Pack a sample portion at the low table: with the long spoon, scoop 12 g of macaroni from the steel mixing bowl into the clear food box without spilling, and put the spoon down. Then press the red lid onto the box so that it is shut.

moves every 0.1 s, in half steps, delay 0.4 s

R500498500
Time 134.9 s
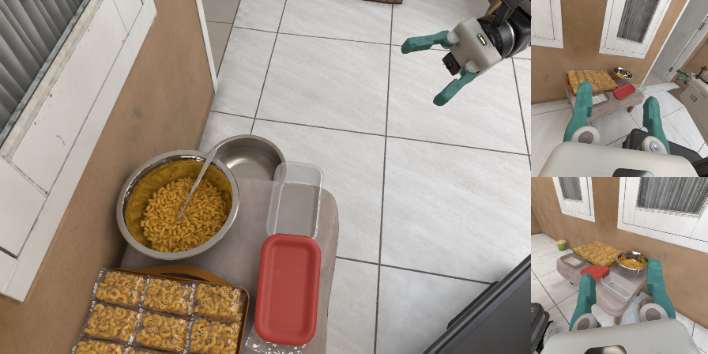C560 R553601349411507454455467583072e574529342 L565583194427507568568497573072e664531149

hold
R498500500504498501500
R497502497511496505500
R493506496519494507500
R489508495526492510500
R485510494534490512500
R481512493541486516500
R477514492549484520500e495498497
R475516492556480524500e497498497
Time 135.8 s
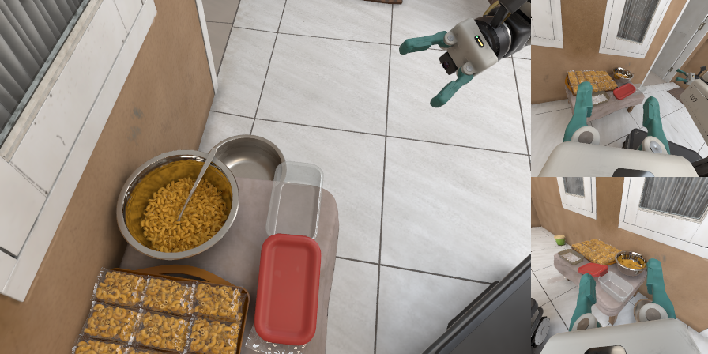C560 R552602349412508452454459578072e573529342 L565583194427507568568497573072e664531149

R473516492561476529500e493498496
R471518493566474532500e489500495
R465520492571470538500e487500495
R464522489578468541500e485498492
R462522489583464549500e485498492
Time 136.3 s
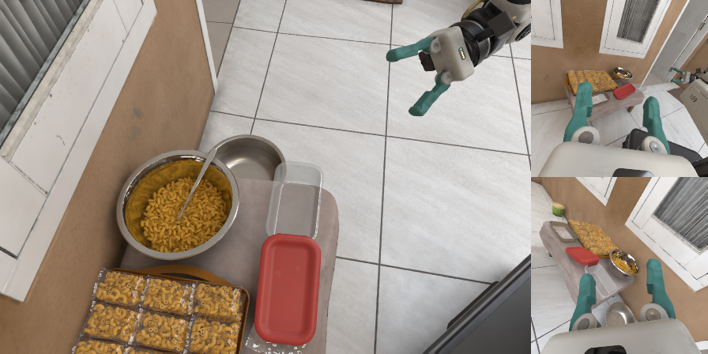C560 R546606347418514445455426549072e572529342 L565583194427507568568497573072e664531149

R459524490584460551500e485500492
R455524491587454556500e483500492
R453524491590452561500e483500492
R453522491591448565500e482498489
R449520492590444569500e482498489
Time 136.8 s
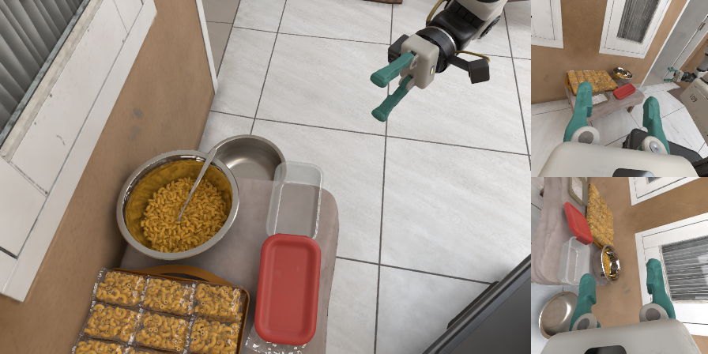C560 R538611345427524436482403483072e569529340 L565583194427507568568496573072e664531149

R446518493592440571500e482498489
R444518495591436575500e482500489
R442518494590434577500e482498488
R440514494588432579500e482498488
R437510495586430578500e482498488
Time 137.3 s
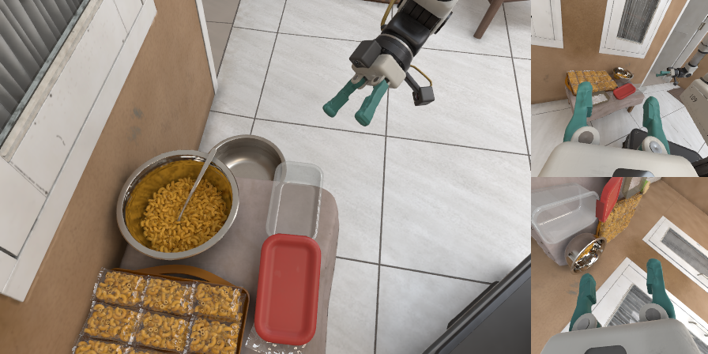C560 R526617343439539431547448429072e564530338 L565583194427507568568496573072e664531149

R437508495586428578500e482498488
R435506495582428577500e485496486
R435502497581426575500e485496486
R435498497577426572500
R435494497576426570500
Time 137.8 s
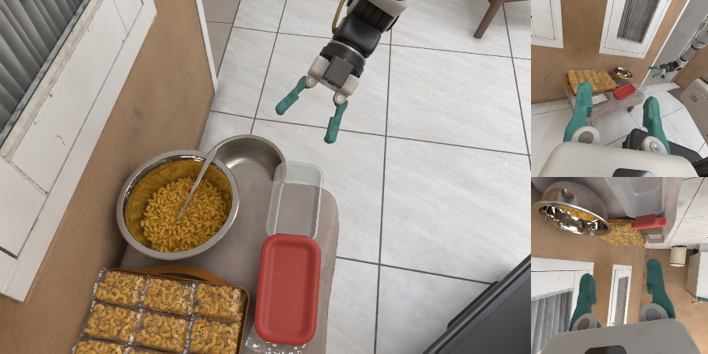C560 R511621341449553433585540466072e560530336 L565583194427507568568496573072e664531149

R435492495574428569500
R437490497571432564500
R439488496567434561500
R441486496563436556500
R446484495560440551500
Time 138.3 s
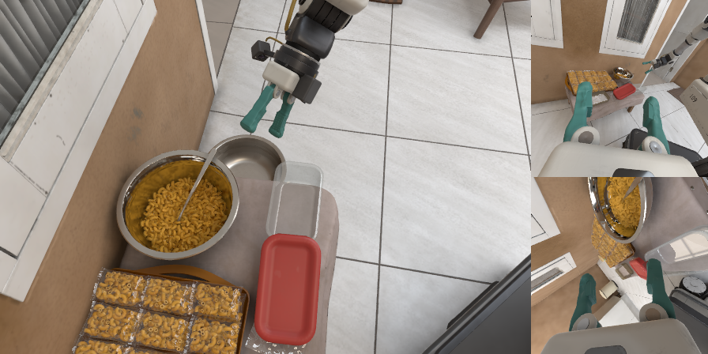C560 R495622341452565441539576552072e556530333 L565583194427507568568496573072e664531149

R448484494557446547500
R454482495552450541500
R458482496546454538500
R464482495542460533500
R468486496537466527500
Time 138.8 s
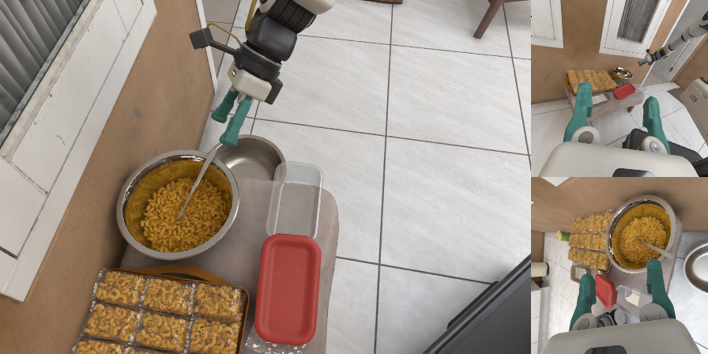C560 R480619339449570450469538587072e553530330 L565583194427507568568496573072e664531149

R472486495529472524500
R478488497524476518500
R484490498519482515500
R490492500512488509500
R496494499505496505500
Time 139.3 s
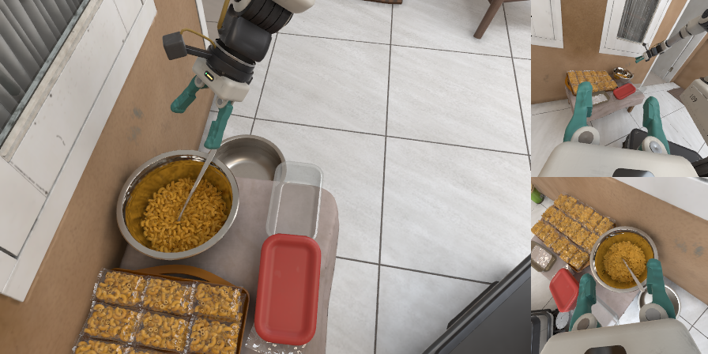C560 R471616338445572458434494575072e551529328 L565584194427507568568496573072e664531149

R500496500
hold
R502498500500500500500
hold
hold
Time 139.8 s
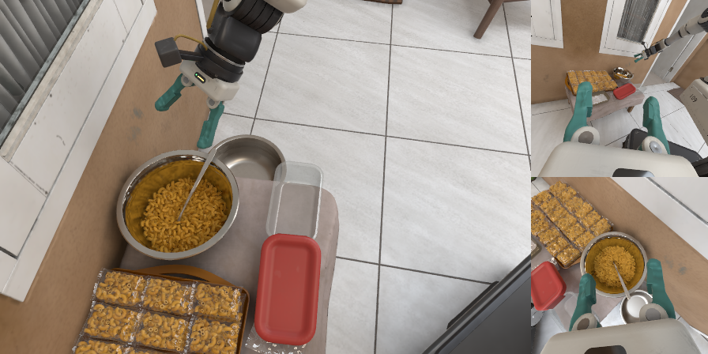C560 R467614338443572460428480566072e551529328 L565584194427507568568496573072e664531149

hold
R502496500
R502494500
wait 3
R502500499 L502500499
R502510499e499510498 L502510499e500510500
R502524500e499524498 L502524500e500526500
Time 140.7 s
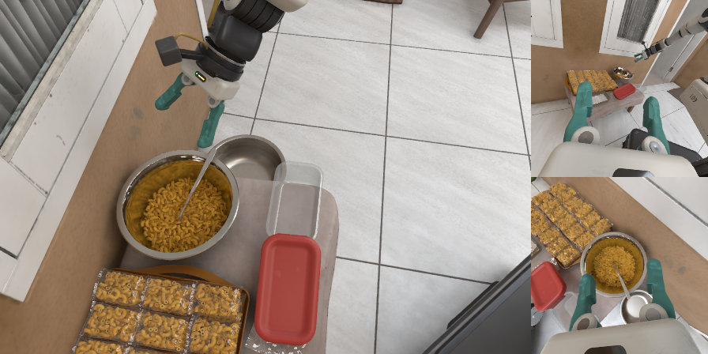C560 R468614338443572460428480566072e551529328 L565584194427507568568496573072e664531149

R500538500e499540498 L500540500e500542500
R500548500e498550500 L500550500e499550498
R500554498e498554501 L502556499e499554498
R500552500e500552502 L502552500e499552498
R500546500e500548502 L502548500e500548500
R502544500e500546500 L502544500e500546500
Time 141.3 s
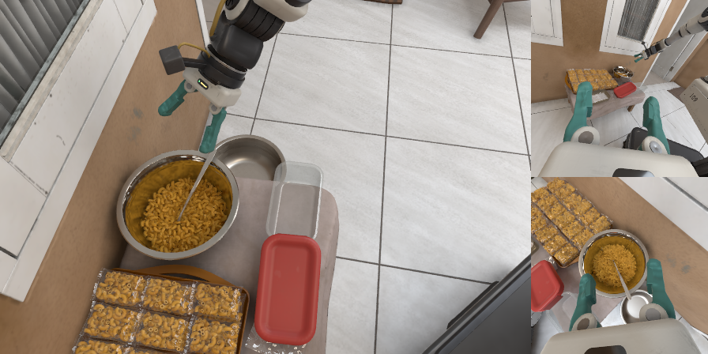C560 R468619338443572460428480566072e551533328 L565588194427507568568496573072e663535149

R502544499e500544500 L502544500e500546500
R502540499e500542500 L500540500e500542500
R502538500e500542500 L500540500e500542500
R502540500e500542500 L502542499e500542500
R500538500e500540500 L502540499e500540500
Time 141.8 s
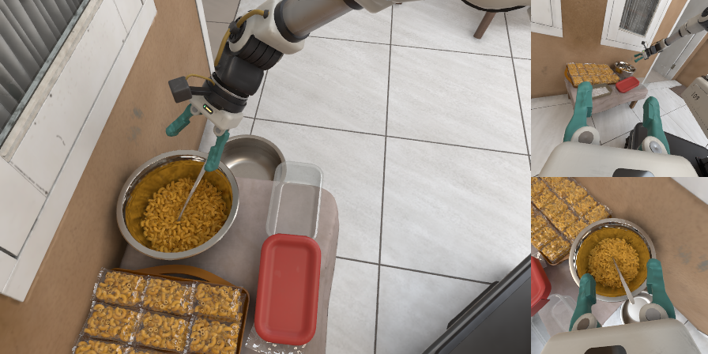C560 R468631338443572460428480566072e550546328 L565601194427507568568496573072e663548148

R500538498e500540500 L502538499e500538500
R500534500e500538498 L500536500e500538502
R502532500e502538499 L502534500e501538504
R500522500e503530497 L502524500e503528505
hold
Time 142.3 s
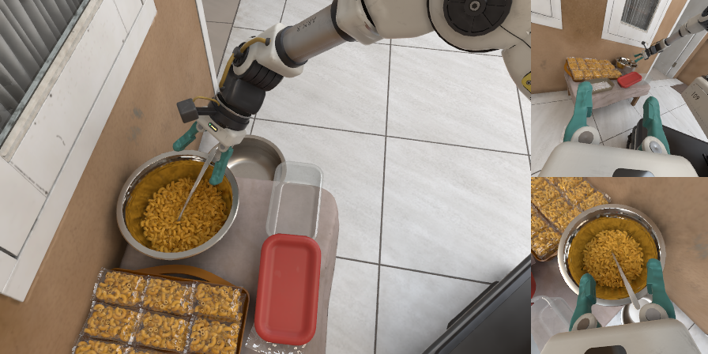C560 R468642338443572460428480566072e550556328 L565611194427507568568496573072e663558148

hold
hold
hold
hold
R495516495502500500460
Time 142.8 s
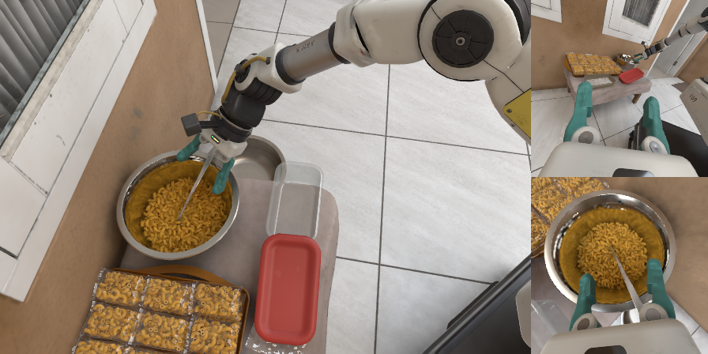C560 R468649338443572460428480566072e551563327 L565618194427507568568496573072e664565149

R488532491502500500460
R484540490500500500460
R487534493500500500500
R493528496500500500463
R494522499
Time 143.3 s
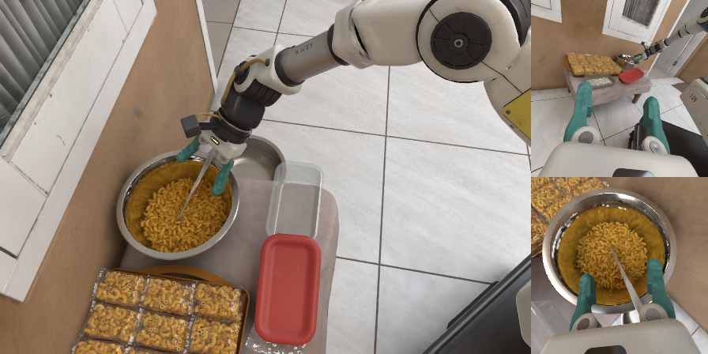C560 R467651338443572460428479566072e550564327 L565618194427507568568496573072e664565149

R496512499
R500504500
hold
R502498500502500500473
hold
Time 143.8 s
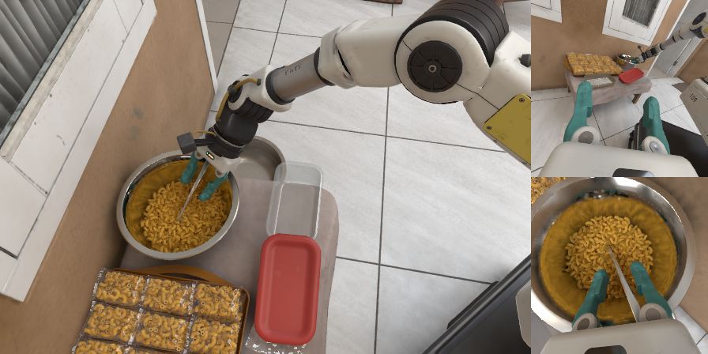C560 R464658336444572460427480566028e547571327 L565618194427507568568496573072e664565149

hold
hold
hold
hold
R500496500498500501500
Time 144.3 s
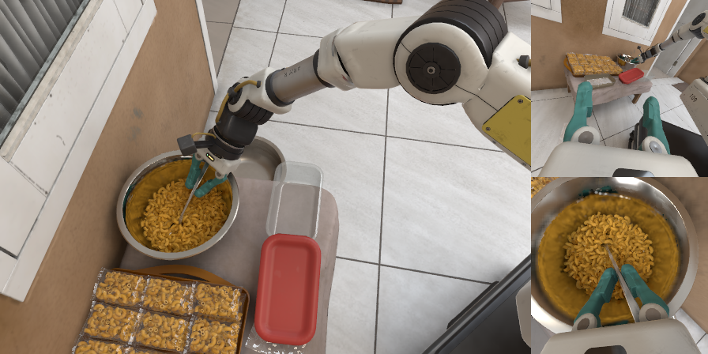C560 R464659336443572460427479565006e547572327 L565618194427507568568496573072e664565149

R501490502495500505500
R503482505490500508500
R505476505486500509500
R504476507483500510500
R505476505478500513500
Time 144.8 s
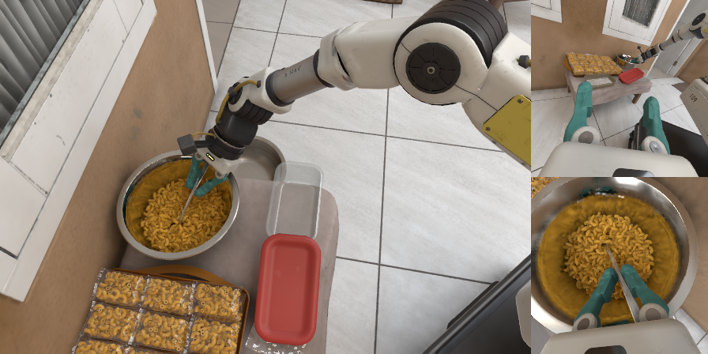C560 R464659336443572460427479566006e547572327 L565618194427507568568496573072e664565149

R506476508476500515500
R508476510475502517500
R509476513475502517500
R513476515476502515500
R512472519476500515500
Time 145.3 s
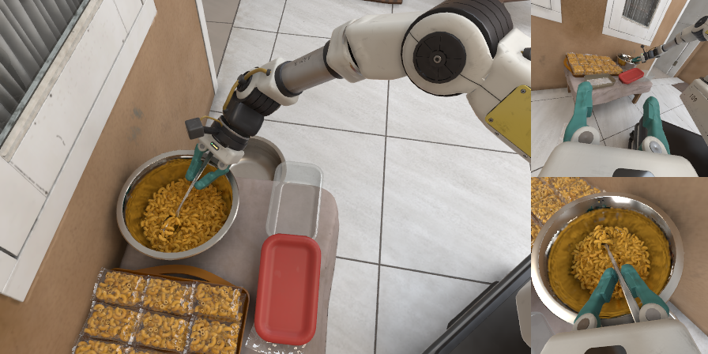C560 R465654338438561451429482568006e550573331 L565618194427507568568496573072e664565149

R514470520476500515500
R512472519478500513500
R509480513486502509500
R505490505
R502496500
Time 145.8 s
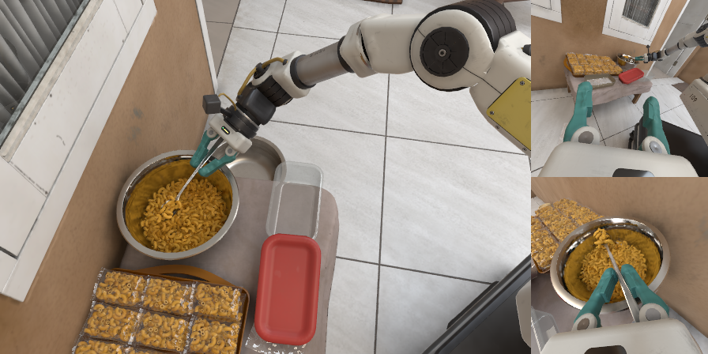C560 R467648341430542441432488572006e555578337 L565618194427507568568496573072e664565149

hold
hold
hold
R535496510e523490516
R567496520e542474522
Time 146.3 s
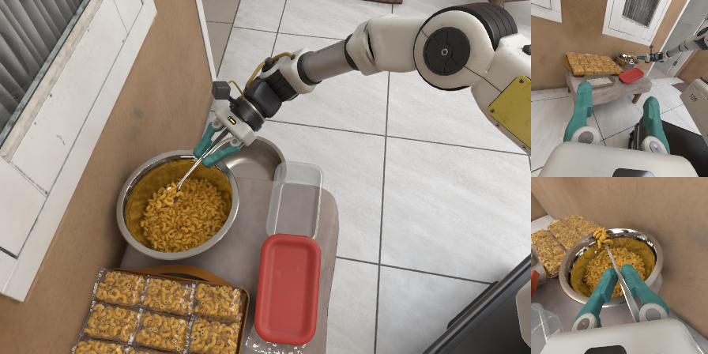C560 R469645344428533439433491574006e557581339 L565618194427507568568496573072e664565149

R590492530e555468528
R590494528
R590496526
R590498526
R589502523
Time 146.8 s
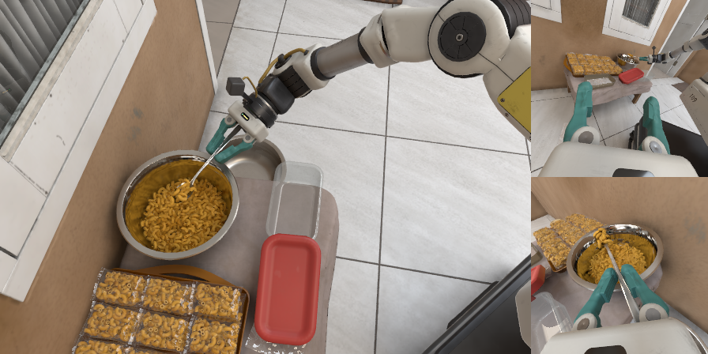C560 R476645346428533439434490574006e561578341 L565618194427507568568496573072e664565149

R588508521
R586512517
R587514515502498499500
R587514515e543492508
R585514516502498499500e541496508
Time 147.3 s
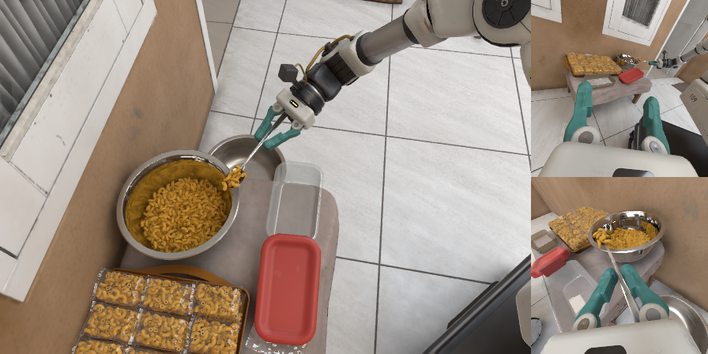C560 R498645352428533439433490574006e573571345 L565618194427507568568496573072e664565149

R579512515505500497500e538492505
R571510513508500494500e519480496
R550502508517500488500e497460485
R524494504527498482500
R505486497534498479500
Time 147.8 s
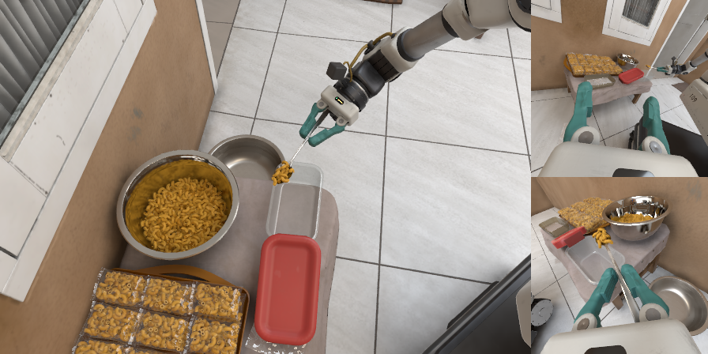C560 R518649356428535440433490574006e583569347 L565618194427507568568497573072e664565149

R499484496536498478500
R496484493536500478500
R494484490537500476500
R493484488537500476500
R493482486534500477500
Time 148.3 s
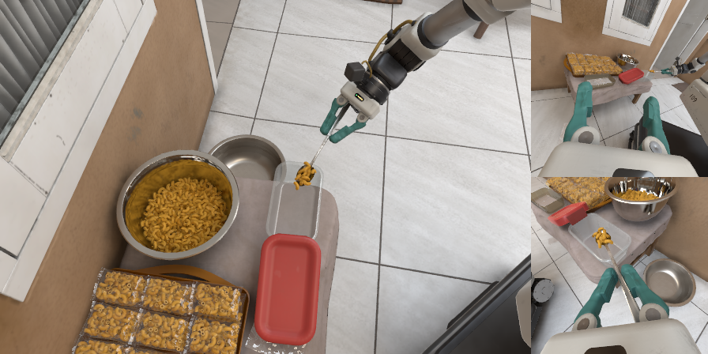C560 R526648357434554448431484571006e583559343 L565618194427507568568497573072e664565149

R491482486534500477500
R490482483536500478500
R488484481537500476500
R488482481532500479500
R490454489
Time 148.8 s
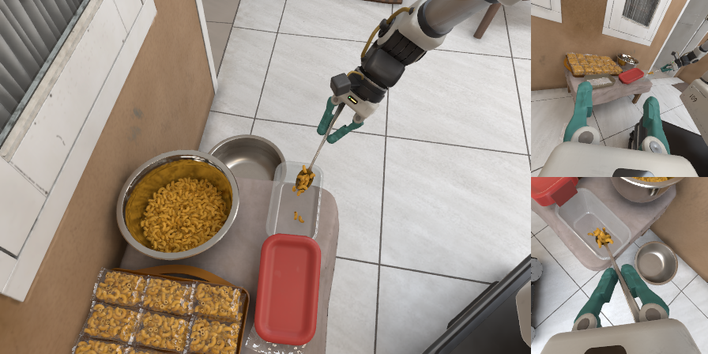C560 R525645355446578468428477565006e578544331 L565618194427507568568496573072e664565149

R488426499500500500500
R463420499490500506500
R433438494490500506500
R406452490493500504500
R396462487495500503500
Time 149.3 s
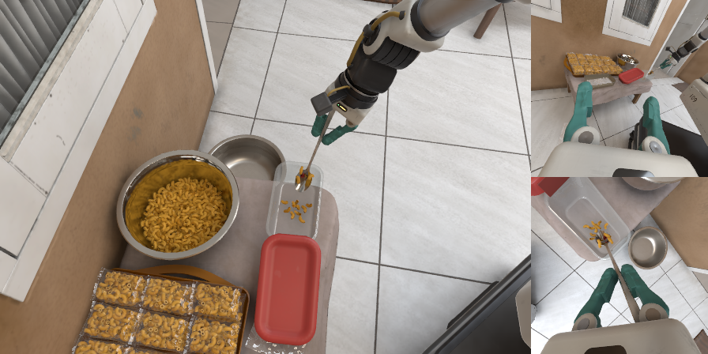C560 R522638351459590488424473559006e574534317 L565618194427507568568496573072e664565149

R396474487497508503500
R405486485497516503500e465518502
R416502482500528502500e466516496
R425512478502536500500
R432522475502540500500
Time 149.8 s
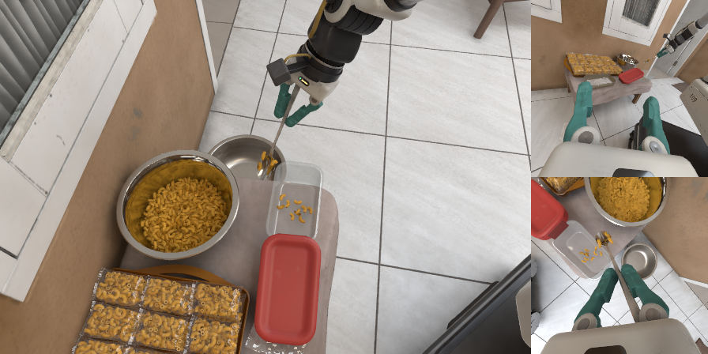C560 R503625350457588483425475561006e571533312 L565618194427507568568496573072e664565149

R438528477502538500500
R449544480502530500500
R463562483502518500500
R475572486500508502500
R479576485499504504500
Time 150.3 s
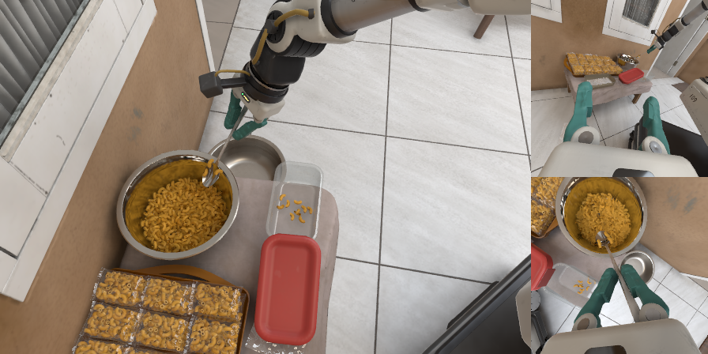C560 R484627345453588494443475578006e562537310 L565618194427507568568496573072e664565149

R478566482497502505500 L500498500
R474554479497500505500
R472544479494500509500
R474542479493500513500
R479538483487500520500
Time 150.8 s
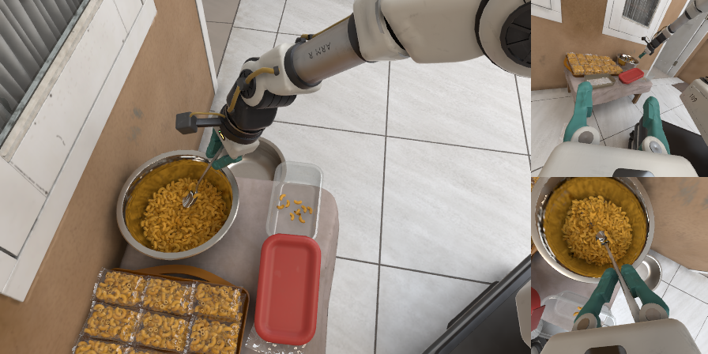C560 R475643341452588500452474584006e552545310 L565618194427507568568496573072e664565149

R481534483482500524500
R482526488479500528500
R484518490479500528500
R485506492481500526500
R489496493484500525500
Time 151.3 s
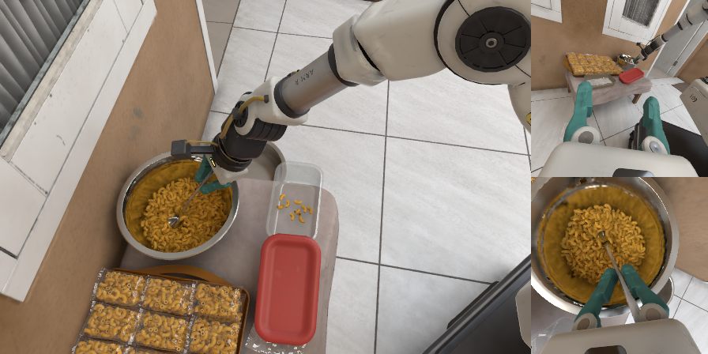C560 R469654335444583493455476586006e549554318 L565618194427507568568496573072e664565149

R495488497484500523500
R498486500484500523500
R502482500484500523500
R503480503482500522500e558562541
R509478506482500524500e559560535
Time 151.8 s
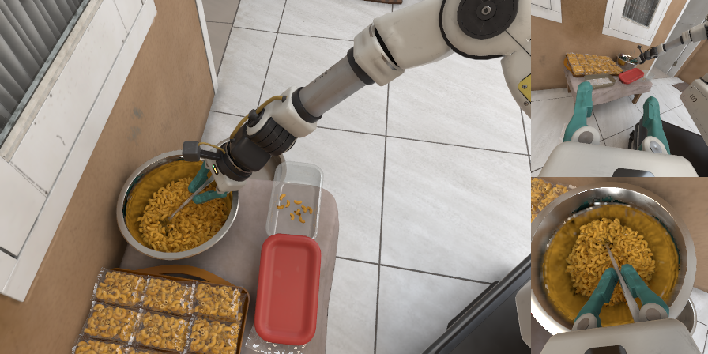C560 R465657333429568482459480589006e559568336 L565618194427507568568496573072e664565149

R514476512482500524500
R523470516484500523500
R528468519487500521500
R534466522487500520500
R530468522488500518500
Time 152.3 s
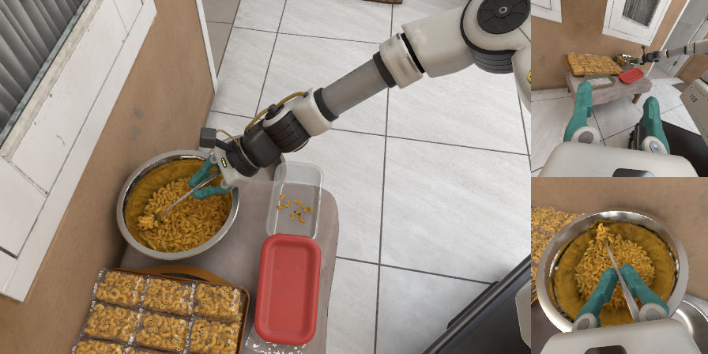C560 R466653333418551474462486591006e572581346 L565618194427507568568496573072e663565149

R521478515
R509490506497500505500
hold
hold
hold
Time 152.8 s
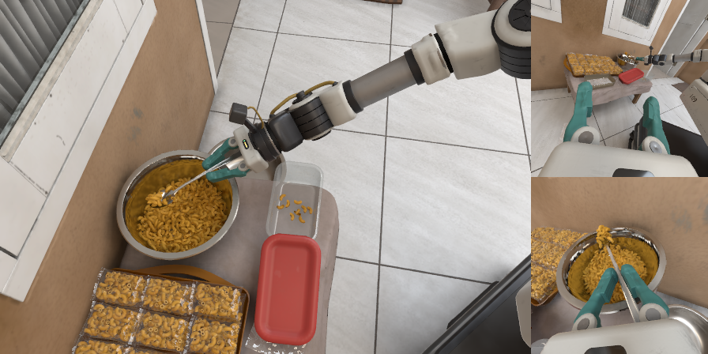C560 R472645338411534470465490593006e585587351 L565618194427507568568496573072e663565149

hold
hold
R500500500
hold
hold
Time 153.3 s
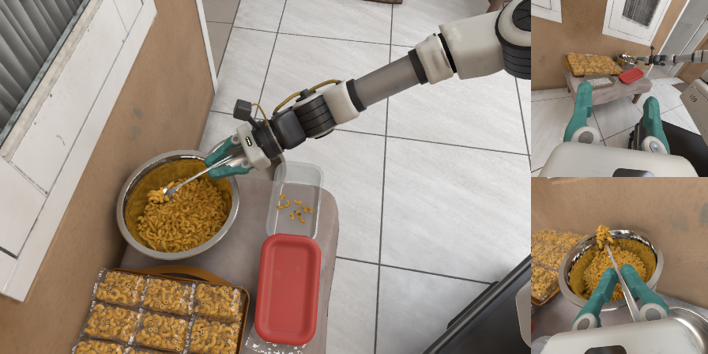C560 R473645339411533469465490593006e586588351 L565618194427507568568496573072e664565149

hold
hold
Re490484498
Re475464494
Re462448489
R500498500500500500500e453442482
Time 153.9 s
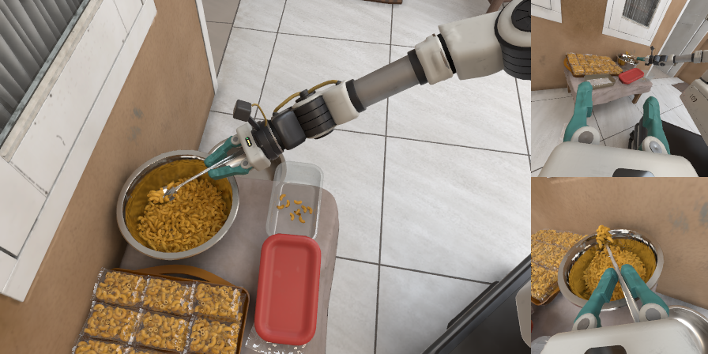C560 R473645339411533470465490593006e586588351 L565618194427507568568496573072e664565149

Re446436475
Re440436467
Re435444462
Re433450455
Re430458448
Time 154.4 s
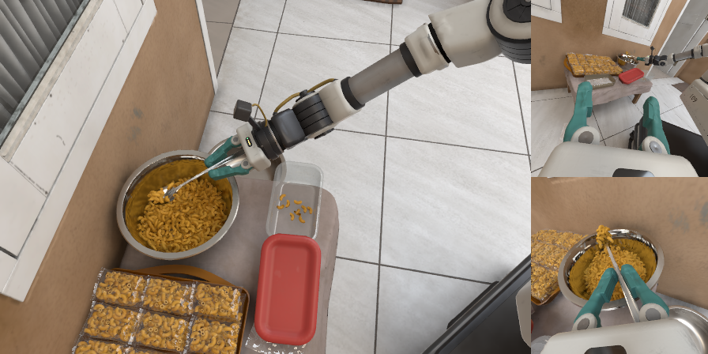C560 R473645339411532469464490593006e580579349 L565618194427507568568496573072e663565149

Re430464442
Re432474440
Re431482436
Re433490435
Re436498431
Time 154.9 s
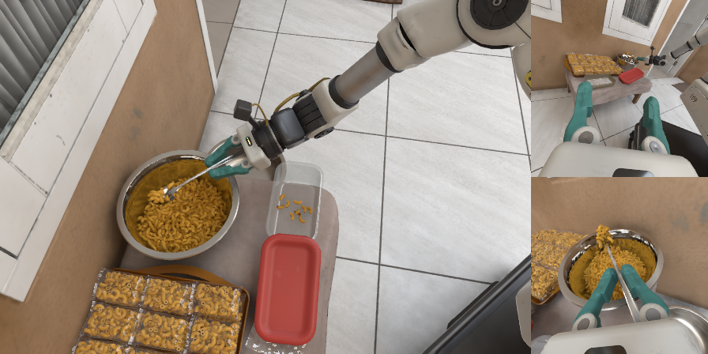C560 R473645339411532469464490593006e564566339 L565618194427507568568496573072e663565149

R514498503500494500500e454506450
R538498513500482500500e481512485
R558500522500472500500
R566502526499468498500
R566502524499468498500
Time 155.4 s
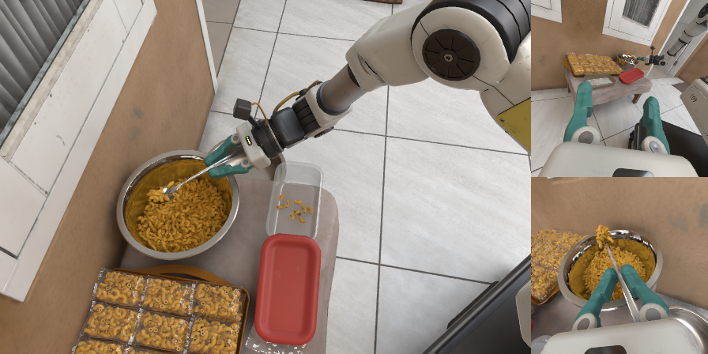C560 R473645339411532469464490593006e548562324 L565618194427507568568496573072e663565149

R567500522498468500500e523520534
R568502518498472500500e525518535
R570506517500476498500
R574510510500484498500
R579514507500490498500
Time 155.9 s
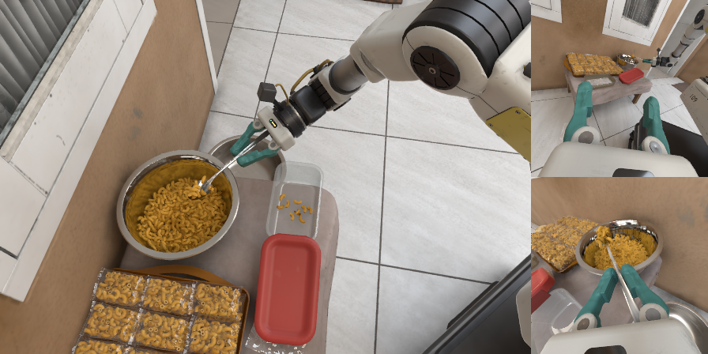C560 R486645344420533450445490583006e547565325 L565618194427507568568496573072e663565149

R580516503
R582516501500498498500
R582518499500498498500
R582518501503498497500
R574516501505498495500
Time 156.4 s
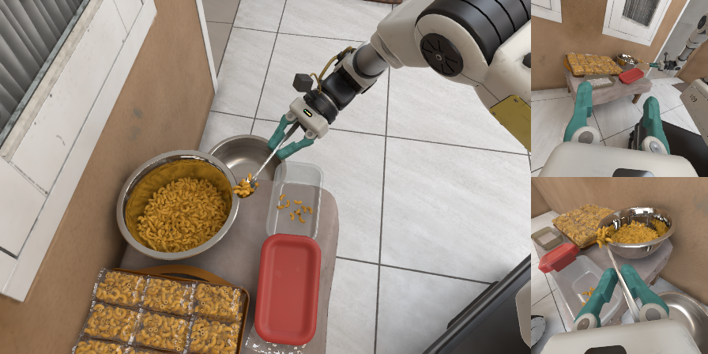C560 R503646348428533440434490574006e552567331 L565618194427507568568496573072e663565149

R558508499511498490500
R537500499518500486500
R517492496527500482500
R505490495532500479500
R499488494534498477500
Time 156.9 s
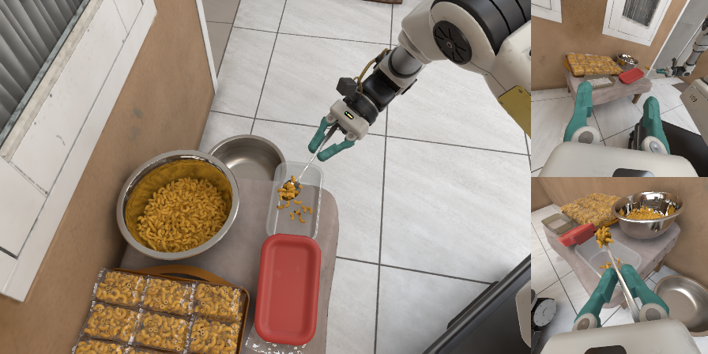C560 R521650348429537441433488573006e556566334 L565618194427507568568496573072e664565149

R498486493532498479500
R494486490534500479500
R493484488534500479500
R493484488534500477500
R493484488532500477500
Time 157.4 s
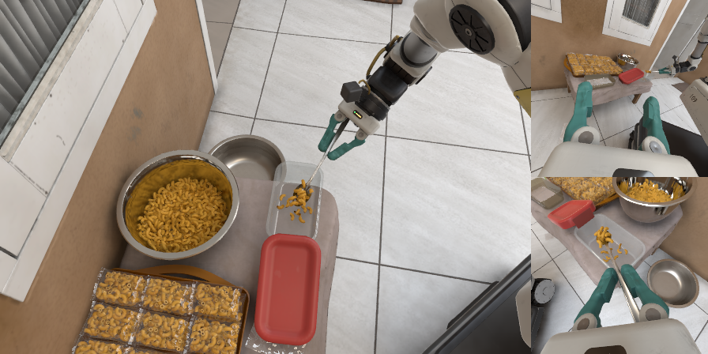C560 R524648348436560452431482570006e555556326 L565618194427507568568496573072e663565149

R491484486532500479500
R490486483532500479500
R488486481534500477500
R489470485525500483500
R491440494507500496500
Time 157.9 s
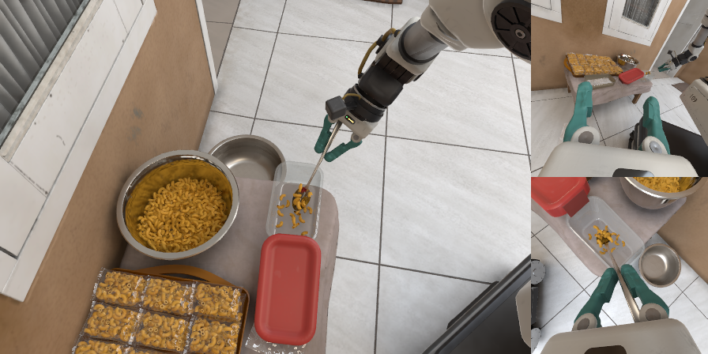C560 R523645345449581472427476564006e554543311 L565618194427507568568496573072e664565149

R479424503495500503500
R453430507490498506500
R424444508493498504500
R405456510493500504500
R402466507495504503500
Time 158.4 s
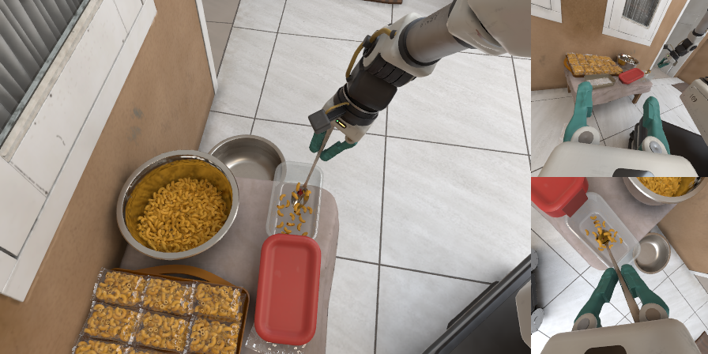C560 R520636342459590487424474560006e558534297 L565618194427507568568496573072e663565149

R415476504497512503500
R435488499499520504500
R457498492500530502500
R470506487500536500500
R477508484500540500500
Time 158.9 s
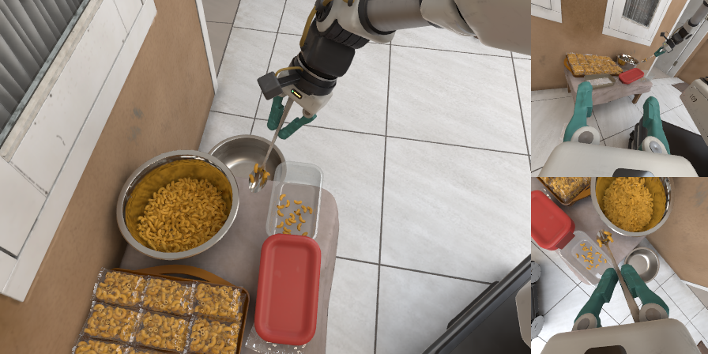C560 R501625344457588483425475562006e556535295 L565618194427507568568496573072e664565149

R477510484502542500500
R477510484502542500500
R476510482502540500500
R474510479500540500500
R472514481500538500500
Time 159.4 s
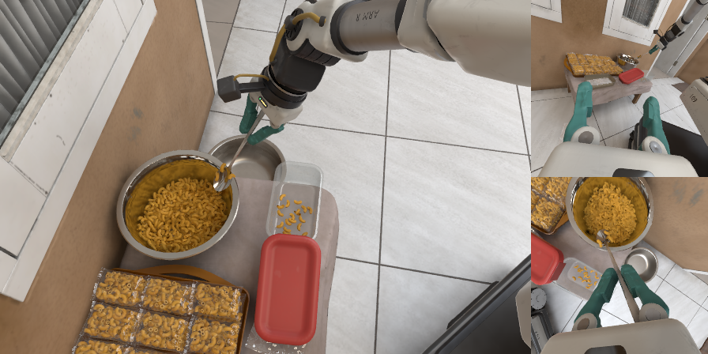C560 R491625342453588495445475580006e553537291 L565618194427507568568496573072e664565149

R474524481500534500500
R475540486502524500500
R478560489
R479570493500504502500
R477568492499502504500
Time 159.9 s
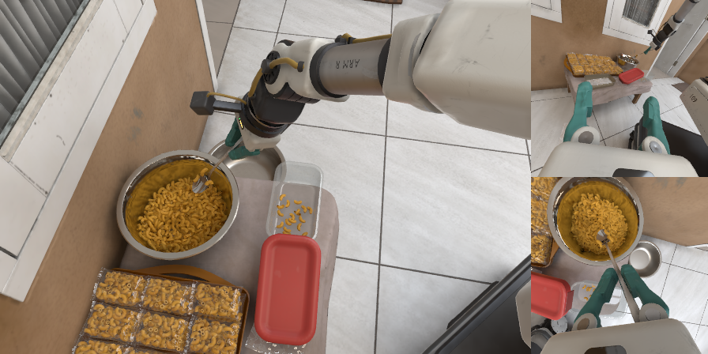C560 R485629337454588511474475593006e551538283 L565618194427507568568496573072e664565149

R471558491499500506500
R468550488499498506500
R467542490498498510500
R468536488496498516500
R472532489492500523500
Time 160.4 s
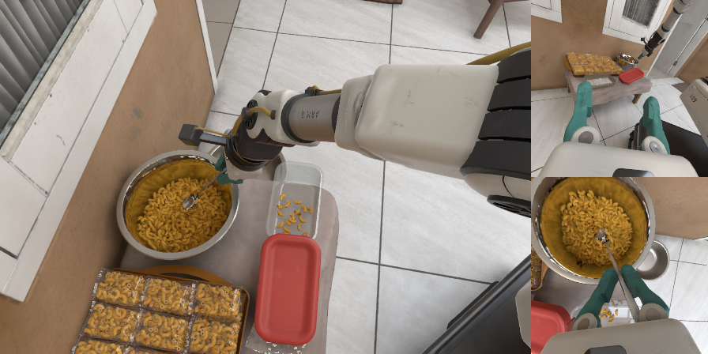C560 R479644335455588515483475595006e543547282 L565618194427507568568496573072e664565149

R475530492491500529500
R479524495490500533500
R481516495493498531500
R482506496493498529500
R484496496493500527500
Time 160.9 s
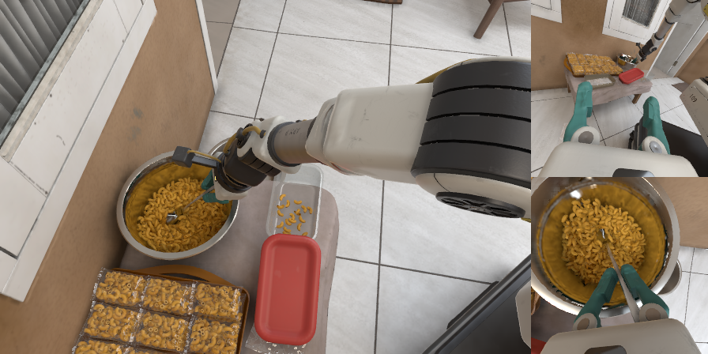C560 R471654332445583512486476596006e538554287 L565618194427507568568496573072e664565149

R490490500492500525500
R496486499492500525500
R500484502494500525500
R504482501493500527500
R508480502492500527500
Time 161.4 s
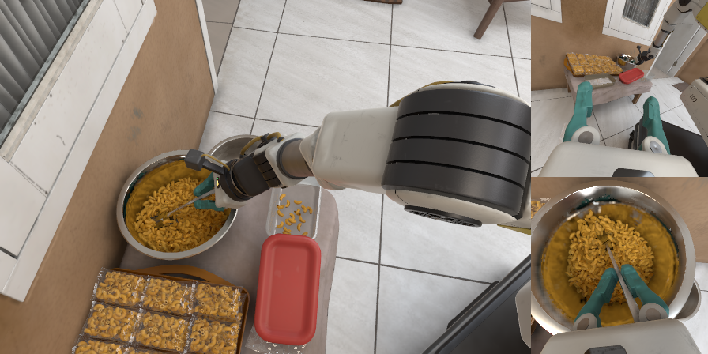C560 R467657331427568507491480598006e534560288 L565618194427507568568496573072e664565149

R516478504492500527500
R521476507492500525500
R529472509492498523500
R535468510492498523500
R536466513493500521500
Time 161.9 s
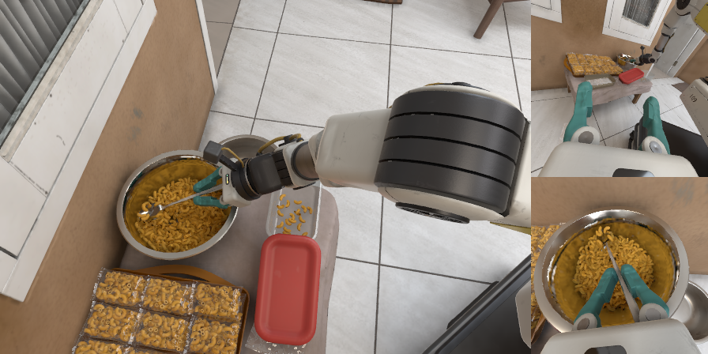C560 R467653331414551503495485599006e534562290 L565618194427507568568496573072e664565149

R529474509496500518500
R515484506e505494515
hold
hold
hold
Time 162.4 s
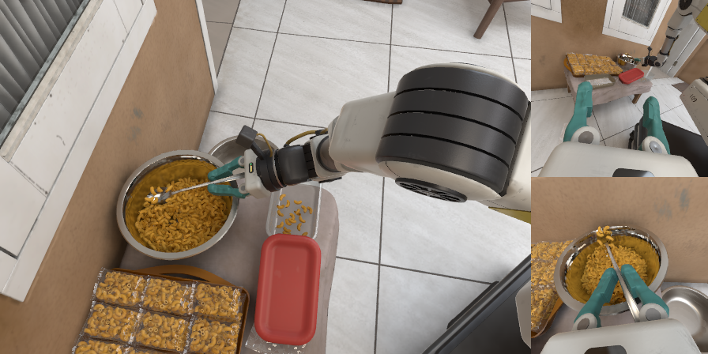C560 R474646333406535501497490599006e535561294 L565618194427507568568496573072e664565149

hold
R502498500
hold
hold
R514498512500488500500
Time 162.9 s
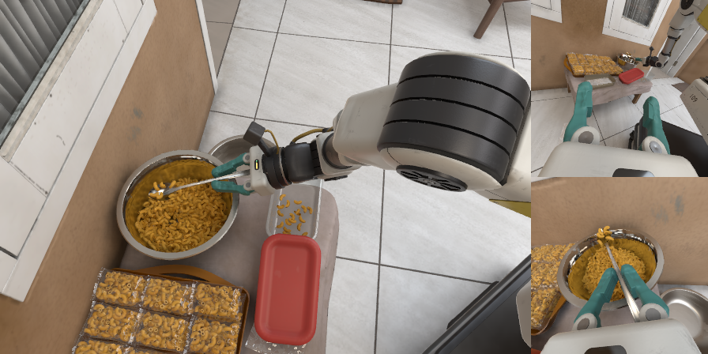C560 R475645334405533500497490599006e535561296 L565618194427507568568496573072e663565149

R532496528500474500500
R545496542500462500500
R547496544500458500500
R545496542498456500500
R544496541498456500500
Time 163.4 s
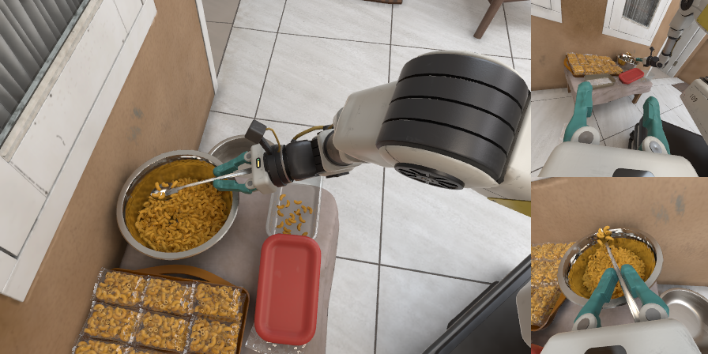C560 R477646335406533496492490599006e535561296 L565618194427507568568496573072e663565149

R542498541500456500500
R538498538500458500500
R539498534500460500500
R542498529500464500500
R554502525502474500500
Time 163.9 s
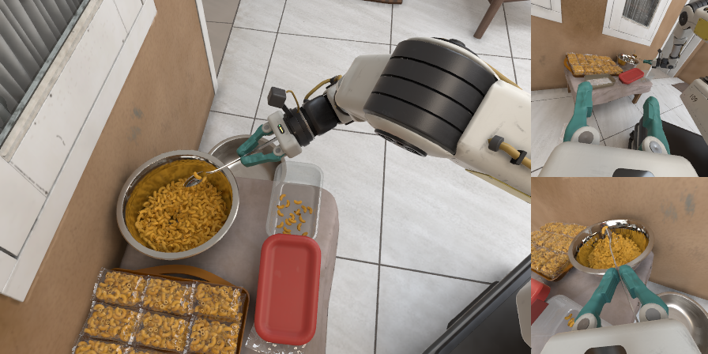C560 R488645345413533464459490591001e536569309 L565618194427507568568496573072e663565149

R563506521502484499500e526506539
R573510520502492499500e535488543
R578512517e537488544
R583514516502498499500e536490539
R583514516e540490540
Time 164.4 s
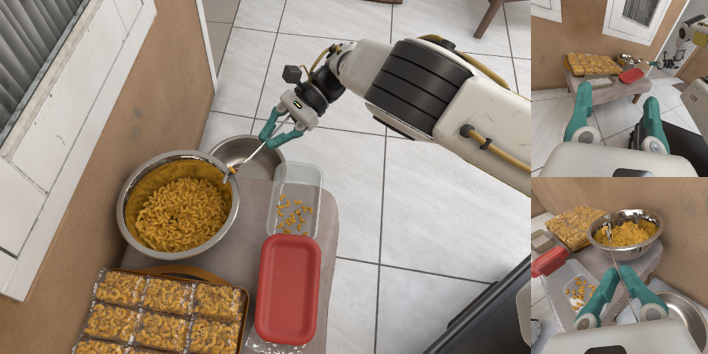C560 R498646353427534441435490575001e540579320 L565618194427507568568496573072e663565149

R581512515505498497500e543482537
R573510513507500496500e532488528
R551502510514500491500e510480502
R526492504525500483500e489464479
R506488499532498479500
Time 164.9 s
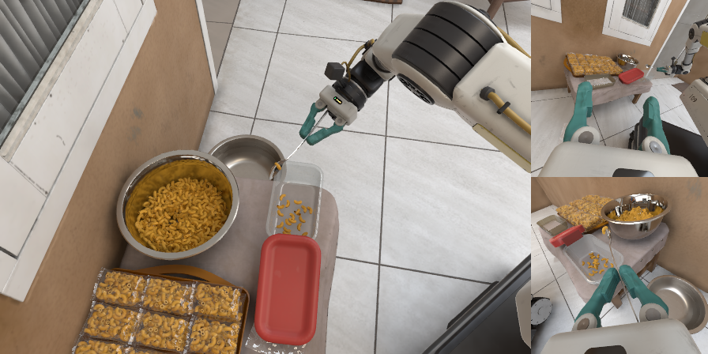C560 R518649357429536440433489573001e548576330 L565618194427507568568496573072e664565149

R499484496536498478500
R496486493536500478500
R494484490536500478500
R493484488537500476500
R491482487537500476500
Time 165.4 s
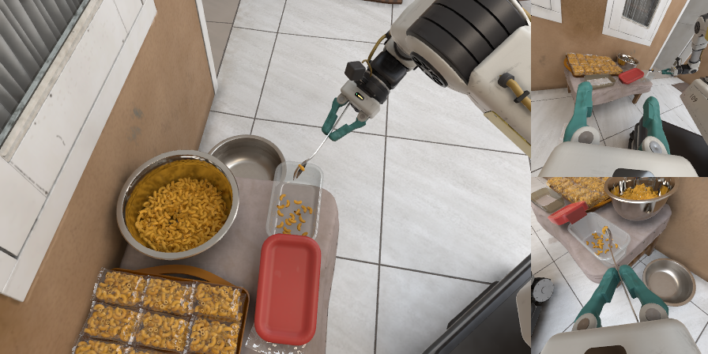C560 R526649358434553447431484571001e550569330 L565618194427507568568497573072e663565149

R489482485534500477500
R490484483534500477500
R490484481536500478500
R488484481536500478500
R489464487522500485500
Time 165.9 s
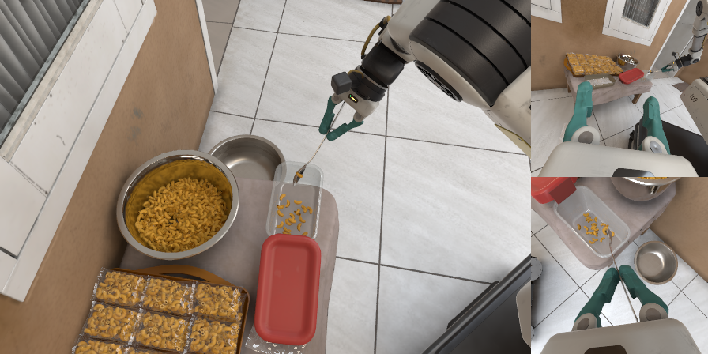C560 R525646356446578468428477565001e544556314 L565618194427507568568496573072e663565149

R491436496505500495500
R473422500493500504500
R448432496490500506500
R420448491493500504500
R402458489495500505500
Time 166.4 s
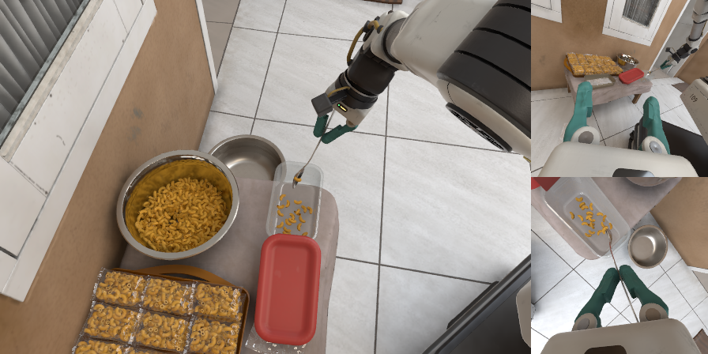C560 R522640352460591489424474559001e543547295 L565618194427507568568496573072e663565149

R394470487495502503500
R392482486497506503500
R394498487500512502500
R398512488501516502500
R407526486501518502500
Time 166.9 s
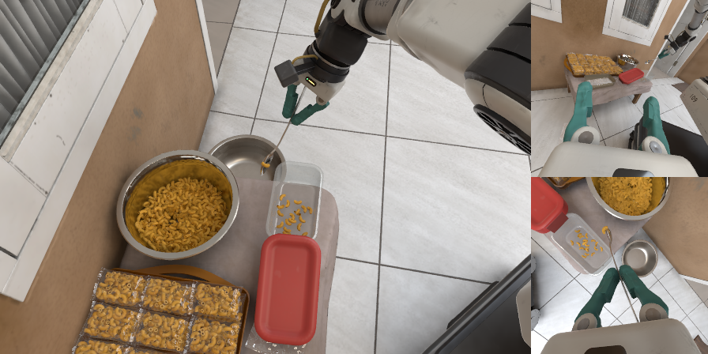C560 R506626351457589484425475561001e545544291 L565618194427507568568496573072e663565149

R413536485501518502500
R435550487501514502500
R460566486
R477572484500504502500
R482570481497502503500
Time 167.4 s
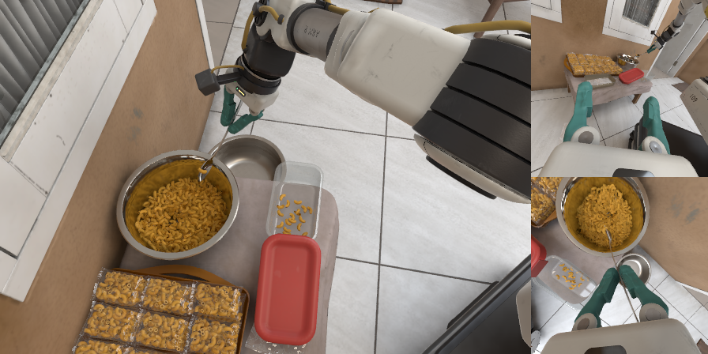C560 R482628348456589488432475568001e539552289 L565618194427507568568496573072e663565149

R481558477
R479552474497500505500
R479542474494500509500
R481538477487500511500
R482532479482500516500
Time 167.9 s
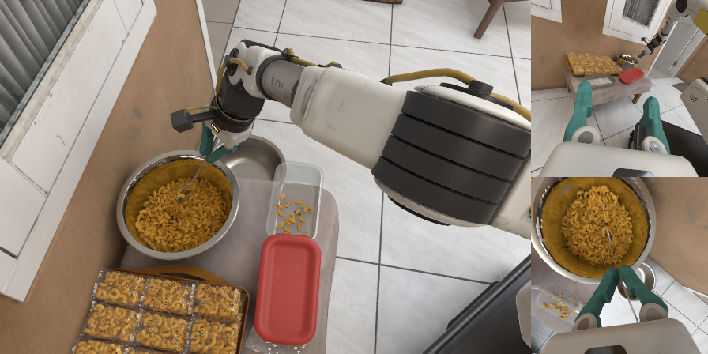C560 R472644344454588490435475572001e534562289 L565618194427507568568496573072e663565149

R484532480479500520500
R486524482476502523500
R487516485476500521500
R491506487479500520500e499520522
R492496490481500518500e500516518
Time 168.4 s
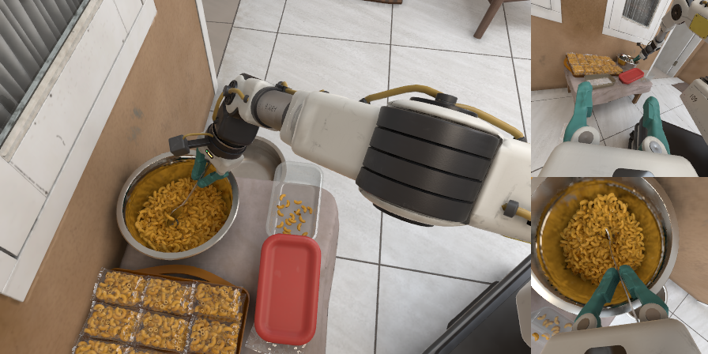C560 R467654338447583482437476574001e532568292 L565618194427507568568496573072e663565149

R497492495481500518500e504510519
R499486498481500518500e504508526
R502484500479500518500
R503482503479500518500
R506480508479500520500
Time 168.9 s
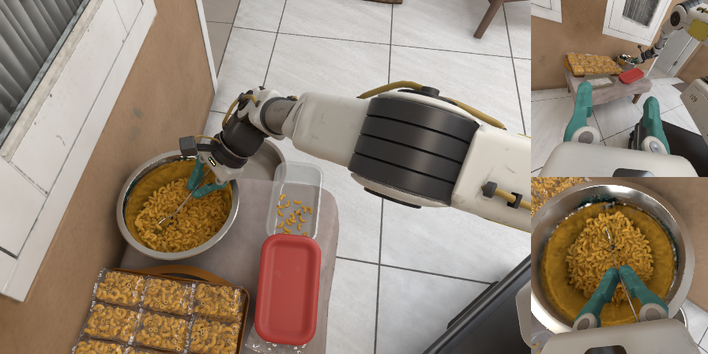C560 R464657334435569469441480578001e531572298 L565618194427507568568496573072e663565149

R512478511479500520500
R517474516479500518500
R522470522482498516500
R523468526484498515500
R524466526484500515500
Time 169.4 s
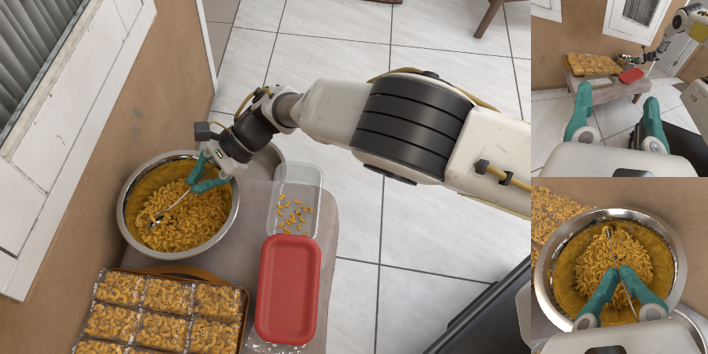C560 R465653335425552459444485582001e533574304 L565618194427507568568496573072e664565149

R518474519487500511500
hold
R503496503
hold
hold
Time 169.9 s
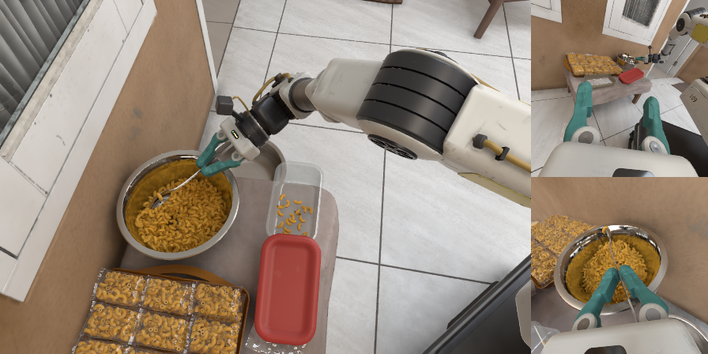C560 R470646340420536452446490583001e536575312 L565618194427507568568496573072e663565149

hold
R510498492490510491500
R520498486481518483500
R525498483474524479500
R525496481473524477500
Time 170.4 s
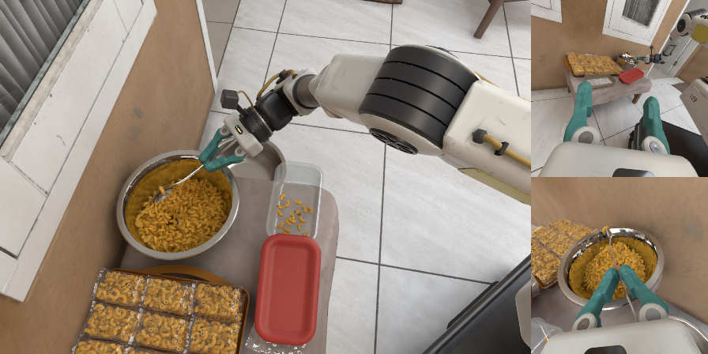C560 R470646341420534451445490583001e537575314 L565618194427507568568496573072e663565149

R525496483473524477500
R523494481473524477500
R521494482475522477500
R521492480475524477500
R519490482473524477500
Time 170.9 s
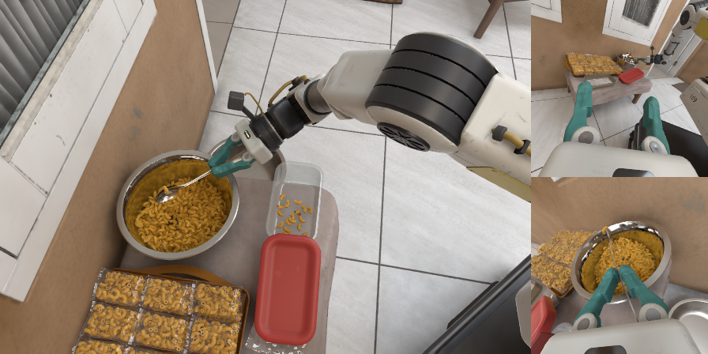C560 R475646338417538459460513591001e537569311 L565618194427507568568496573072e663565149

R517488481473524477500
R517488481473522477500
R516486483475522477500
R514484485475524477500
R512484484475524477500
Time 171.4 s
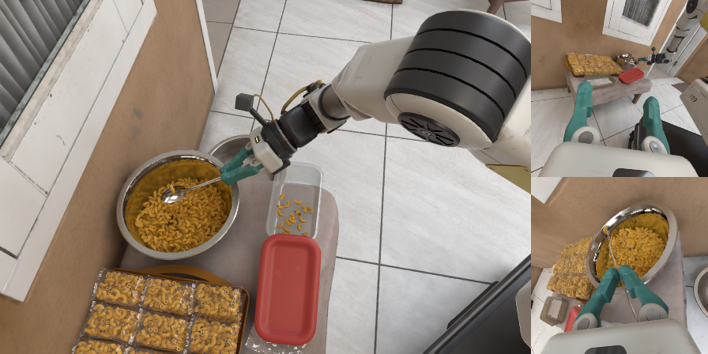C560 R480644334418545466484539591001e538560306 L565618194427507568568496573072e663565149

R510484484473524477500
R510482484473524477500
R508482485473524477500
R507482487475524477500
R505482489475524477500
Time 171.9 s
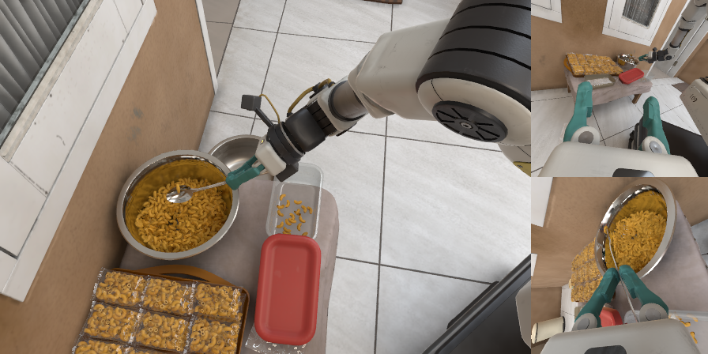C560 R483641330421554471511558581001e542552301 L565618194427507568568496573072e663565149

R505480489475524477500
R502478490473524477500
R502478492473524477500
R499478494473524477500
R499480494475524477500
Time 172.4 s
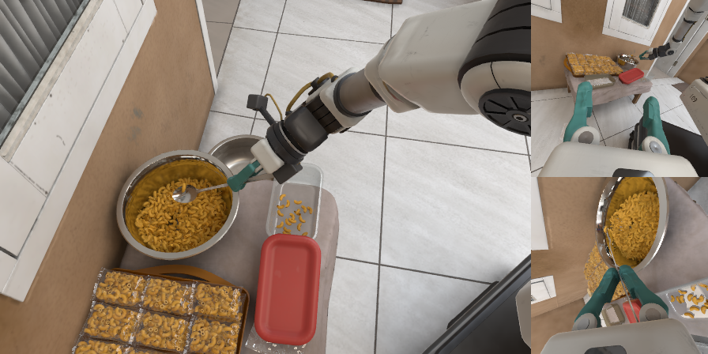C560 R485638326426563474538570561001e546545296 L565618194427507568568496573072e663565149

R497480495475524477500
R497480497475524477500
R494480499473524477500
R496480501473524477500
R495482503473524477500
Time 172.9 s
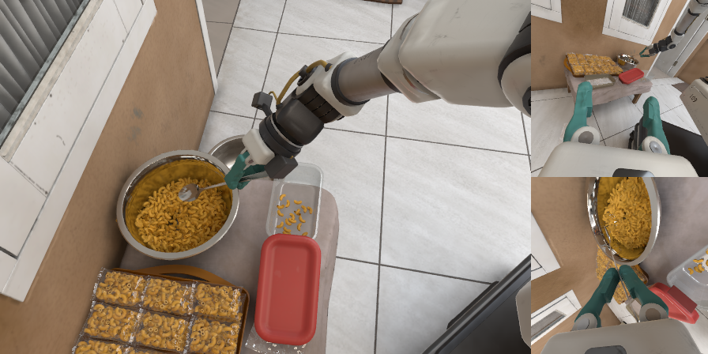C560 R485633325434570473562571535001e550540293 L565618194427507568568496573072e663565149

R494484501474522479500
R496488501483514486500
R498494501493506494500
hold
R500498500
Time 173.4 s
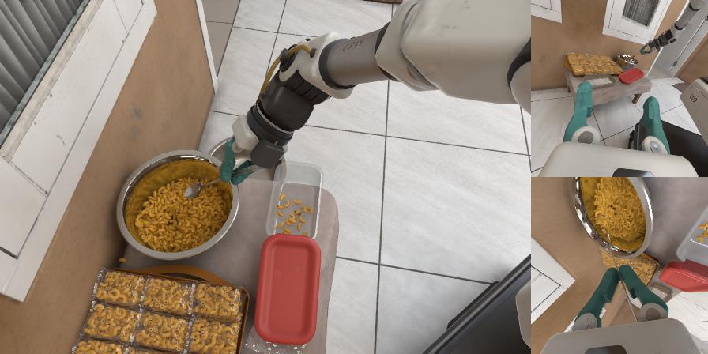C560 R484629325443576469579561505001e550539292 L565618194427507568568496573072e663565149

hold
hold
R494530501499500498500
R487560503499500494500
R481580504499500494500
R479574503
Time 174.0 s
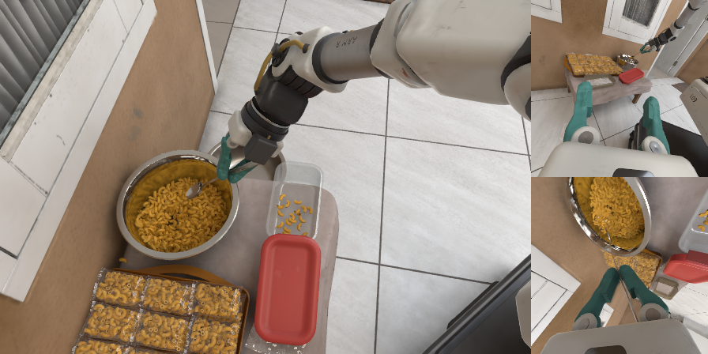C560 R483628325445577468581558499001e549540292 L565618194427507568568496573072e663565149

R472564504
R466552504501502504500
R464542506502502509500
R464536504501502513500
R466526504503500515500
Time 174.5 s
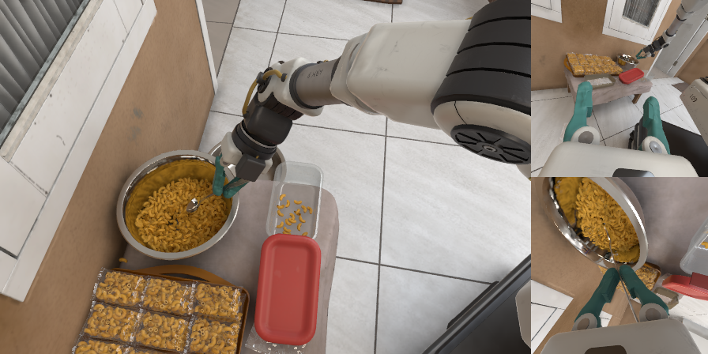C560 R479643325448579467584555499001e542549294 L565618194427507568568496573072e664565149

R468520505502500519500
R472514504503500521500
R476510505503502523500
R481502504504502526500
R487496501504500526500
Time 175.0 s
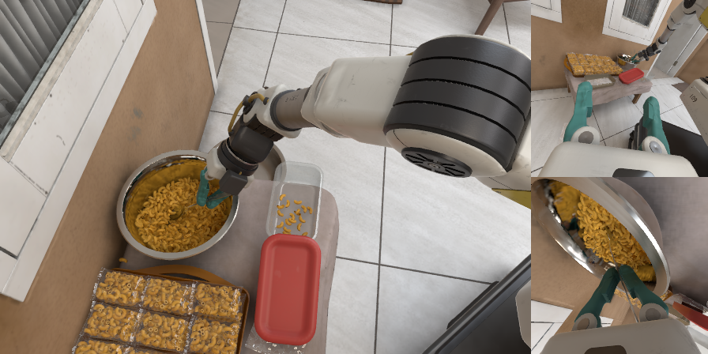C560 R470652326441575468579561499001e537559298 L565618194427507568568496573072e664565149

R494488501504500526500
R498484501502500525500
R500482500502500527500
R504482501502500527500
R508480500504500528500
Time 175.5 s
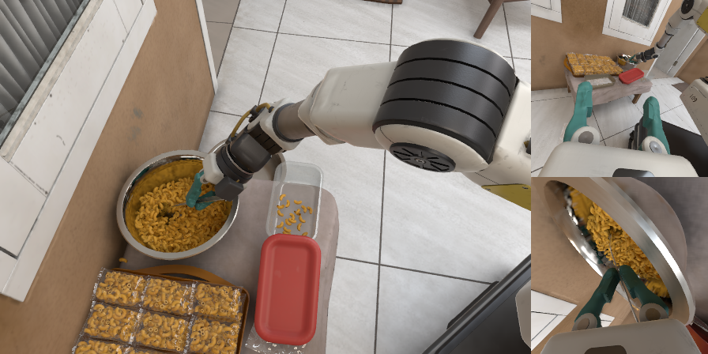C560 R465654327428563470566576501001e536563301 L565618194427507568568496573072e664565149

R513478499504500528500e508496518
R517476498503500530500
R521476497503500530500
R528474496503500530500
R534474496501498529500
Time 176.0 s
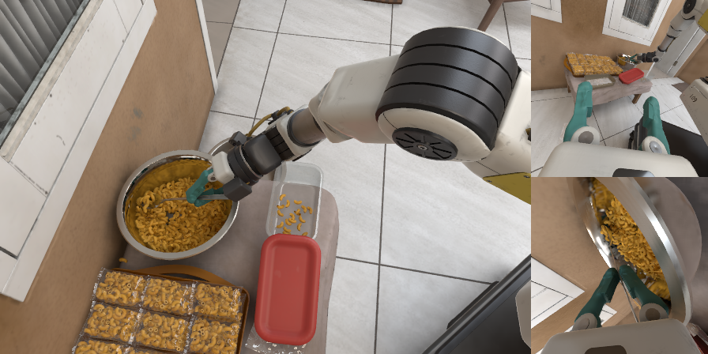C560 R466650327416546472547588503001e537562304 L565618194427507568568496573072e663565149

R538474497501498529500
R538476495502498527500
R528482496502500519500
hold
hold
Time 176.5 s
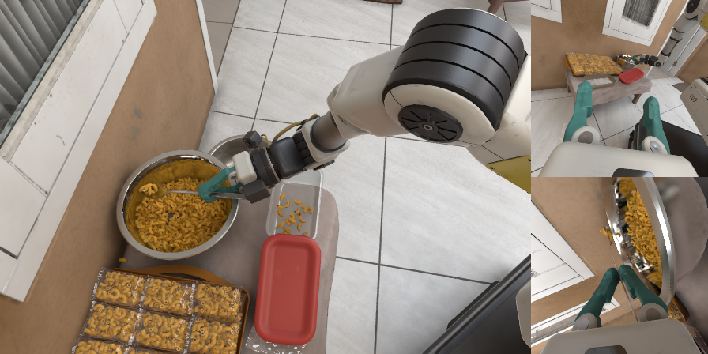C560 R472644326407526473525597505001e539561308 L565618194427507568568496573072e663565149

hold
hold
hold
R535498508500490500500
R568498516502480500500
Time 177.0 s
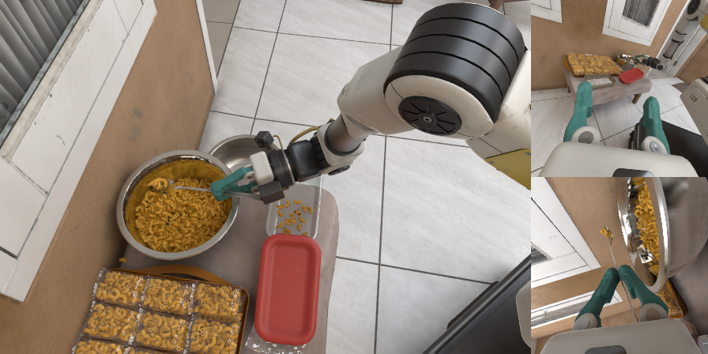C560 R476642325405516473515599506001e539562310 L565618194427507568568496573072e663565149

R589496522502474500500
R589496522502472500500
R589496523502472500500
R587498523502472500500
R586500521502476500500
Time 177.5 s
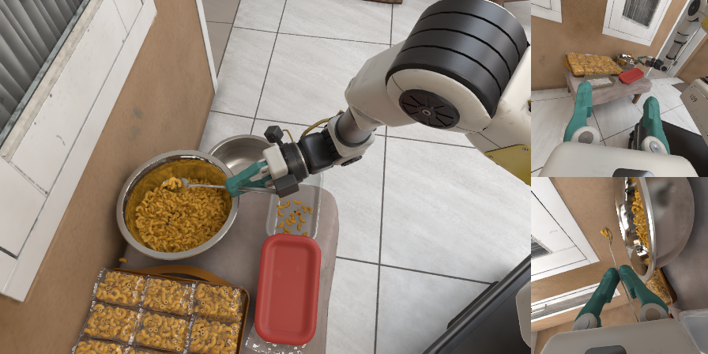C560 R484642327407517466515599508001e540562312 L565618194427507568568496573072e663565149

R584504520500480500500e523512541
R584510520500486500500e537506552
R581516522500492498500e544504556
R579518521e543506552
R579520521501498496500e548508551
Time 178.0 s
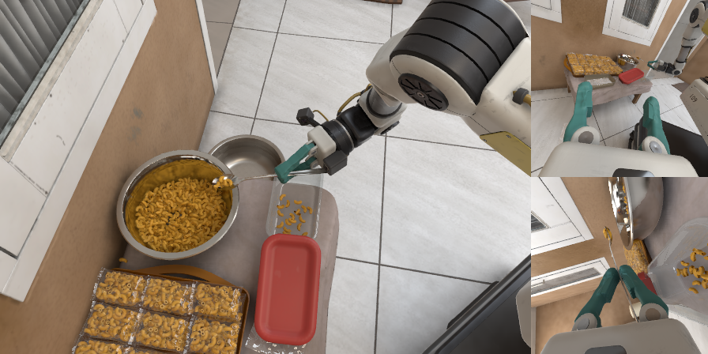C560 R505641333416518448513598513001e543564318 L565618194427507568568496573072e663565149

R579520521e541514543
R579522521501498496500e542516541
R568518516502498492500e538506532
R556512514503498486500e528494519
R533502508506500477500
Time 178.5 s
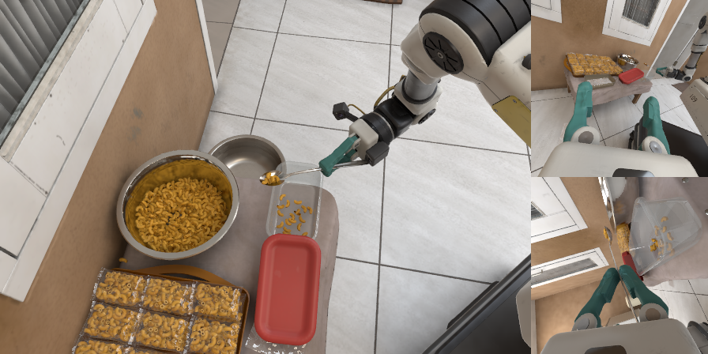C560 R524646338419519445514598514001e553566331 L565618194427507568568496573072e663565149

R514492503506500466500
R498488500507500461500
R494486499508500459500
R490488498509500461500
R490488498509498461500
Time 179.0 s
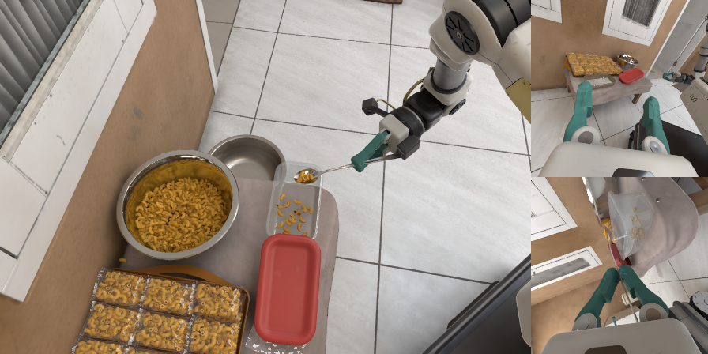C560 R537649341422530445525596516001e560566336 L565618194427507568568497573072e663565149

R486486497508498459500
R486486497508500459500
R482486496507500461500
R482486496507500461500
R479488495509498461500
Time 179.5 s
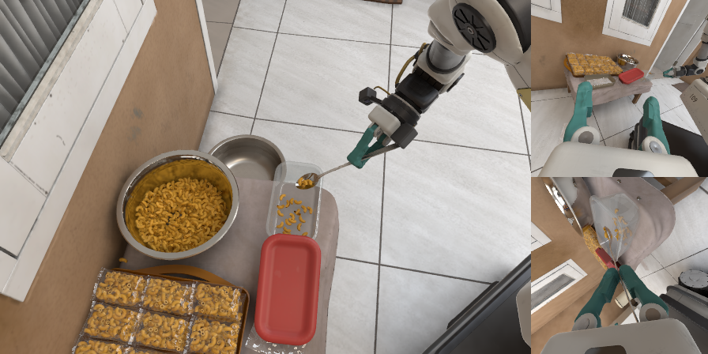C560 R535646341437557448555581522001e555554325 L565618194427507568568496573072e663565149

R481484495509500463500
R487458495505500481500
R493428496500500500500
R473422492498500510500
R445434489498498510500
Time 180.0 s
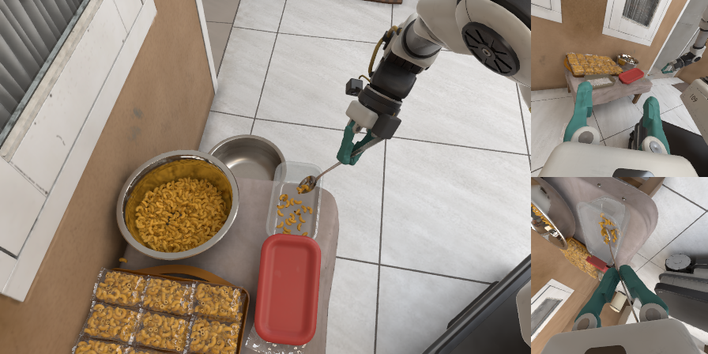C560 R531643340460578452578556527001e550547311 L565618194427507568568496573072e663565149

R415450486
R398460486
R390474486497498503500
R390484488500494502500
R389500492500490500500
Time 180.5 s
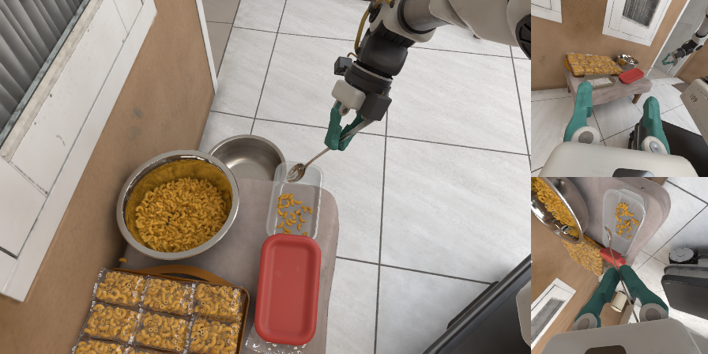C560 R523629338461579453579555528001e554539303 L565618194427507568568496573072e663565149

R388514496500486498500
R398530498500486500500
R410542497502486500500
R437558495502492500500
R460572495
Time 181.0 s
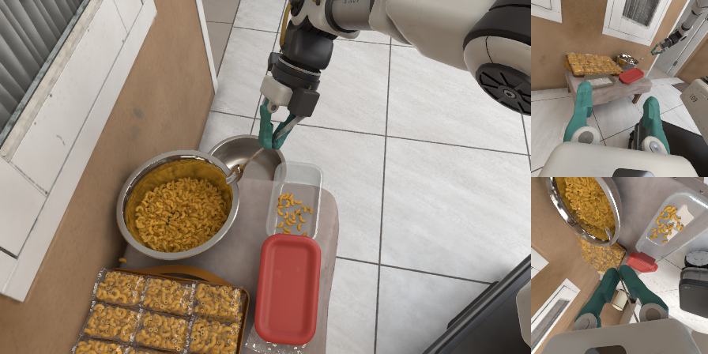C560 R497625336465579450577555532001e547544300 L565618194427507568568496573072e663565149

R475574494499500504500
R475566492499500506500
R471558491498500508500
R470548489498502508500
R470540489498502510500
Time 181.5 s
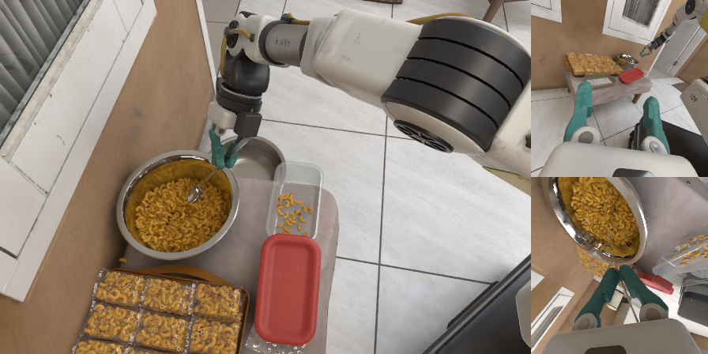C560 R480638334470580448575553538001e538560304 L565618194427507568568496573072e663565149

R470532489497502514500
R469524491494500515500
R471518491494500517500
R475512492493500521500
R481508493492502525500
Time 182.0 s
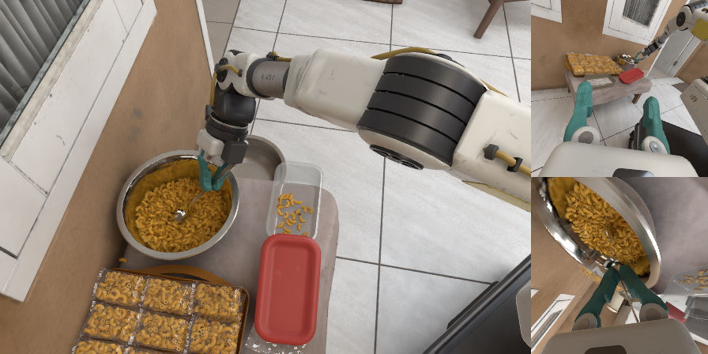C560 R472650332466577446572558537001e535571307 L565618194427507568568496573072e663565149

R486502497492502525500
R492494498492500523500
R496488499492500523500
R498484500492500523500
R500482500492500525500
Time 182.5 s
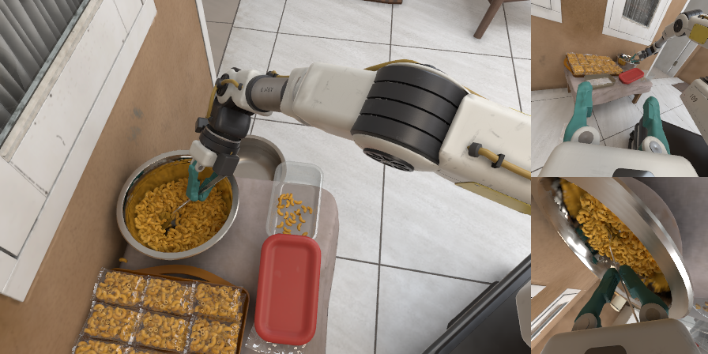C560 R466654329454567442562571533001e534577310 L565618194427507568568496573072e663565149

R504480501492500525500
R510478502490500526500
R514478503490500526500
R517478506490500526500
R521476507490500526500e518496529
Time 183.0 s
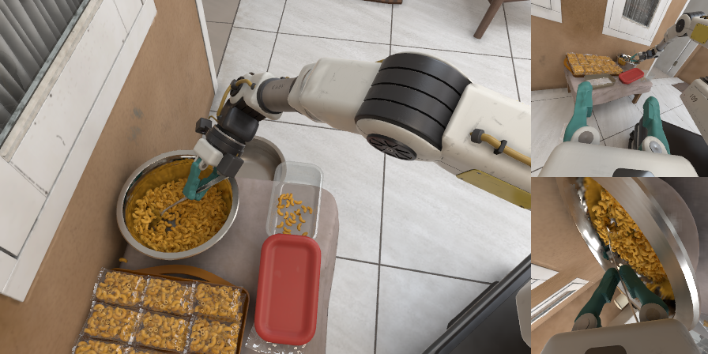C560 R465652329442553438547584529001e536577313 L565618194427507568568496573072e663565149

R526474510490500526500
R532474512492500527500
R536474513492500527500
R536476511490498524500
R527482508492498517500
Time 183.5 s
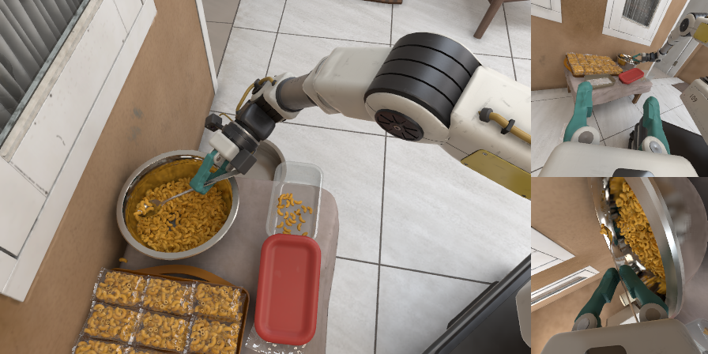C560 R468647330432534435527594521001e539575318 L565618194427507568568496573072e663565149

hold
R502496500500500502500
R500498500
hold
hold
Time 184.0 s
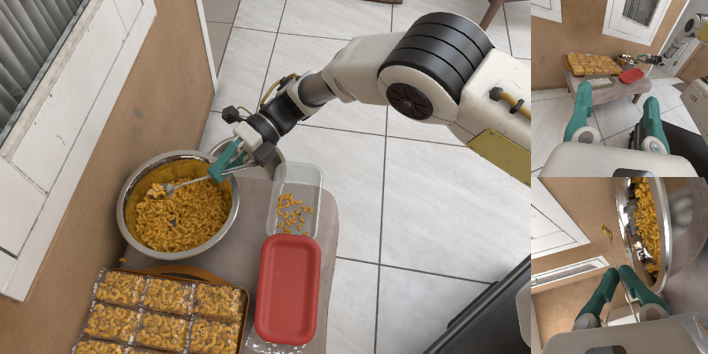C560 R475642333428517433510598515001e543575324 L565618194427507568568496573072e663565149

R500496500489500495500
R500496500476498488500
R502496500471498485500
R502494500469498484500
R502494500469500484500
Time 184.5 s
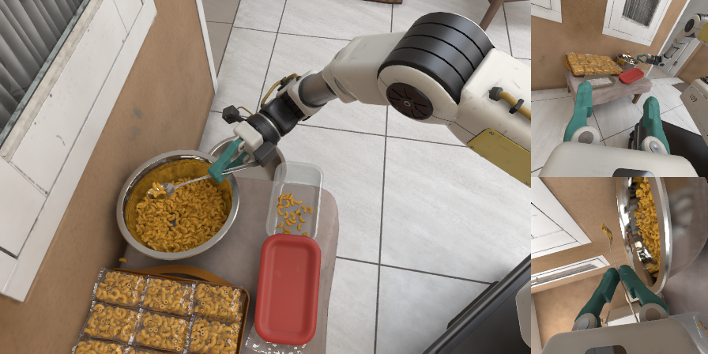C560 R475642333428517433510598515001e543575324 L565618194427507568568496573072e663565149

R500494502468498486500
R500496502470498487500
R500496502470498487500
R500496502471500485500
R501494502471500485500
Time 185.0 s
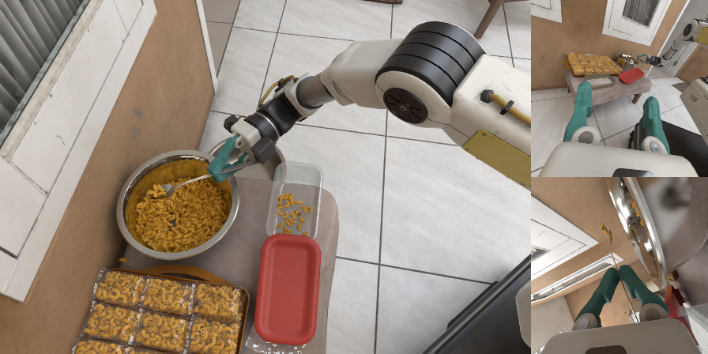C560 R475641333430509429523597490001e544579326 L565618194427507568568496573072e663565149

R501496502480500491500
R502496500494500499500
R500498498513500507500
R500498498528500513500
R500500498535502517500
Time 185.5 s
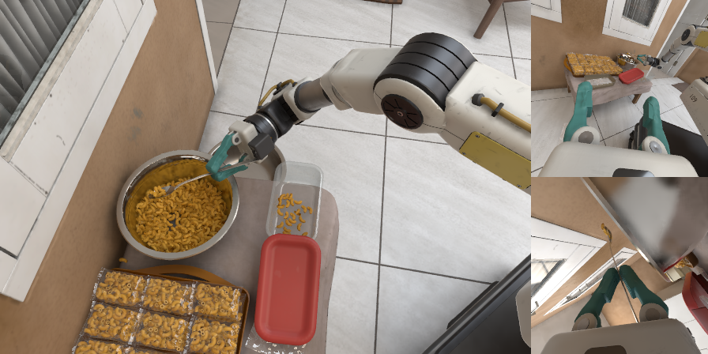C560 R475641334431500427534588468001e544584328 L565618194427507568568496573072e663565149

R502500499538502520500
R503500497538502520500
R503500497538500520500
R500500498537500517500
R500500498535500517500
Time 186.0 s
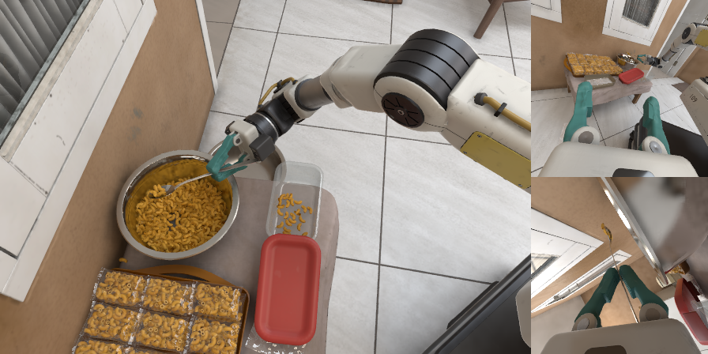C560 R475641334431506428527595482001e544582327 L565618194427507568568496573072e663565149

R500500498524502512500
R502498500
hold
hold
hold
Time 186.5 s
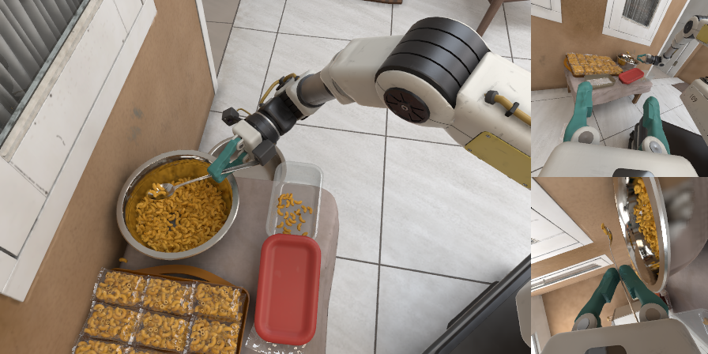C560 R475642333428517432512599512001e543576324 L565618194427507568568496573072e663565149

hold
R506498499
R533496502
R565496503500504500500e518468511
R585494504500506500500
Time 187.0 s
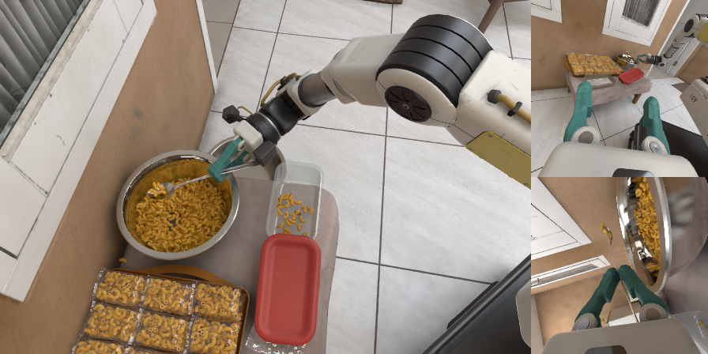C560 R475642333428517433511598514001e543575323 L565618194427507568568496573072e663565149

R591496505
R589496505500502500500
R589498507500504500500
R587500506
R586504510498502500500
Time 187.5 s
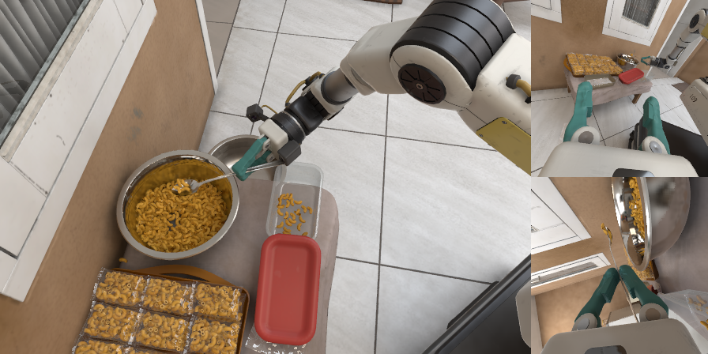C560 R488641334426518436511598514001e545570325 L565618194427507568568496573072e663565149

R583510514
R583516516500500498500
R582520518500500498500
R580520519
R580522519500500498500e529516532
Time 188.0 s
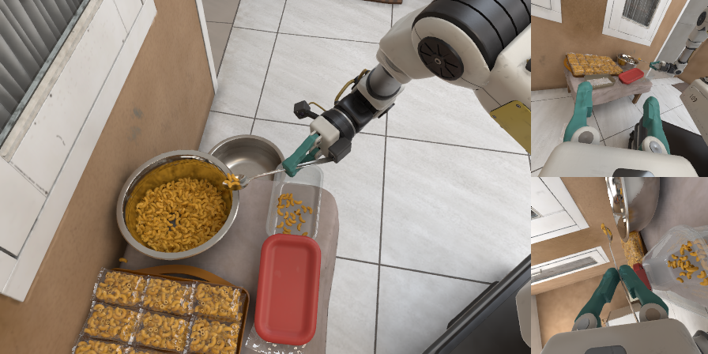C560 R508642336424518438512598513001e550565327 L565618194427507568568496573072e663565149

R578520519501500496500e541512537
R568516518502500492500e536506529
R554510513504498484500e521494513
R531502507508498475500e500476490
R512494503510498467500
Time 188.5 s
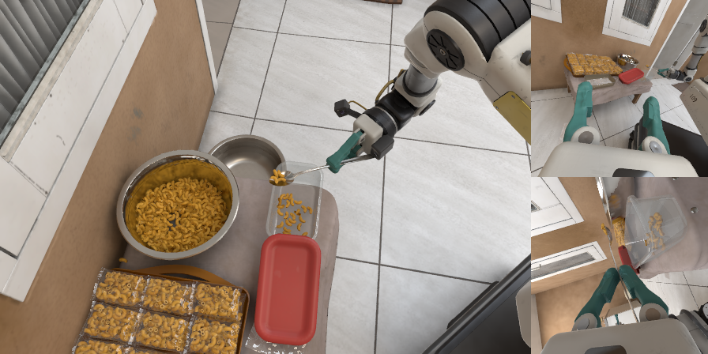C560 R528647340424519438514598514001e555568334 L565618194427507568568496573072e663565149

R498488500511500462500
R494486499512500460500
R492488498511500462500
R490490498511500464500
R488492497510500465500
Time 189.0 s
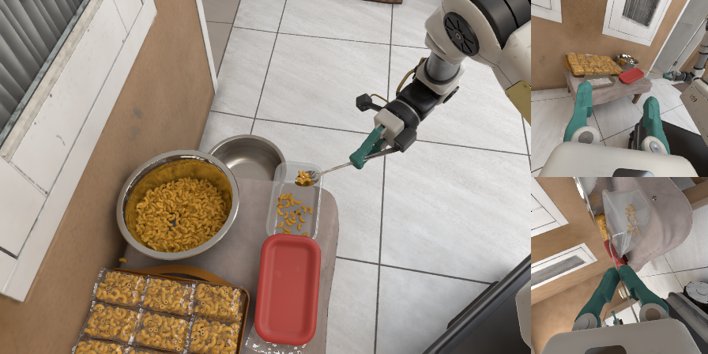C560 R536648342429536439531593519001e559565335 L565618194427507568568496573072e664565149

R488492497510500467500
R491494496507498471500
R491494496507500473500
R495496497504500482500
hold
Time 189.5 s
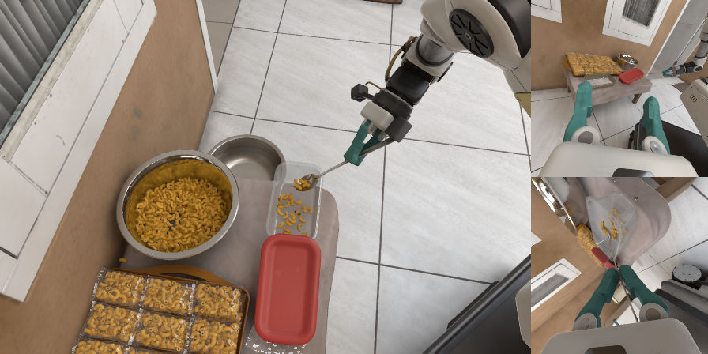C560 R534646342444561444558577526001e553554323 L565618194427507568568496573072e664565149

R500498500
hold
hold
hold
R508500502496500516500
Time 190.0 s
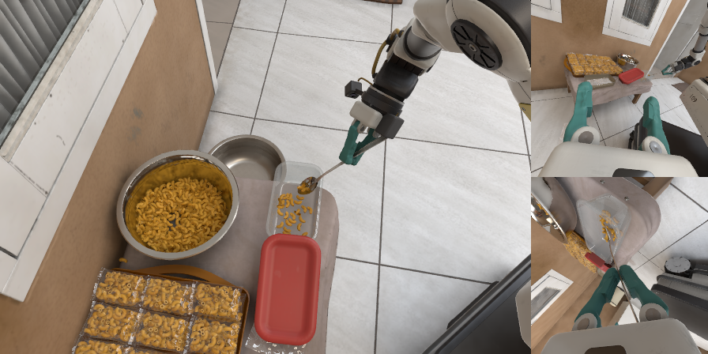C560 R533645341454571447569566529001e551550316 L565618194427507568568496573072e664565149

R516502504493500529500
R519504505489500538500
R515504506488500540500
R511500507488498540500
R502494507488494540500
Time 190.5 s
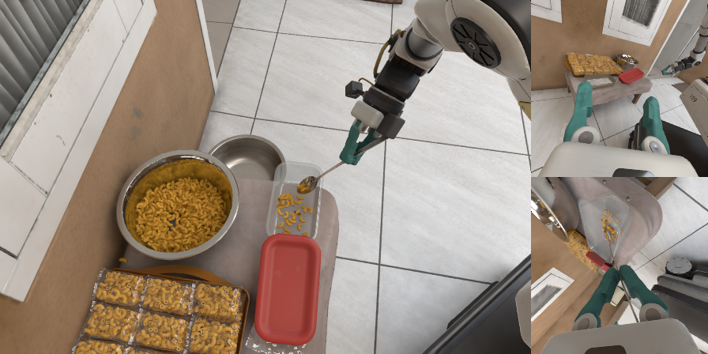C560 R533646342451568446565570528001e551551317 L565618194427507568568496573072e664565149

R491486504490492535500
R473482502491490531500
R445476499493490519500
R417474494496490507500
R401472491500490500500
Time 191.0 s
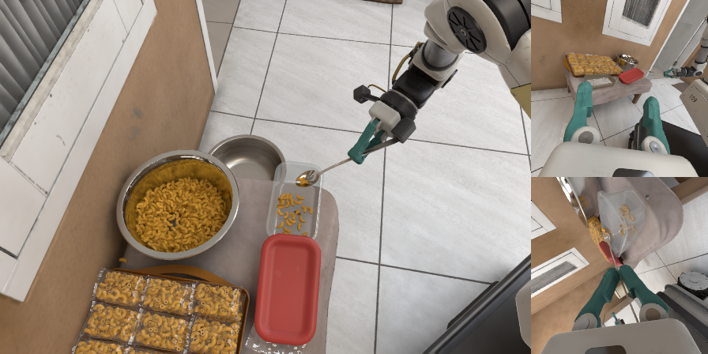C560 R536646343434543439538590522001e556559330 L565618194427507568568496573072e664565149

R398472490502492499500
R395476491504492493500
R393480493507490487500
R393486493510490484500
R393490493511490480500
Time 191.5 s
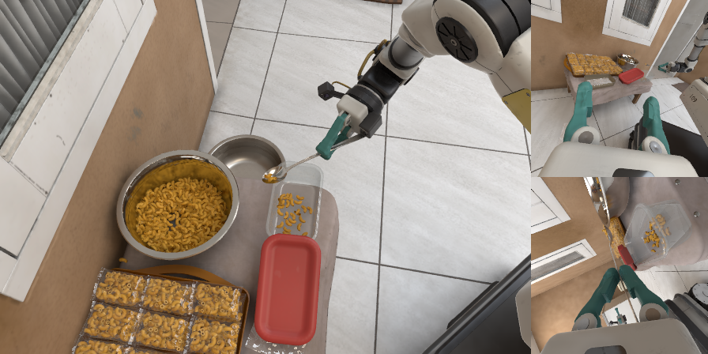C560 R519640342436534431527594521001e554561329 L565618194427507568568496573072e664565149

R395494493511492478500
R401500493514492477500
R422514490516496475500
R442530486518498469500
R457542481518500469500
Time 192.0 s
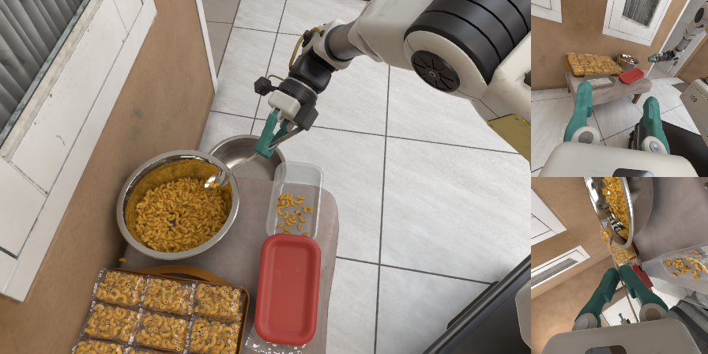C560 R493637341447545428536589529001e547563323 L565618194427507568568496573072e664565149

R463546481520500470500
R465542481516502477500
R465536481512502482500
R465532481507502489500
R468530480
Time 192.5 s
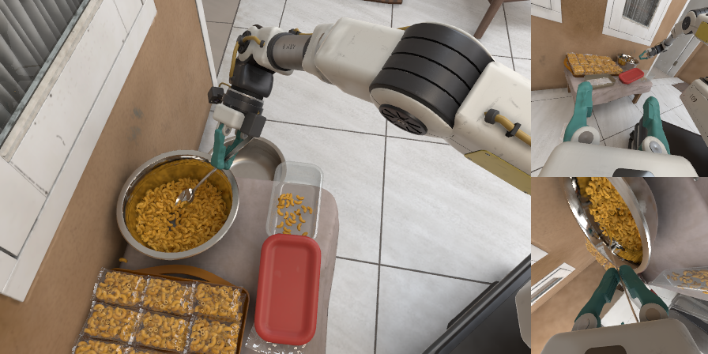C560 R477643337463564433553574541001e539572317 L565618194427507568568496573072e664565149

R471524483500500502500
R475518486498500508534
R483510492
hold
hold
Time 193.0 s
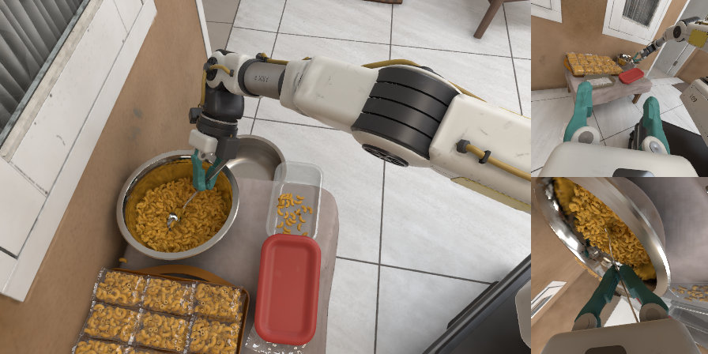C560 R469652332471572437561564546001e536582314 L565618194427507568568496573072e664565149

hold
hold
hold
hold
hold
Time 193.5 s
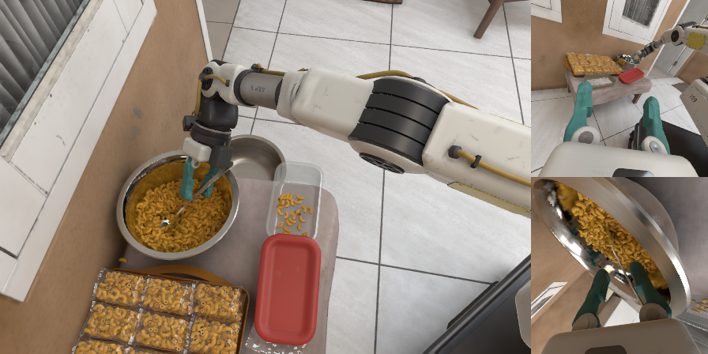C560 R466654331468571437559567545039e536586315 L565618194427507568568496573072e664565149

hold
hold
hold
hold
hold
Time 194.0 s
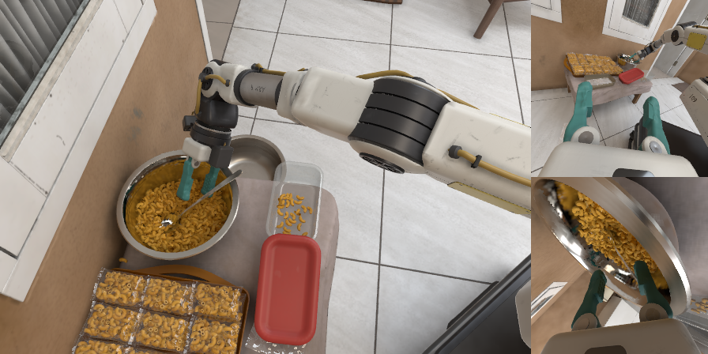C560 R466654331468571437559567545040e536586315 L565618194427507568568496573072e664565149

hold
hold
hold
hold
hold
hold
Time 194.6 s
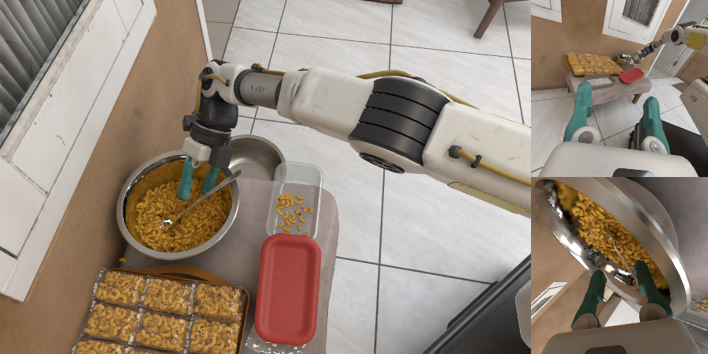C560 R466654331468571437559567545040e536586315 L565618194427507568568496573072e664565149

hold
hold
hold
hold
hold
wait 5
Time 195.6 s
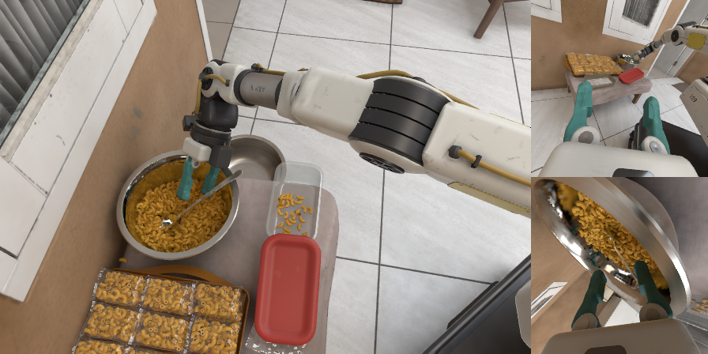C560 R466654331468571437559567545040e536586315 L565618194427507568568496573072e664565149

hold
hold
hold
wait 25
R497490512
R492482525
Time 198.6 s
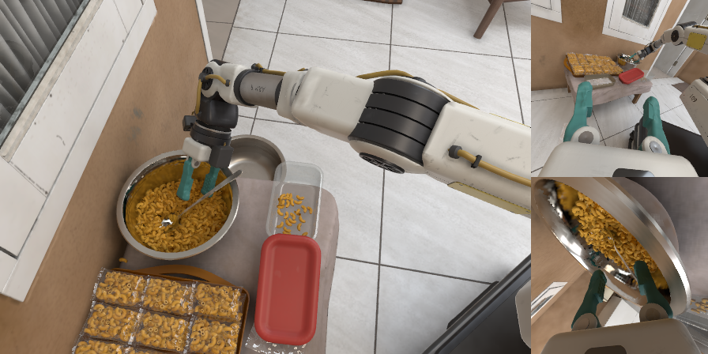C560 R466654331468571437559567545040e536586315 L565618194427507568568496573072e664565149

R495466538
R502454542
R514436545500502502500
R525430541499502504500
R538442521500502508500
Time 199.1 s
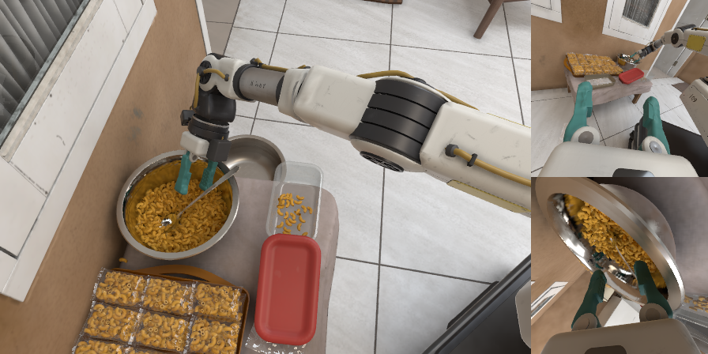C560 R465652334469571437559566545040e536588317 L565618194427507568568496573072e664565149

R549462500502504511500
R560476482501504513497e505390462
R574476473502506517500e519388463
R591478464503506521500e531388464
R601478456505508524500
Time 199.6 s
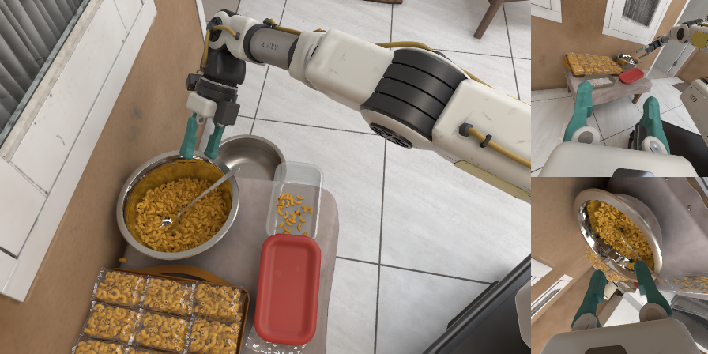C560 R470639342465570438558569544040e539582320 L565618194427507568568496573072e664565149

R603480455503506521500
R600488450503506523500
R597500445503508523500
R591516440504508526500
R586528434504508526500
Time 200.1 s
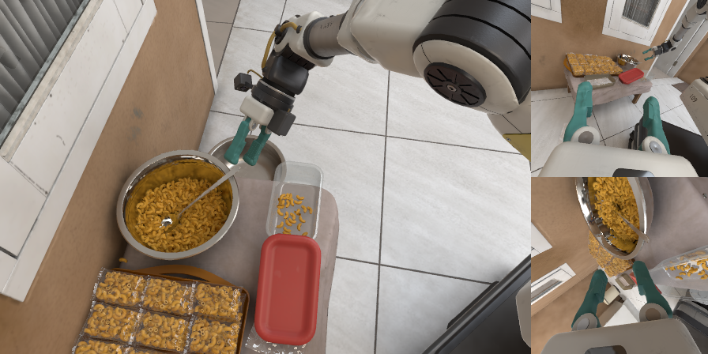C560 R490634335449564442548576543037e544554311 L565618194427507568568496573072e663565149

R582536431504508526500
R580538431502508525500
R572542431503508523500
R564544431503506521500
R545550431502506517500
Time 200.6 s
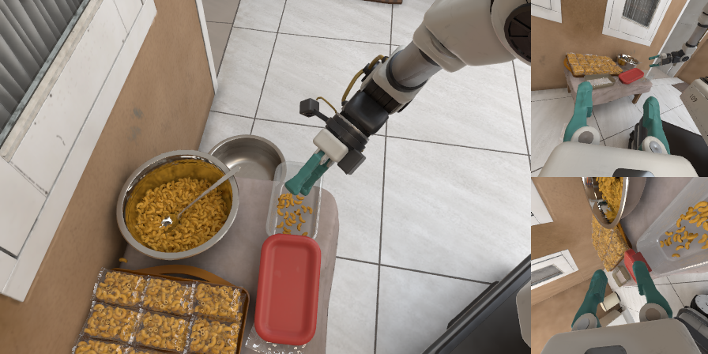C560 R512637321433553449534584542037e553542308 L565618194427507568568496573072e663565149

R527554432501504513500
R512558433502502509500
R507554436502502509500
R505536454
R503516478
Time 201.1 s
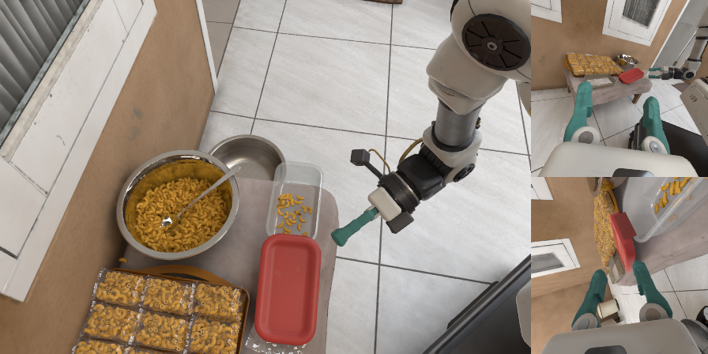C560 R526648305421541455522588542037e551549314 L565618194427507568568496573072e663565149

hold
hold
R483504492
R467512484
R456516477502498499500e491504486
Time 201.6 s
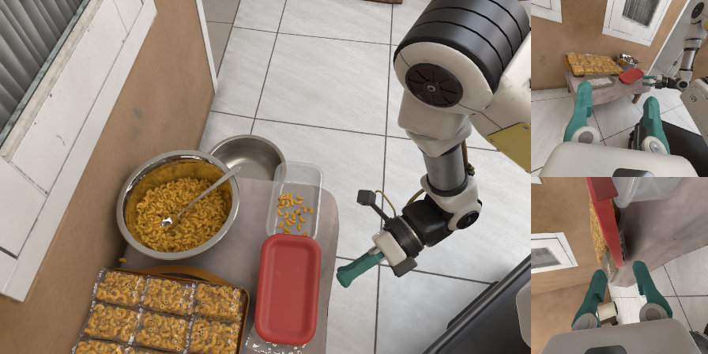C560 R527657294418538456518588543037e543563318 L565618194427507568568496573072e663565149

R460514480
R467510484
R477508486
R487504493
hold
hold
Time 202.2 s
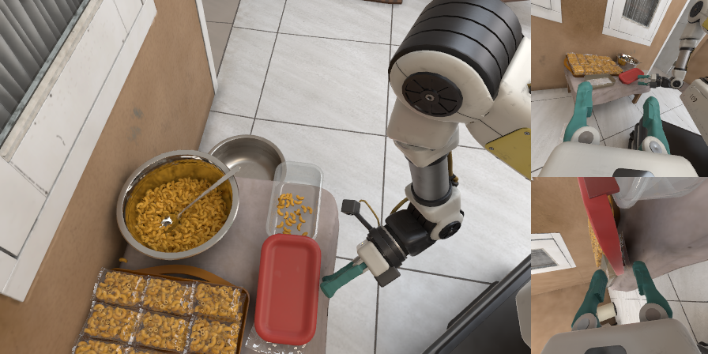C560 R520660290419539456518588544037e542564315 L565618194427507568568496573072e663565149

R500498500502500500474
hold
hold
hold
hold
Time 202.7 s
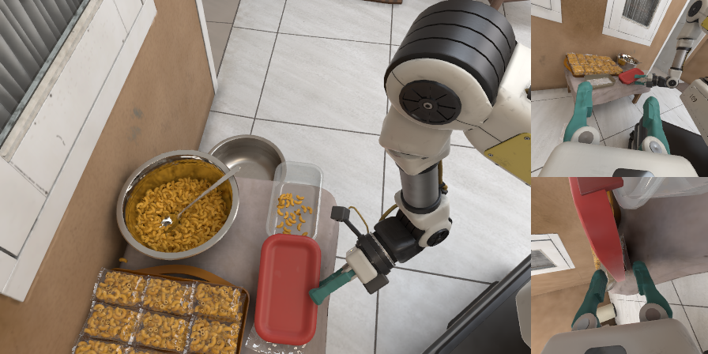C560 R517661289419539456518588544037e540564314 L565618194427507568568496573072e663565149

hold
hold
R502498500500500500490
hold
hold
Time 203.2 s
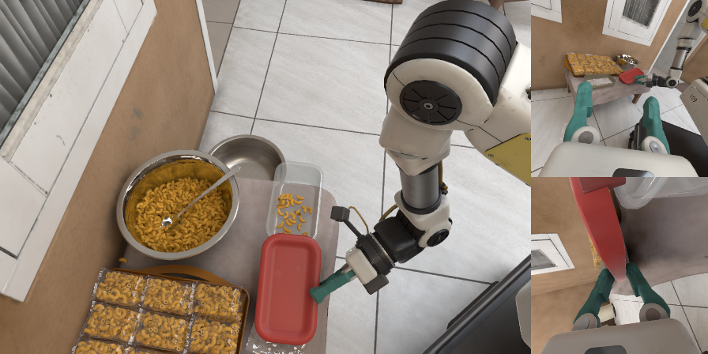C560 R517661289419539456518588545016e540564314 L565618194427507568568496573072e663565149

R500500500
hold
R500496500
R500484500
R501470502498500501500
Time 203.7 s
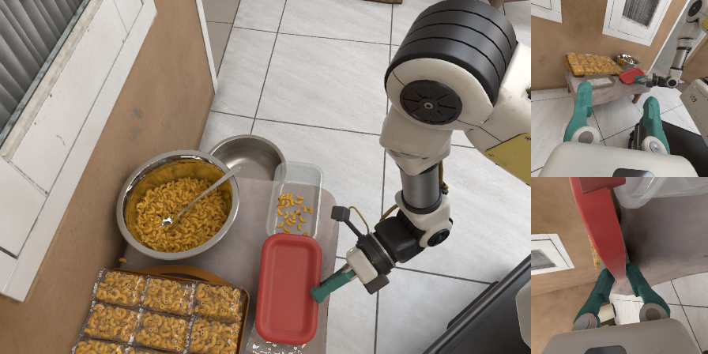C560 R517661289419539456518588545016e540564314 L565618194427507568568496573072e663565149

R503462513495500505500
R505460524490500508500
R507464539485500511500
R510466552480500516500
R512470561477500517500
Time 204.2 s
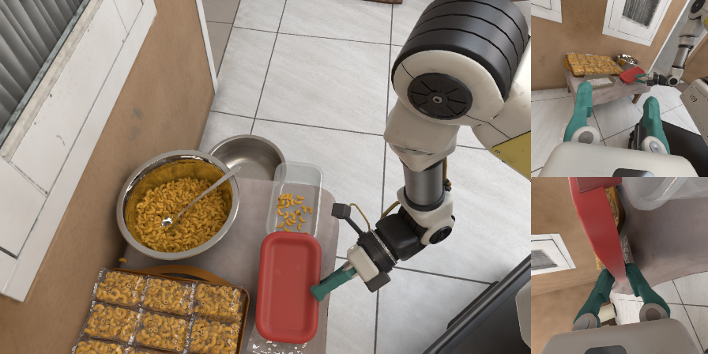C560 R517657289419538456518588544016e541561313 L565618194427507568568496573072e663565149

R512474562477502517500
R513482565480502516500
R514490569482502516500
R516498572485500513500
R515504574485500513500
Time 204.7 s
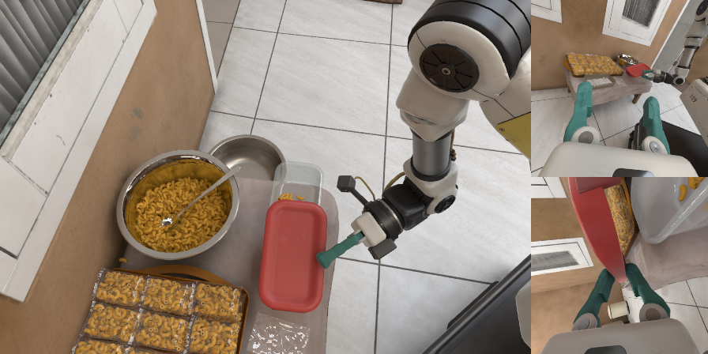C560 R519649300416524452509595531016e546560319 L565618194427507568568496573072e663565149

R514504571485500511500e532536547
R513504567487502509500e547528552
R510502552492502506500
R506500534
R503498515
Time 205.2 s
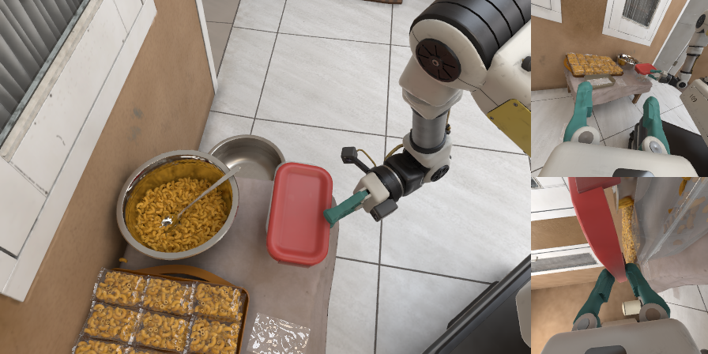C560 R522648317414507450498599517016e550567329 L565618194427507568568496573072e663565149

hold
hold
hold
hold
hold
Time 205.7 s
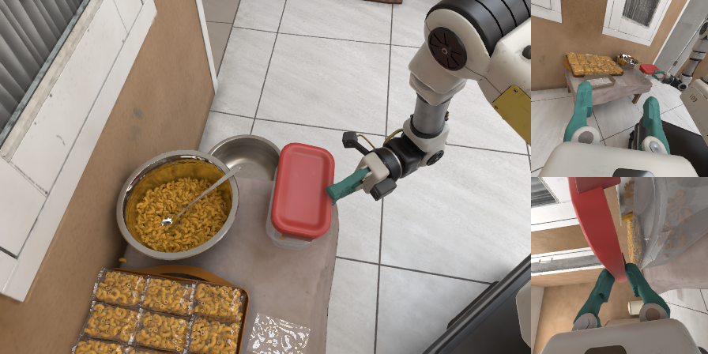C560 R524649326413501450494599512016e557572337 L565618194427507568568496573072e663565149

hold
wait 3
R500508498497502503500e508514510
R501518496492502506500e518530521
R501526496492502506500e516536520
R500526498e513532515
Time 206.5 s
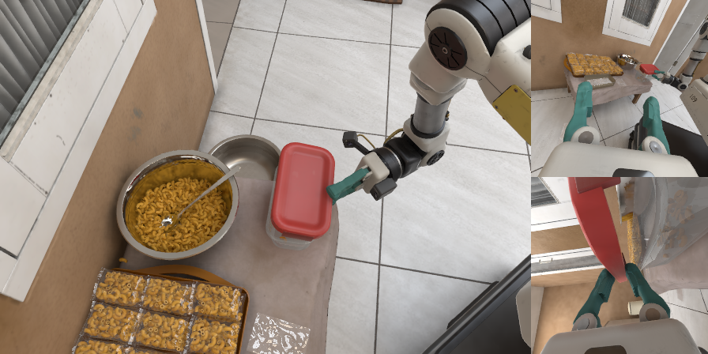C560 R524649326413501450494599512016e557572336 L565618194427507568568496573072e663565149

R500524500499500498500e510522511
R498520501498500493500e503512505
R493514502497500487500
R489506502498500483514
R492500500499500485500
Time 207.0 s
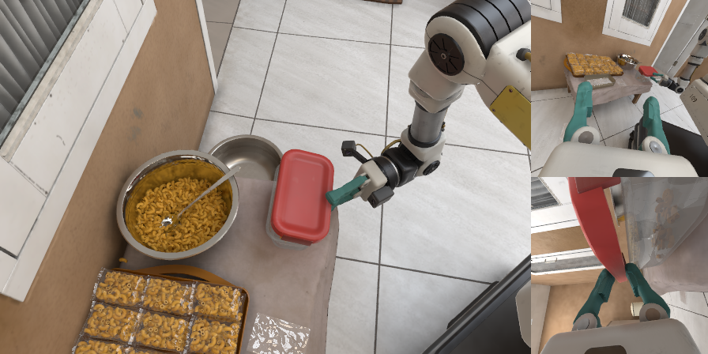C560 R524654326413496451491599508016e560577340 L565618194427507568568496573072e663565149

hold
hold
hold
hold
R502498499500500498500
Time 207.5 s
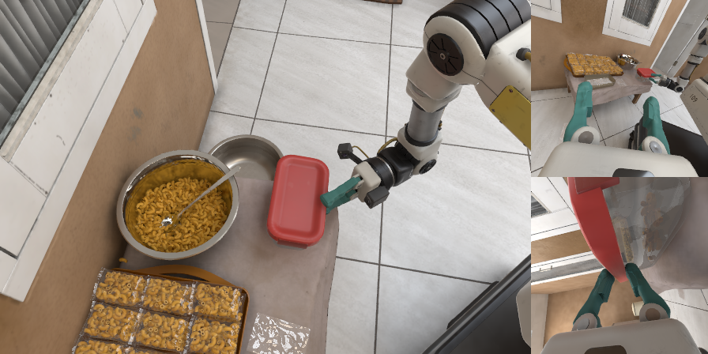C560 R522656326413504451501600506024e559577339 L565618194427507568568496573072e663565149

R517498496503500488500
R533496491503498480500
R533486491503496480500
R522476493504496484500
R505474497502498492500
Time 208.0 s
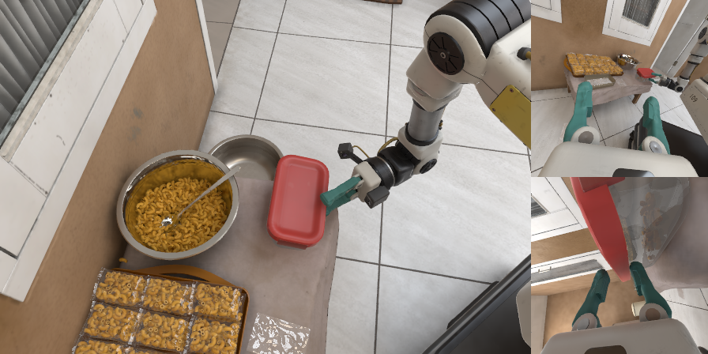C560 R522656326413506451503600507030e559576339 L565618194427507568568496573072e663565149

R494478501
R483488502
R481494504
R479498503
R483496504
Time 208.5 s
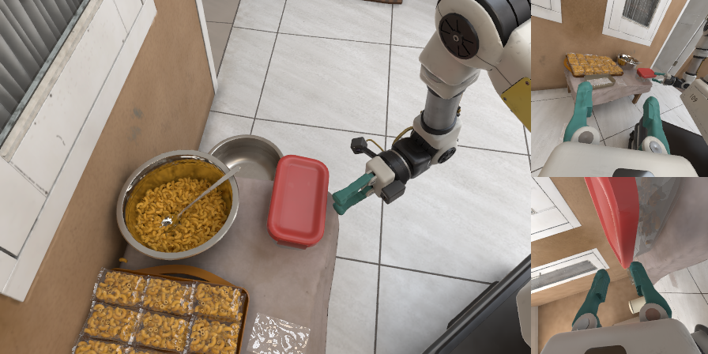C560 R527652324415518450515598509030e558567336 L565618194427507568568496573072e663565149

R498486500
R515476497500502498497
R511470498503504495500
R493474502505506487490
R474486506510510478500
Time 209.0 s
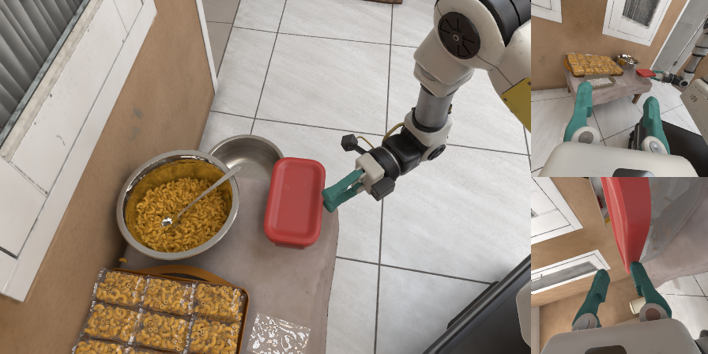C560 R523651325415517450515598509030e557566335 L565618194427507568568496573072e663565149

R465498508513514470494
R461504509514516466500
R461506509514516466494
R463508510514518466500
R463508510516518467494
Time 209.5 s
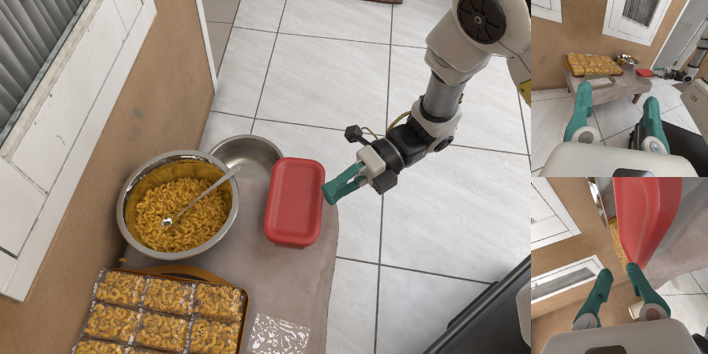C560 R522646326415529455526596512016e558557330 L565618194427507568568496573072e663565149

R463506510517518465500
R465504510514516466500
R476500507510512478500
hold
R500498500
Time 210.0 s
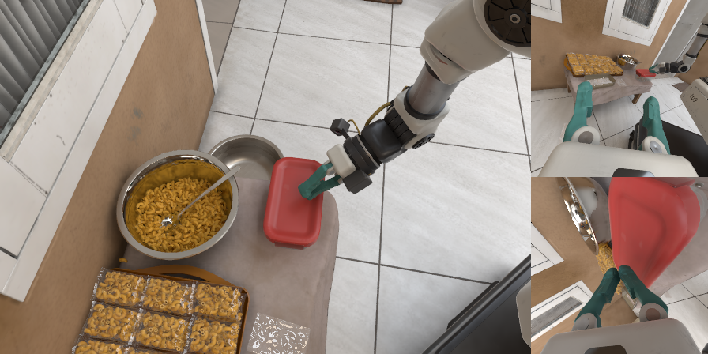C560 R512649328422556472553583517000e555547318 L565618194427507568568496573072e663565149

hold
hold
R500512500
R498524500
R498530500
R500524500
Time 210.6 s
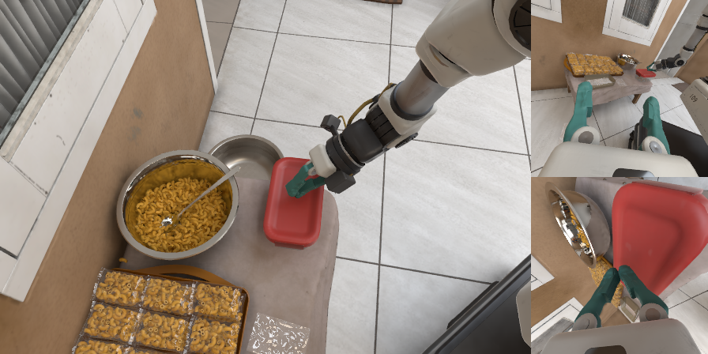C560 R508649329428567480565574518000e555542310 L565618194427507568568496573072e663565149

R502520500
R502516500
R502516500
hold
R500500500
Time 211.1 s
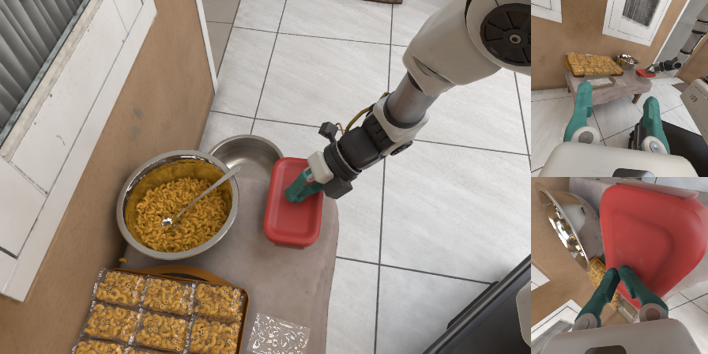C560 R508654329428567480564575518000e552546312 L565618194427507568568496573072e663565149

R500486500e515484495
R502472500
R504466501
R502476500
hold
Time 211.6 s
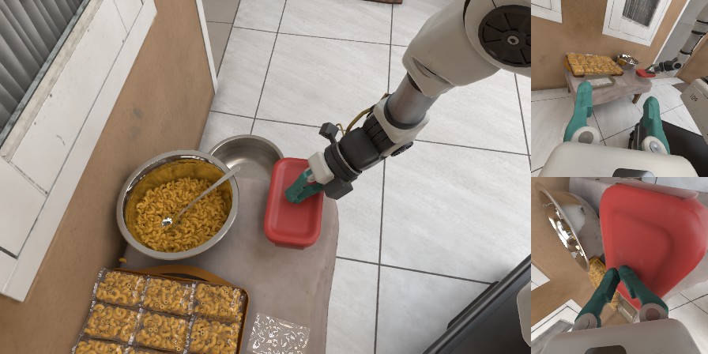C560 R508654329428567480564574518000e551546313 L565618194427507568568496573072e663565149

R500496500
hold
hold
R515476508500500500518
R529454517500500500536
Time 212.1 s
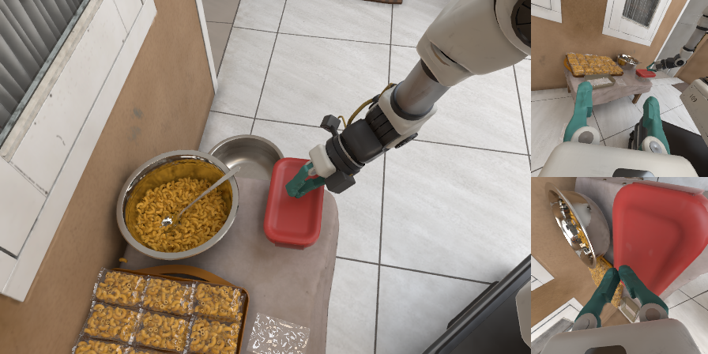C560 R508649329428567480565574518000e555542311 L565618194427507568568496573072e664565149

R540438522
R540440522500500500540
R540440524500498500525
R540440524500498500526
R540440524
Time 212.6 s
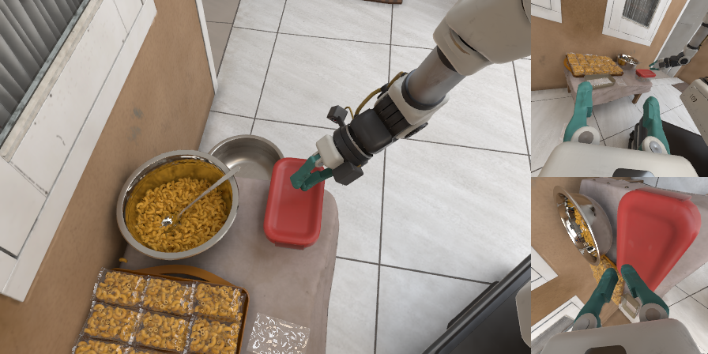C560 R512644331428567481565574518016e558539310 L565618194427507568568496573072e663565149

R536442521
R523462514
hold
hold
hold
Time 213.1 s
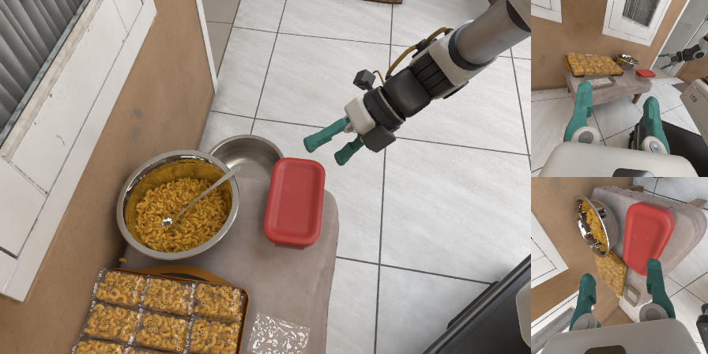C560 R521630337428567480564574519071e570530305 L565618194427507568568496573072e663565149

R502498500
hold
hold
hold
hold
hold
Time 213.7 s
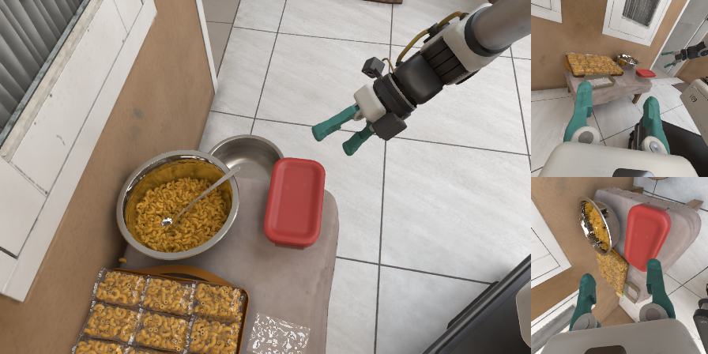C560 R523626338429567480564574518071e573528304 L565618194427507568568496573072e663565149

hold
hold
hold
hold
hold
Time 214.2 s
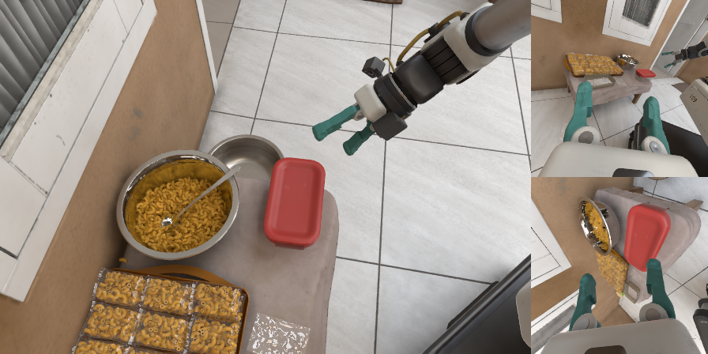C560 R524626338429567480564574518071e573528304 L565618194427507568568496573072e663565149

hold
hold
hold
hold
hold
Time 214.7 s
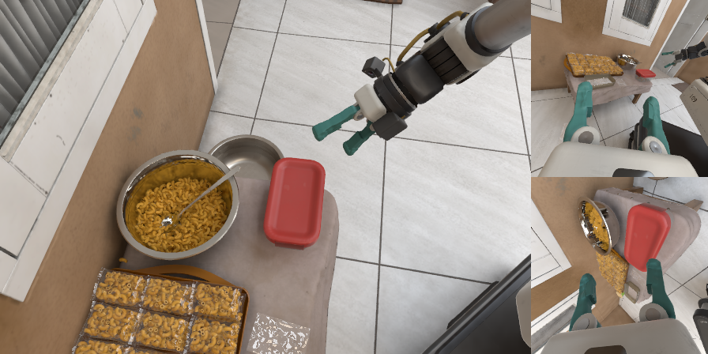C560 R524626338429567480564574518071e573528304 L565618194427507568568496573072e663565149

done
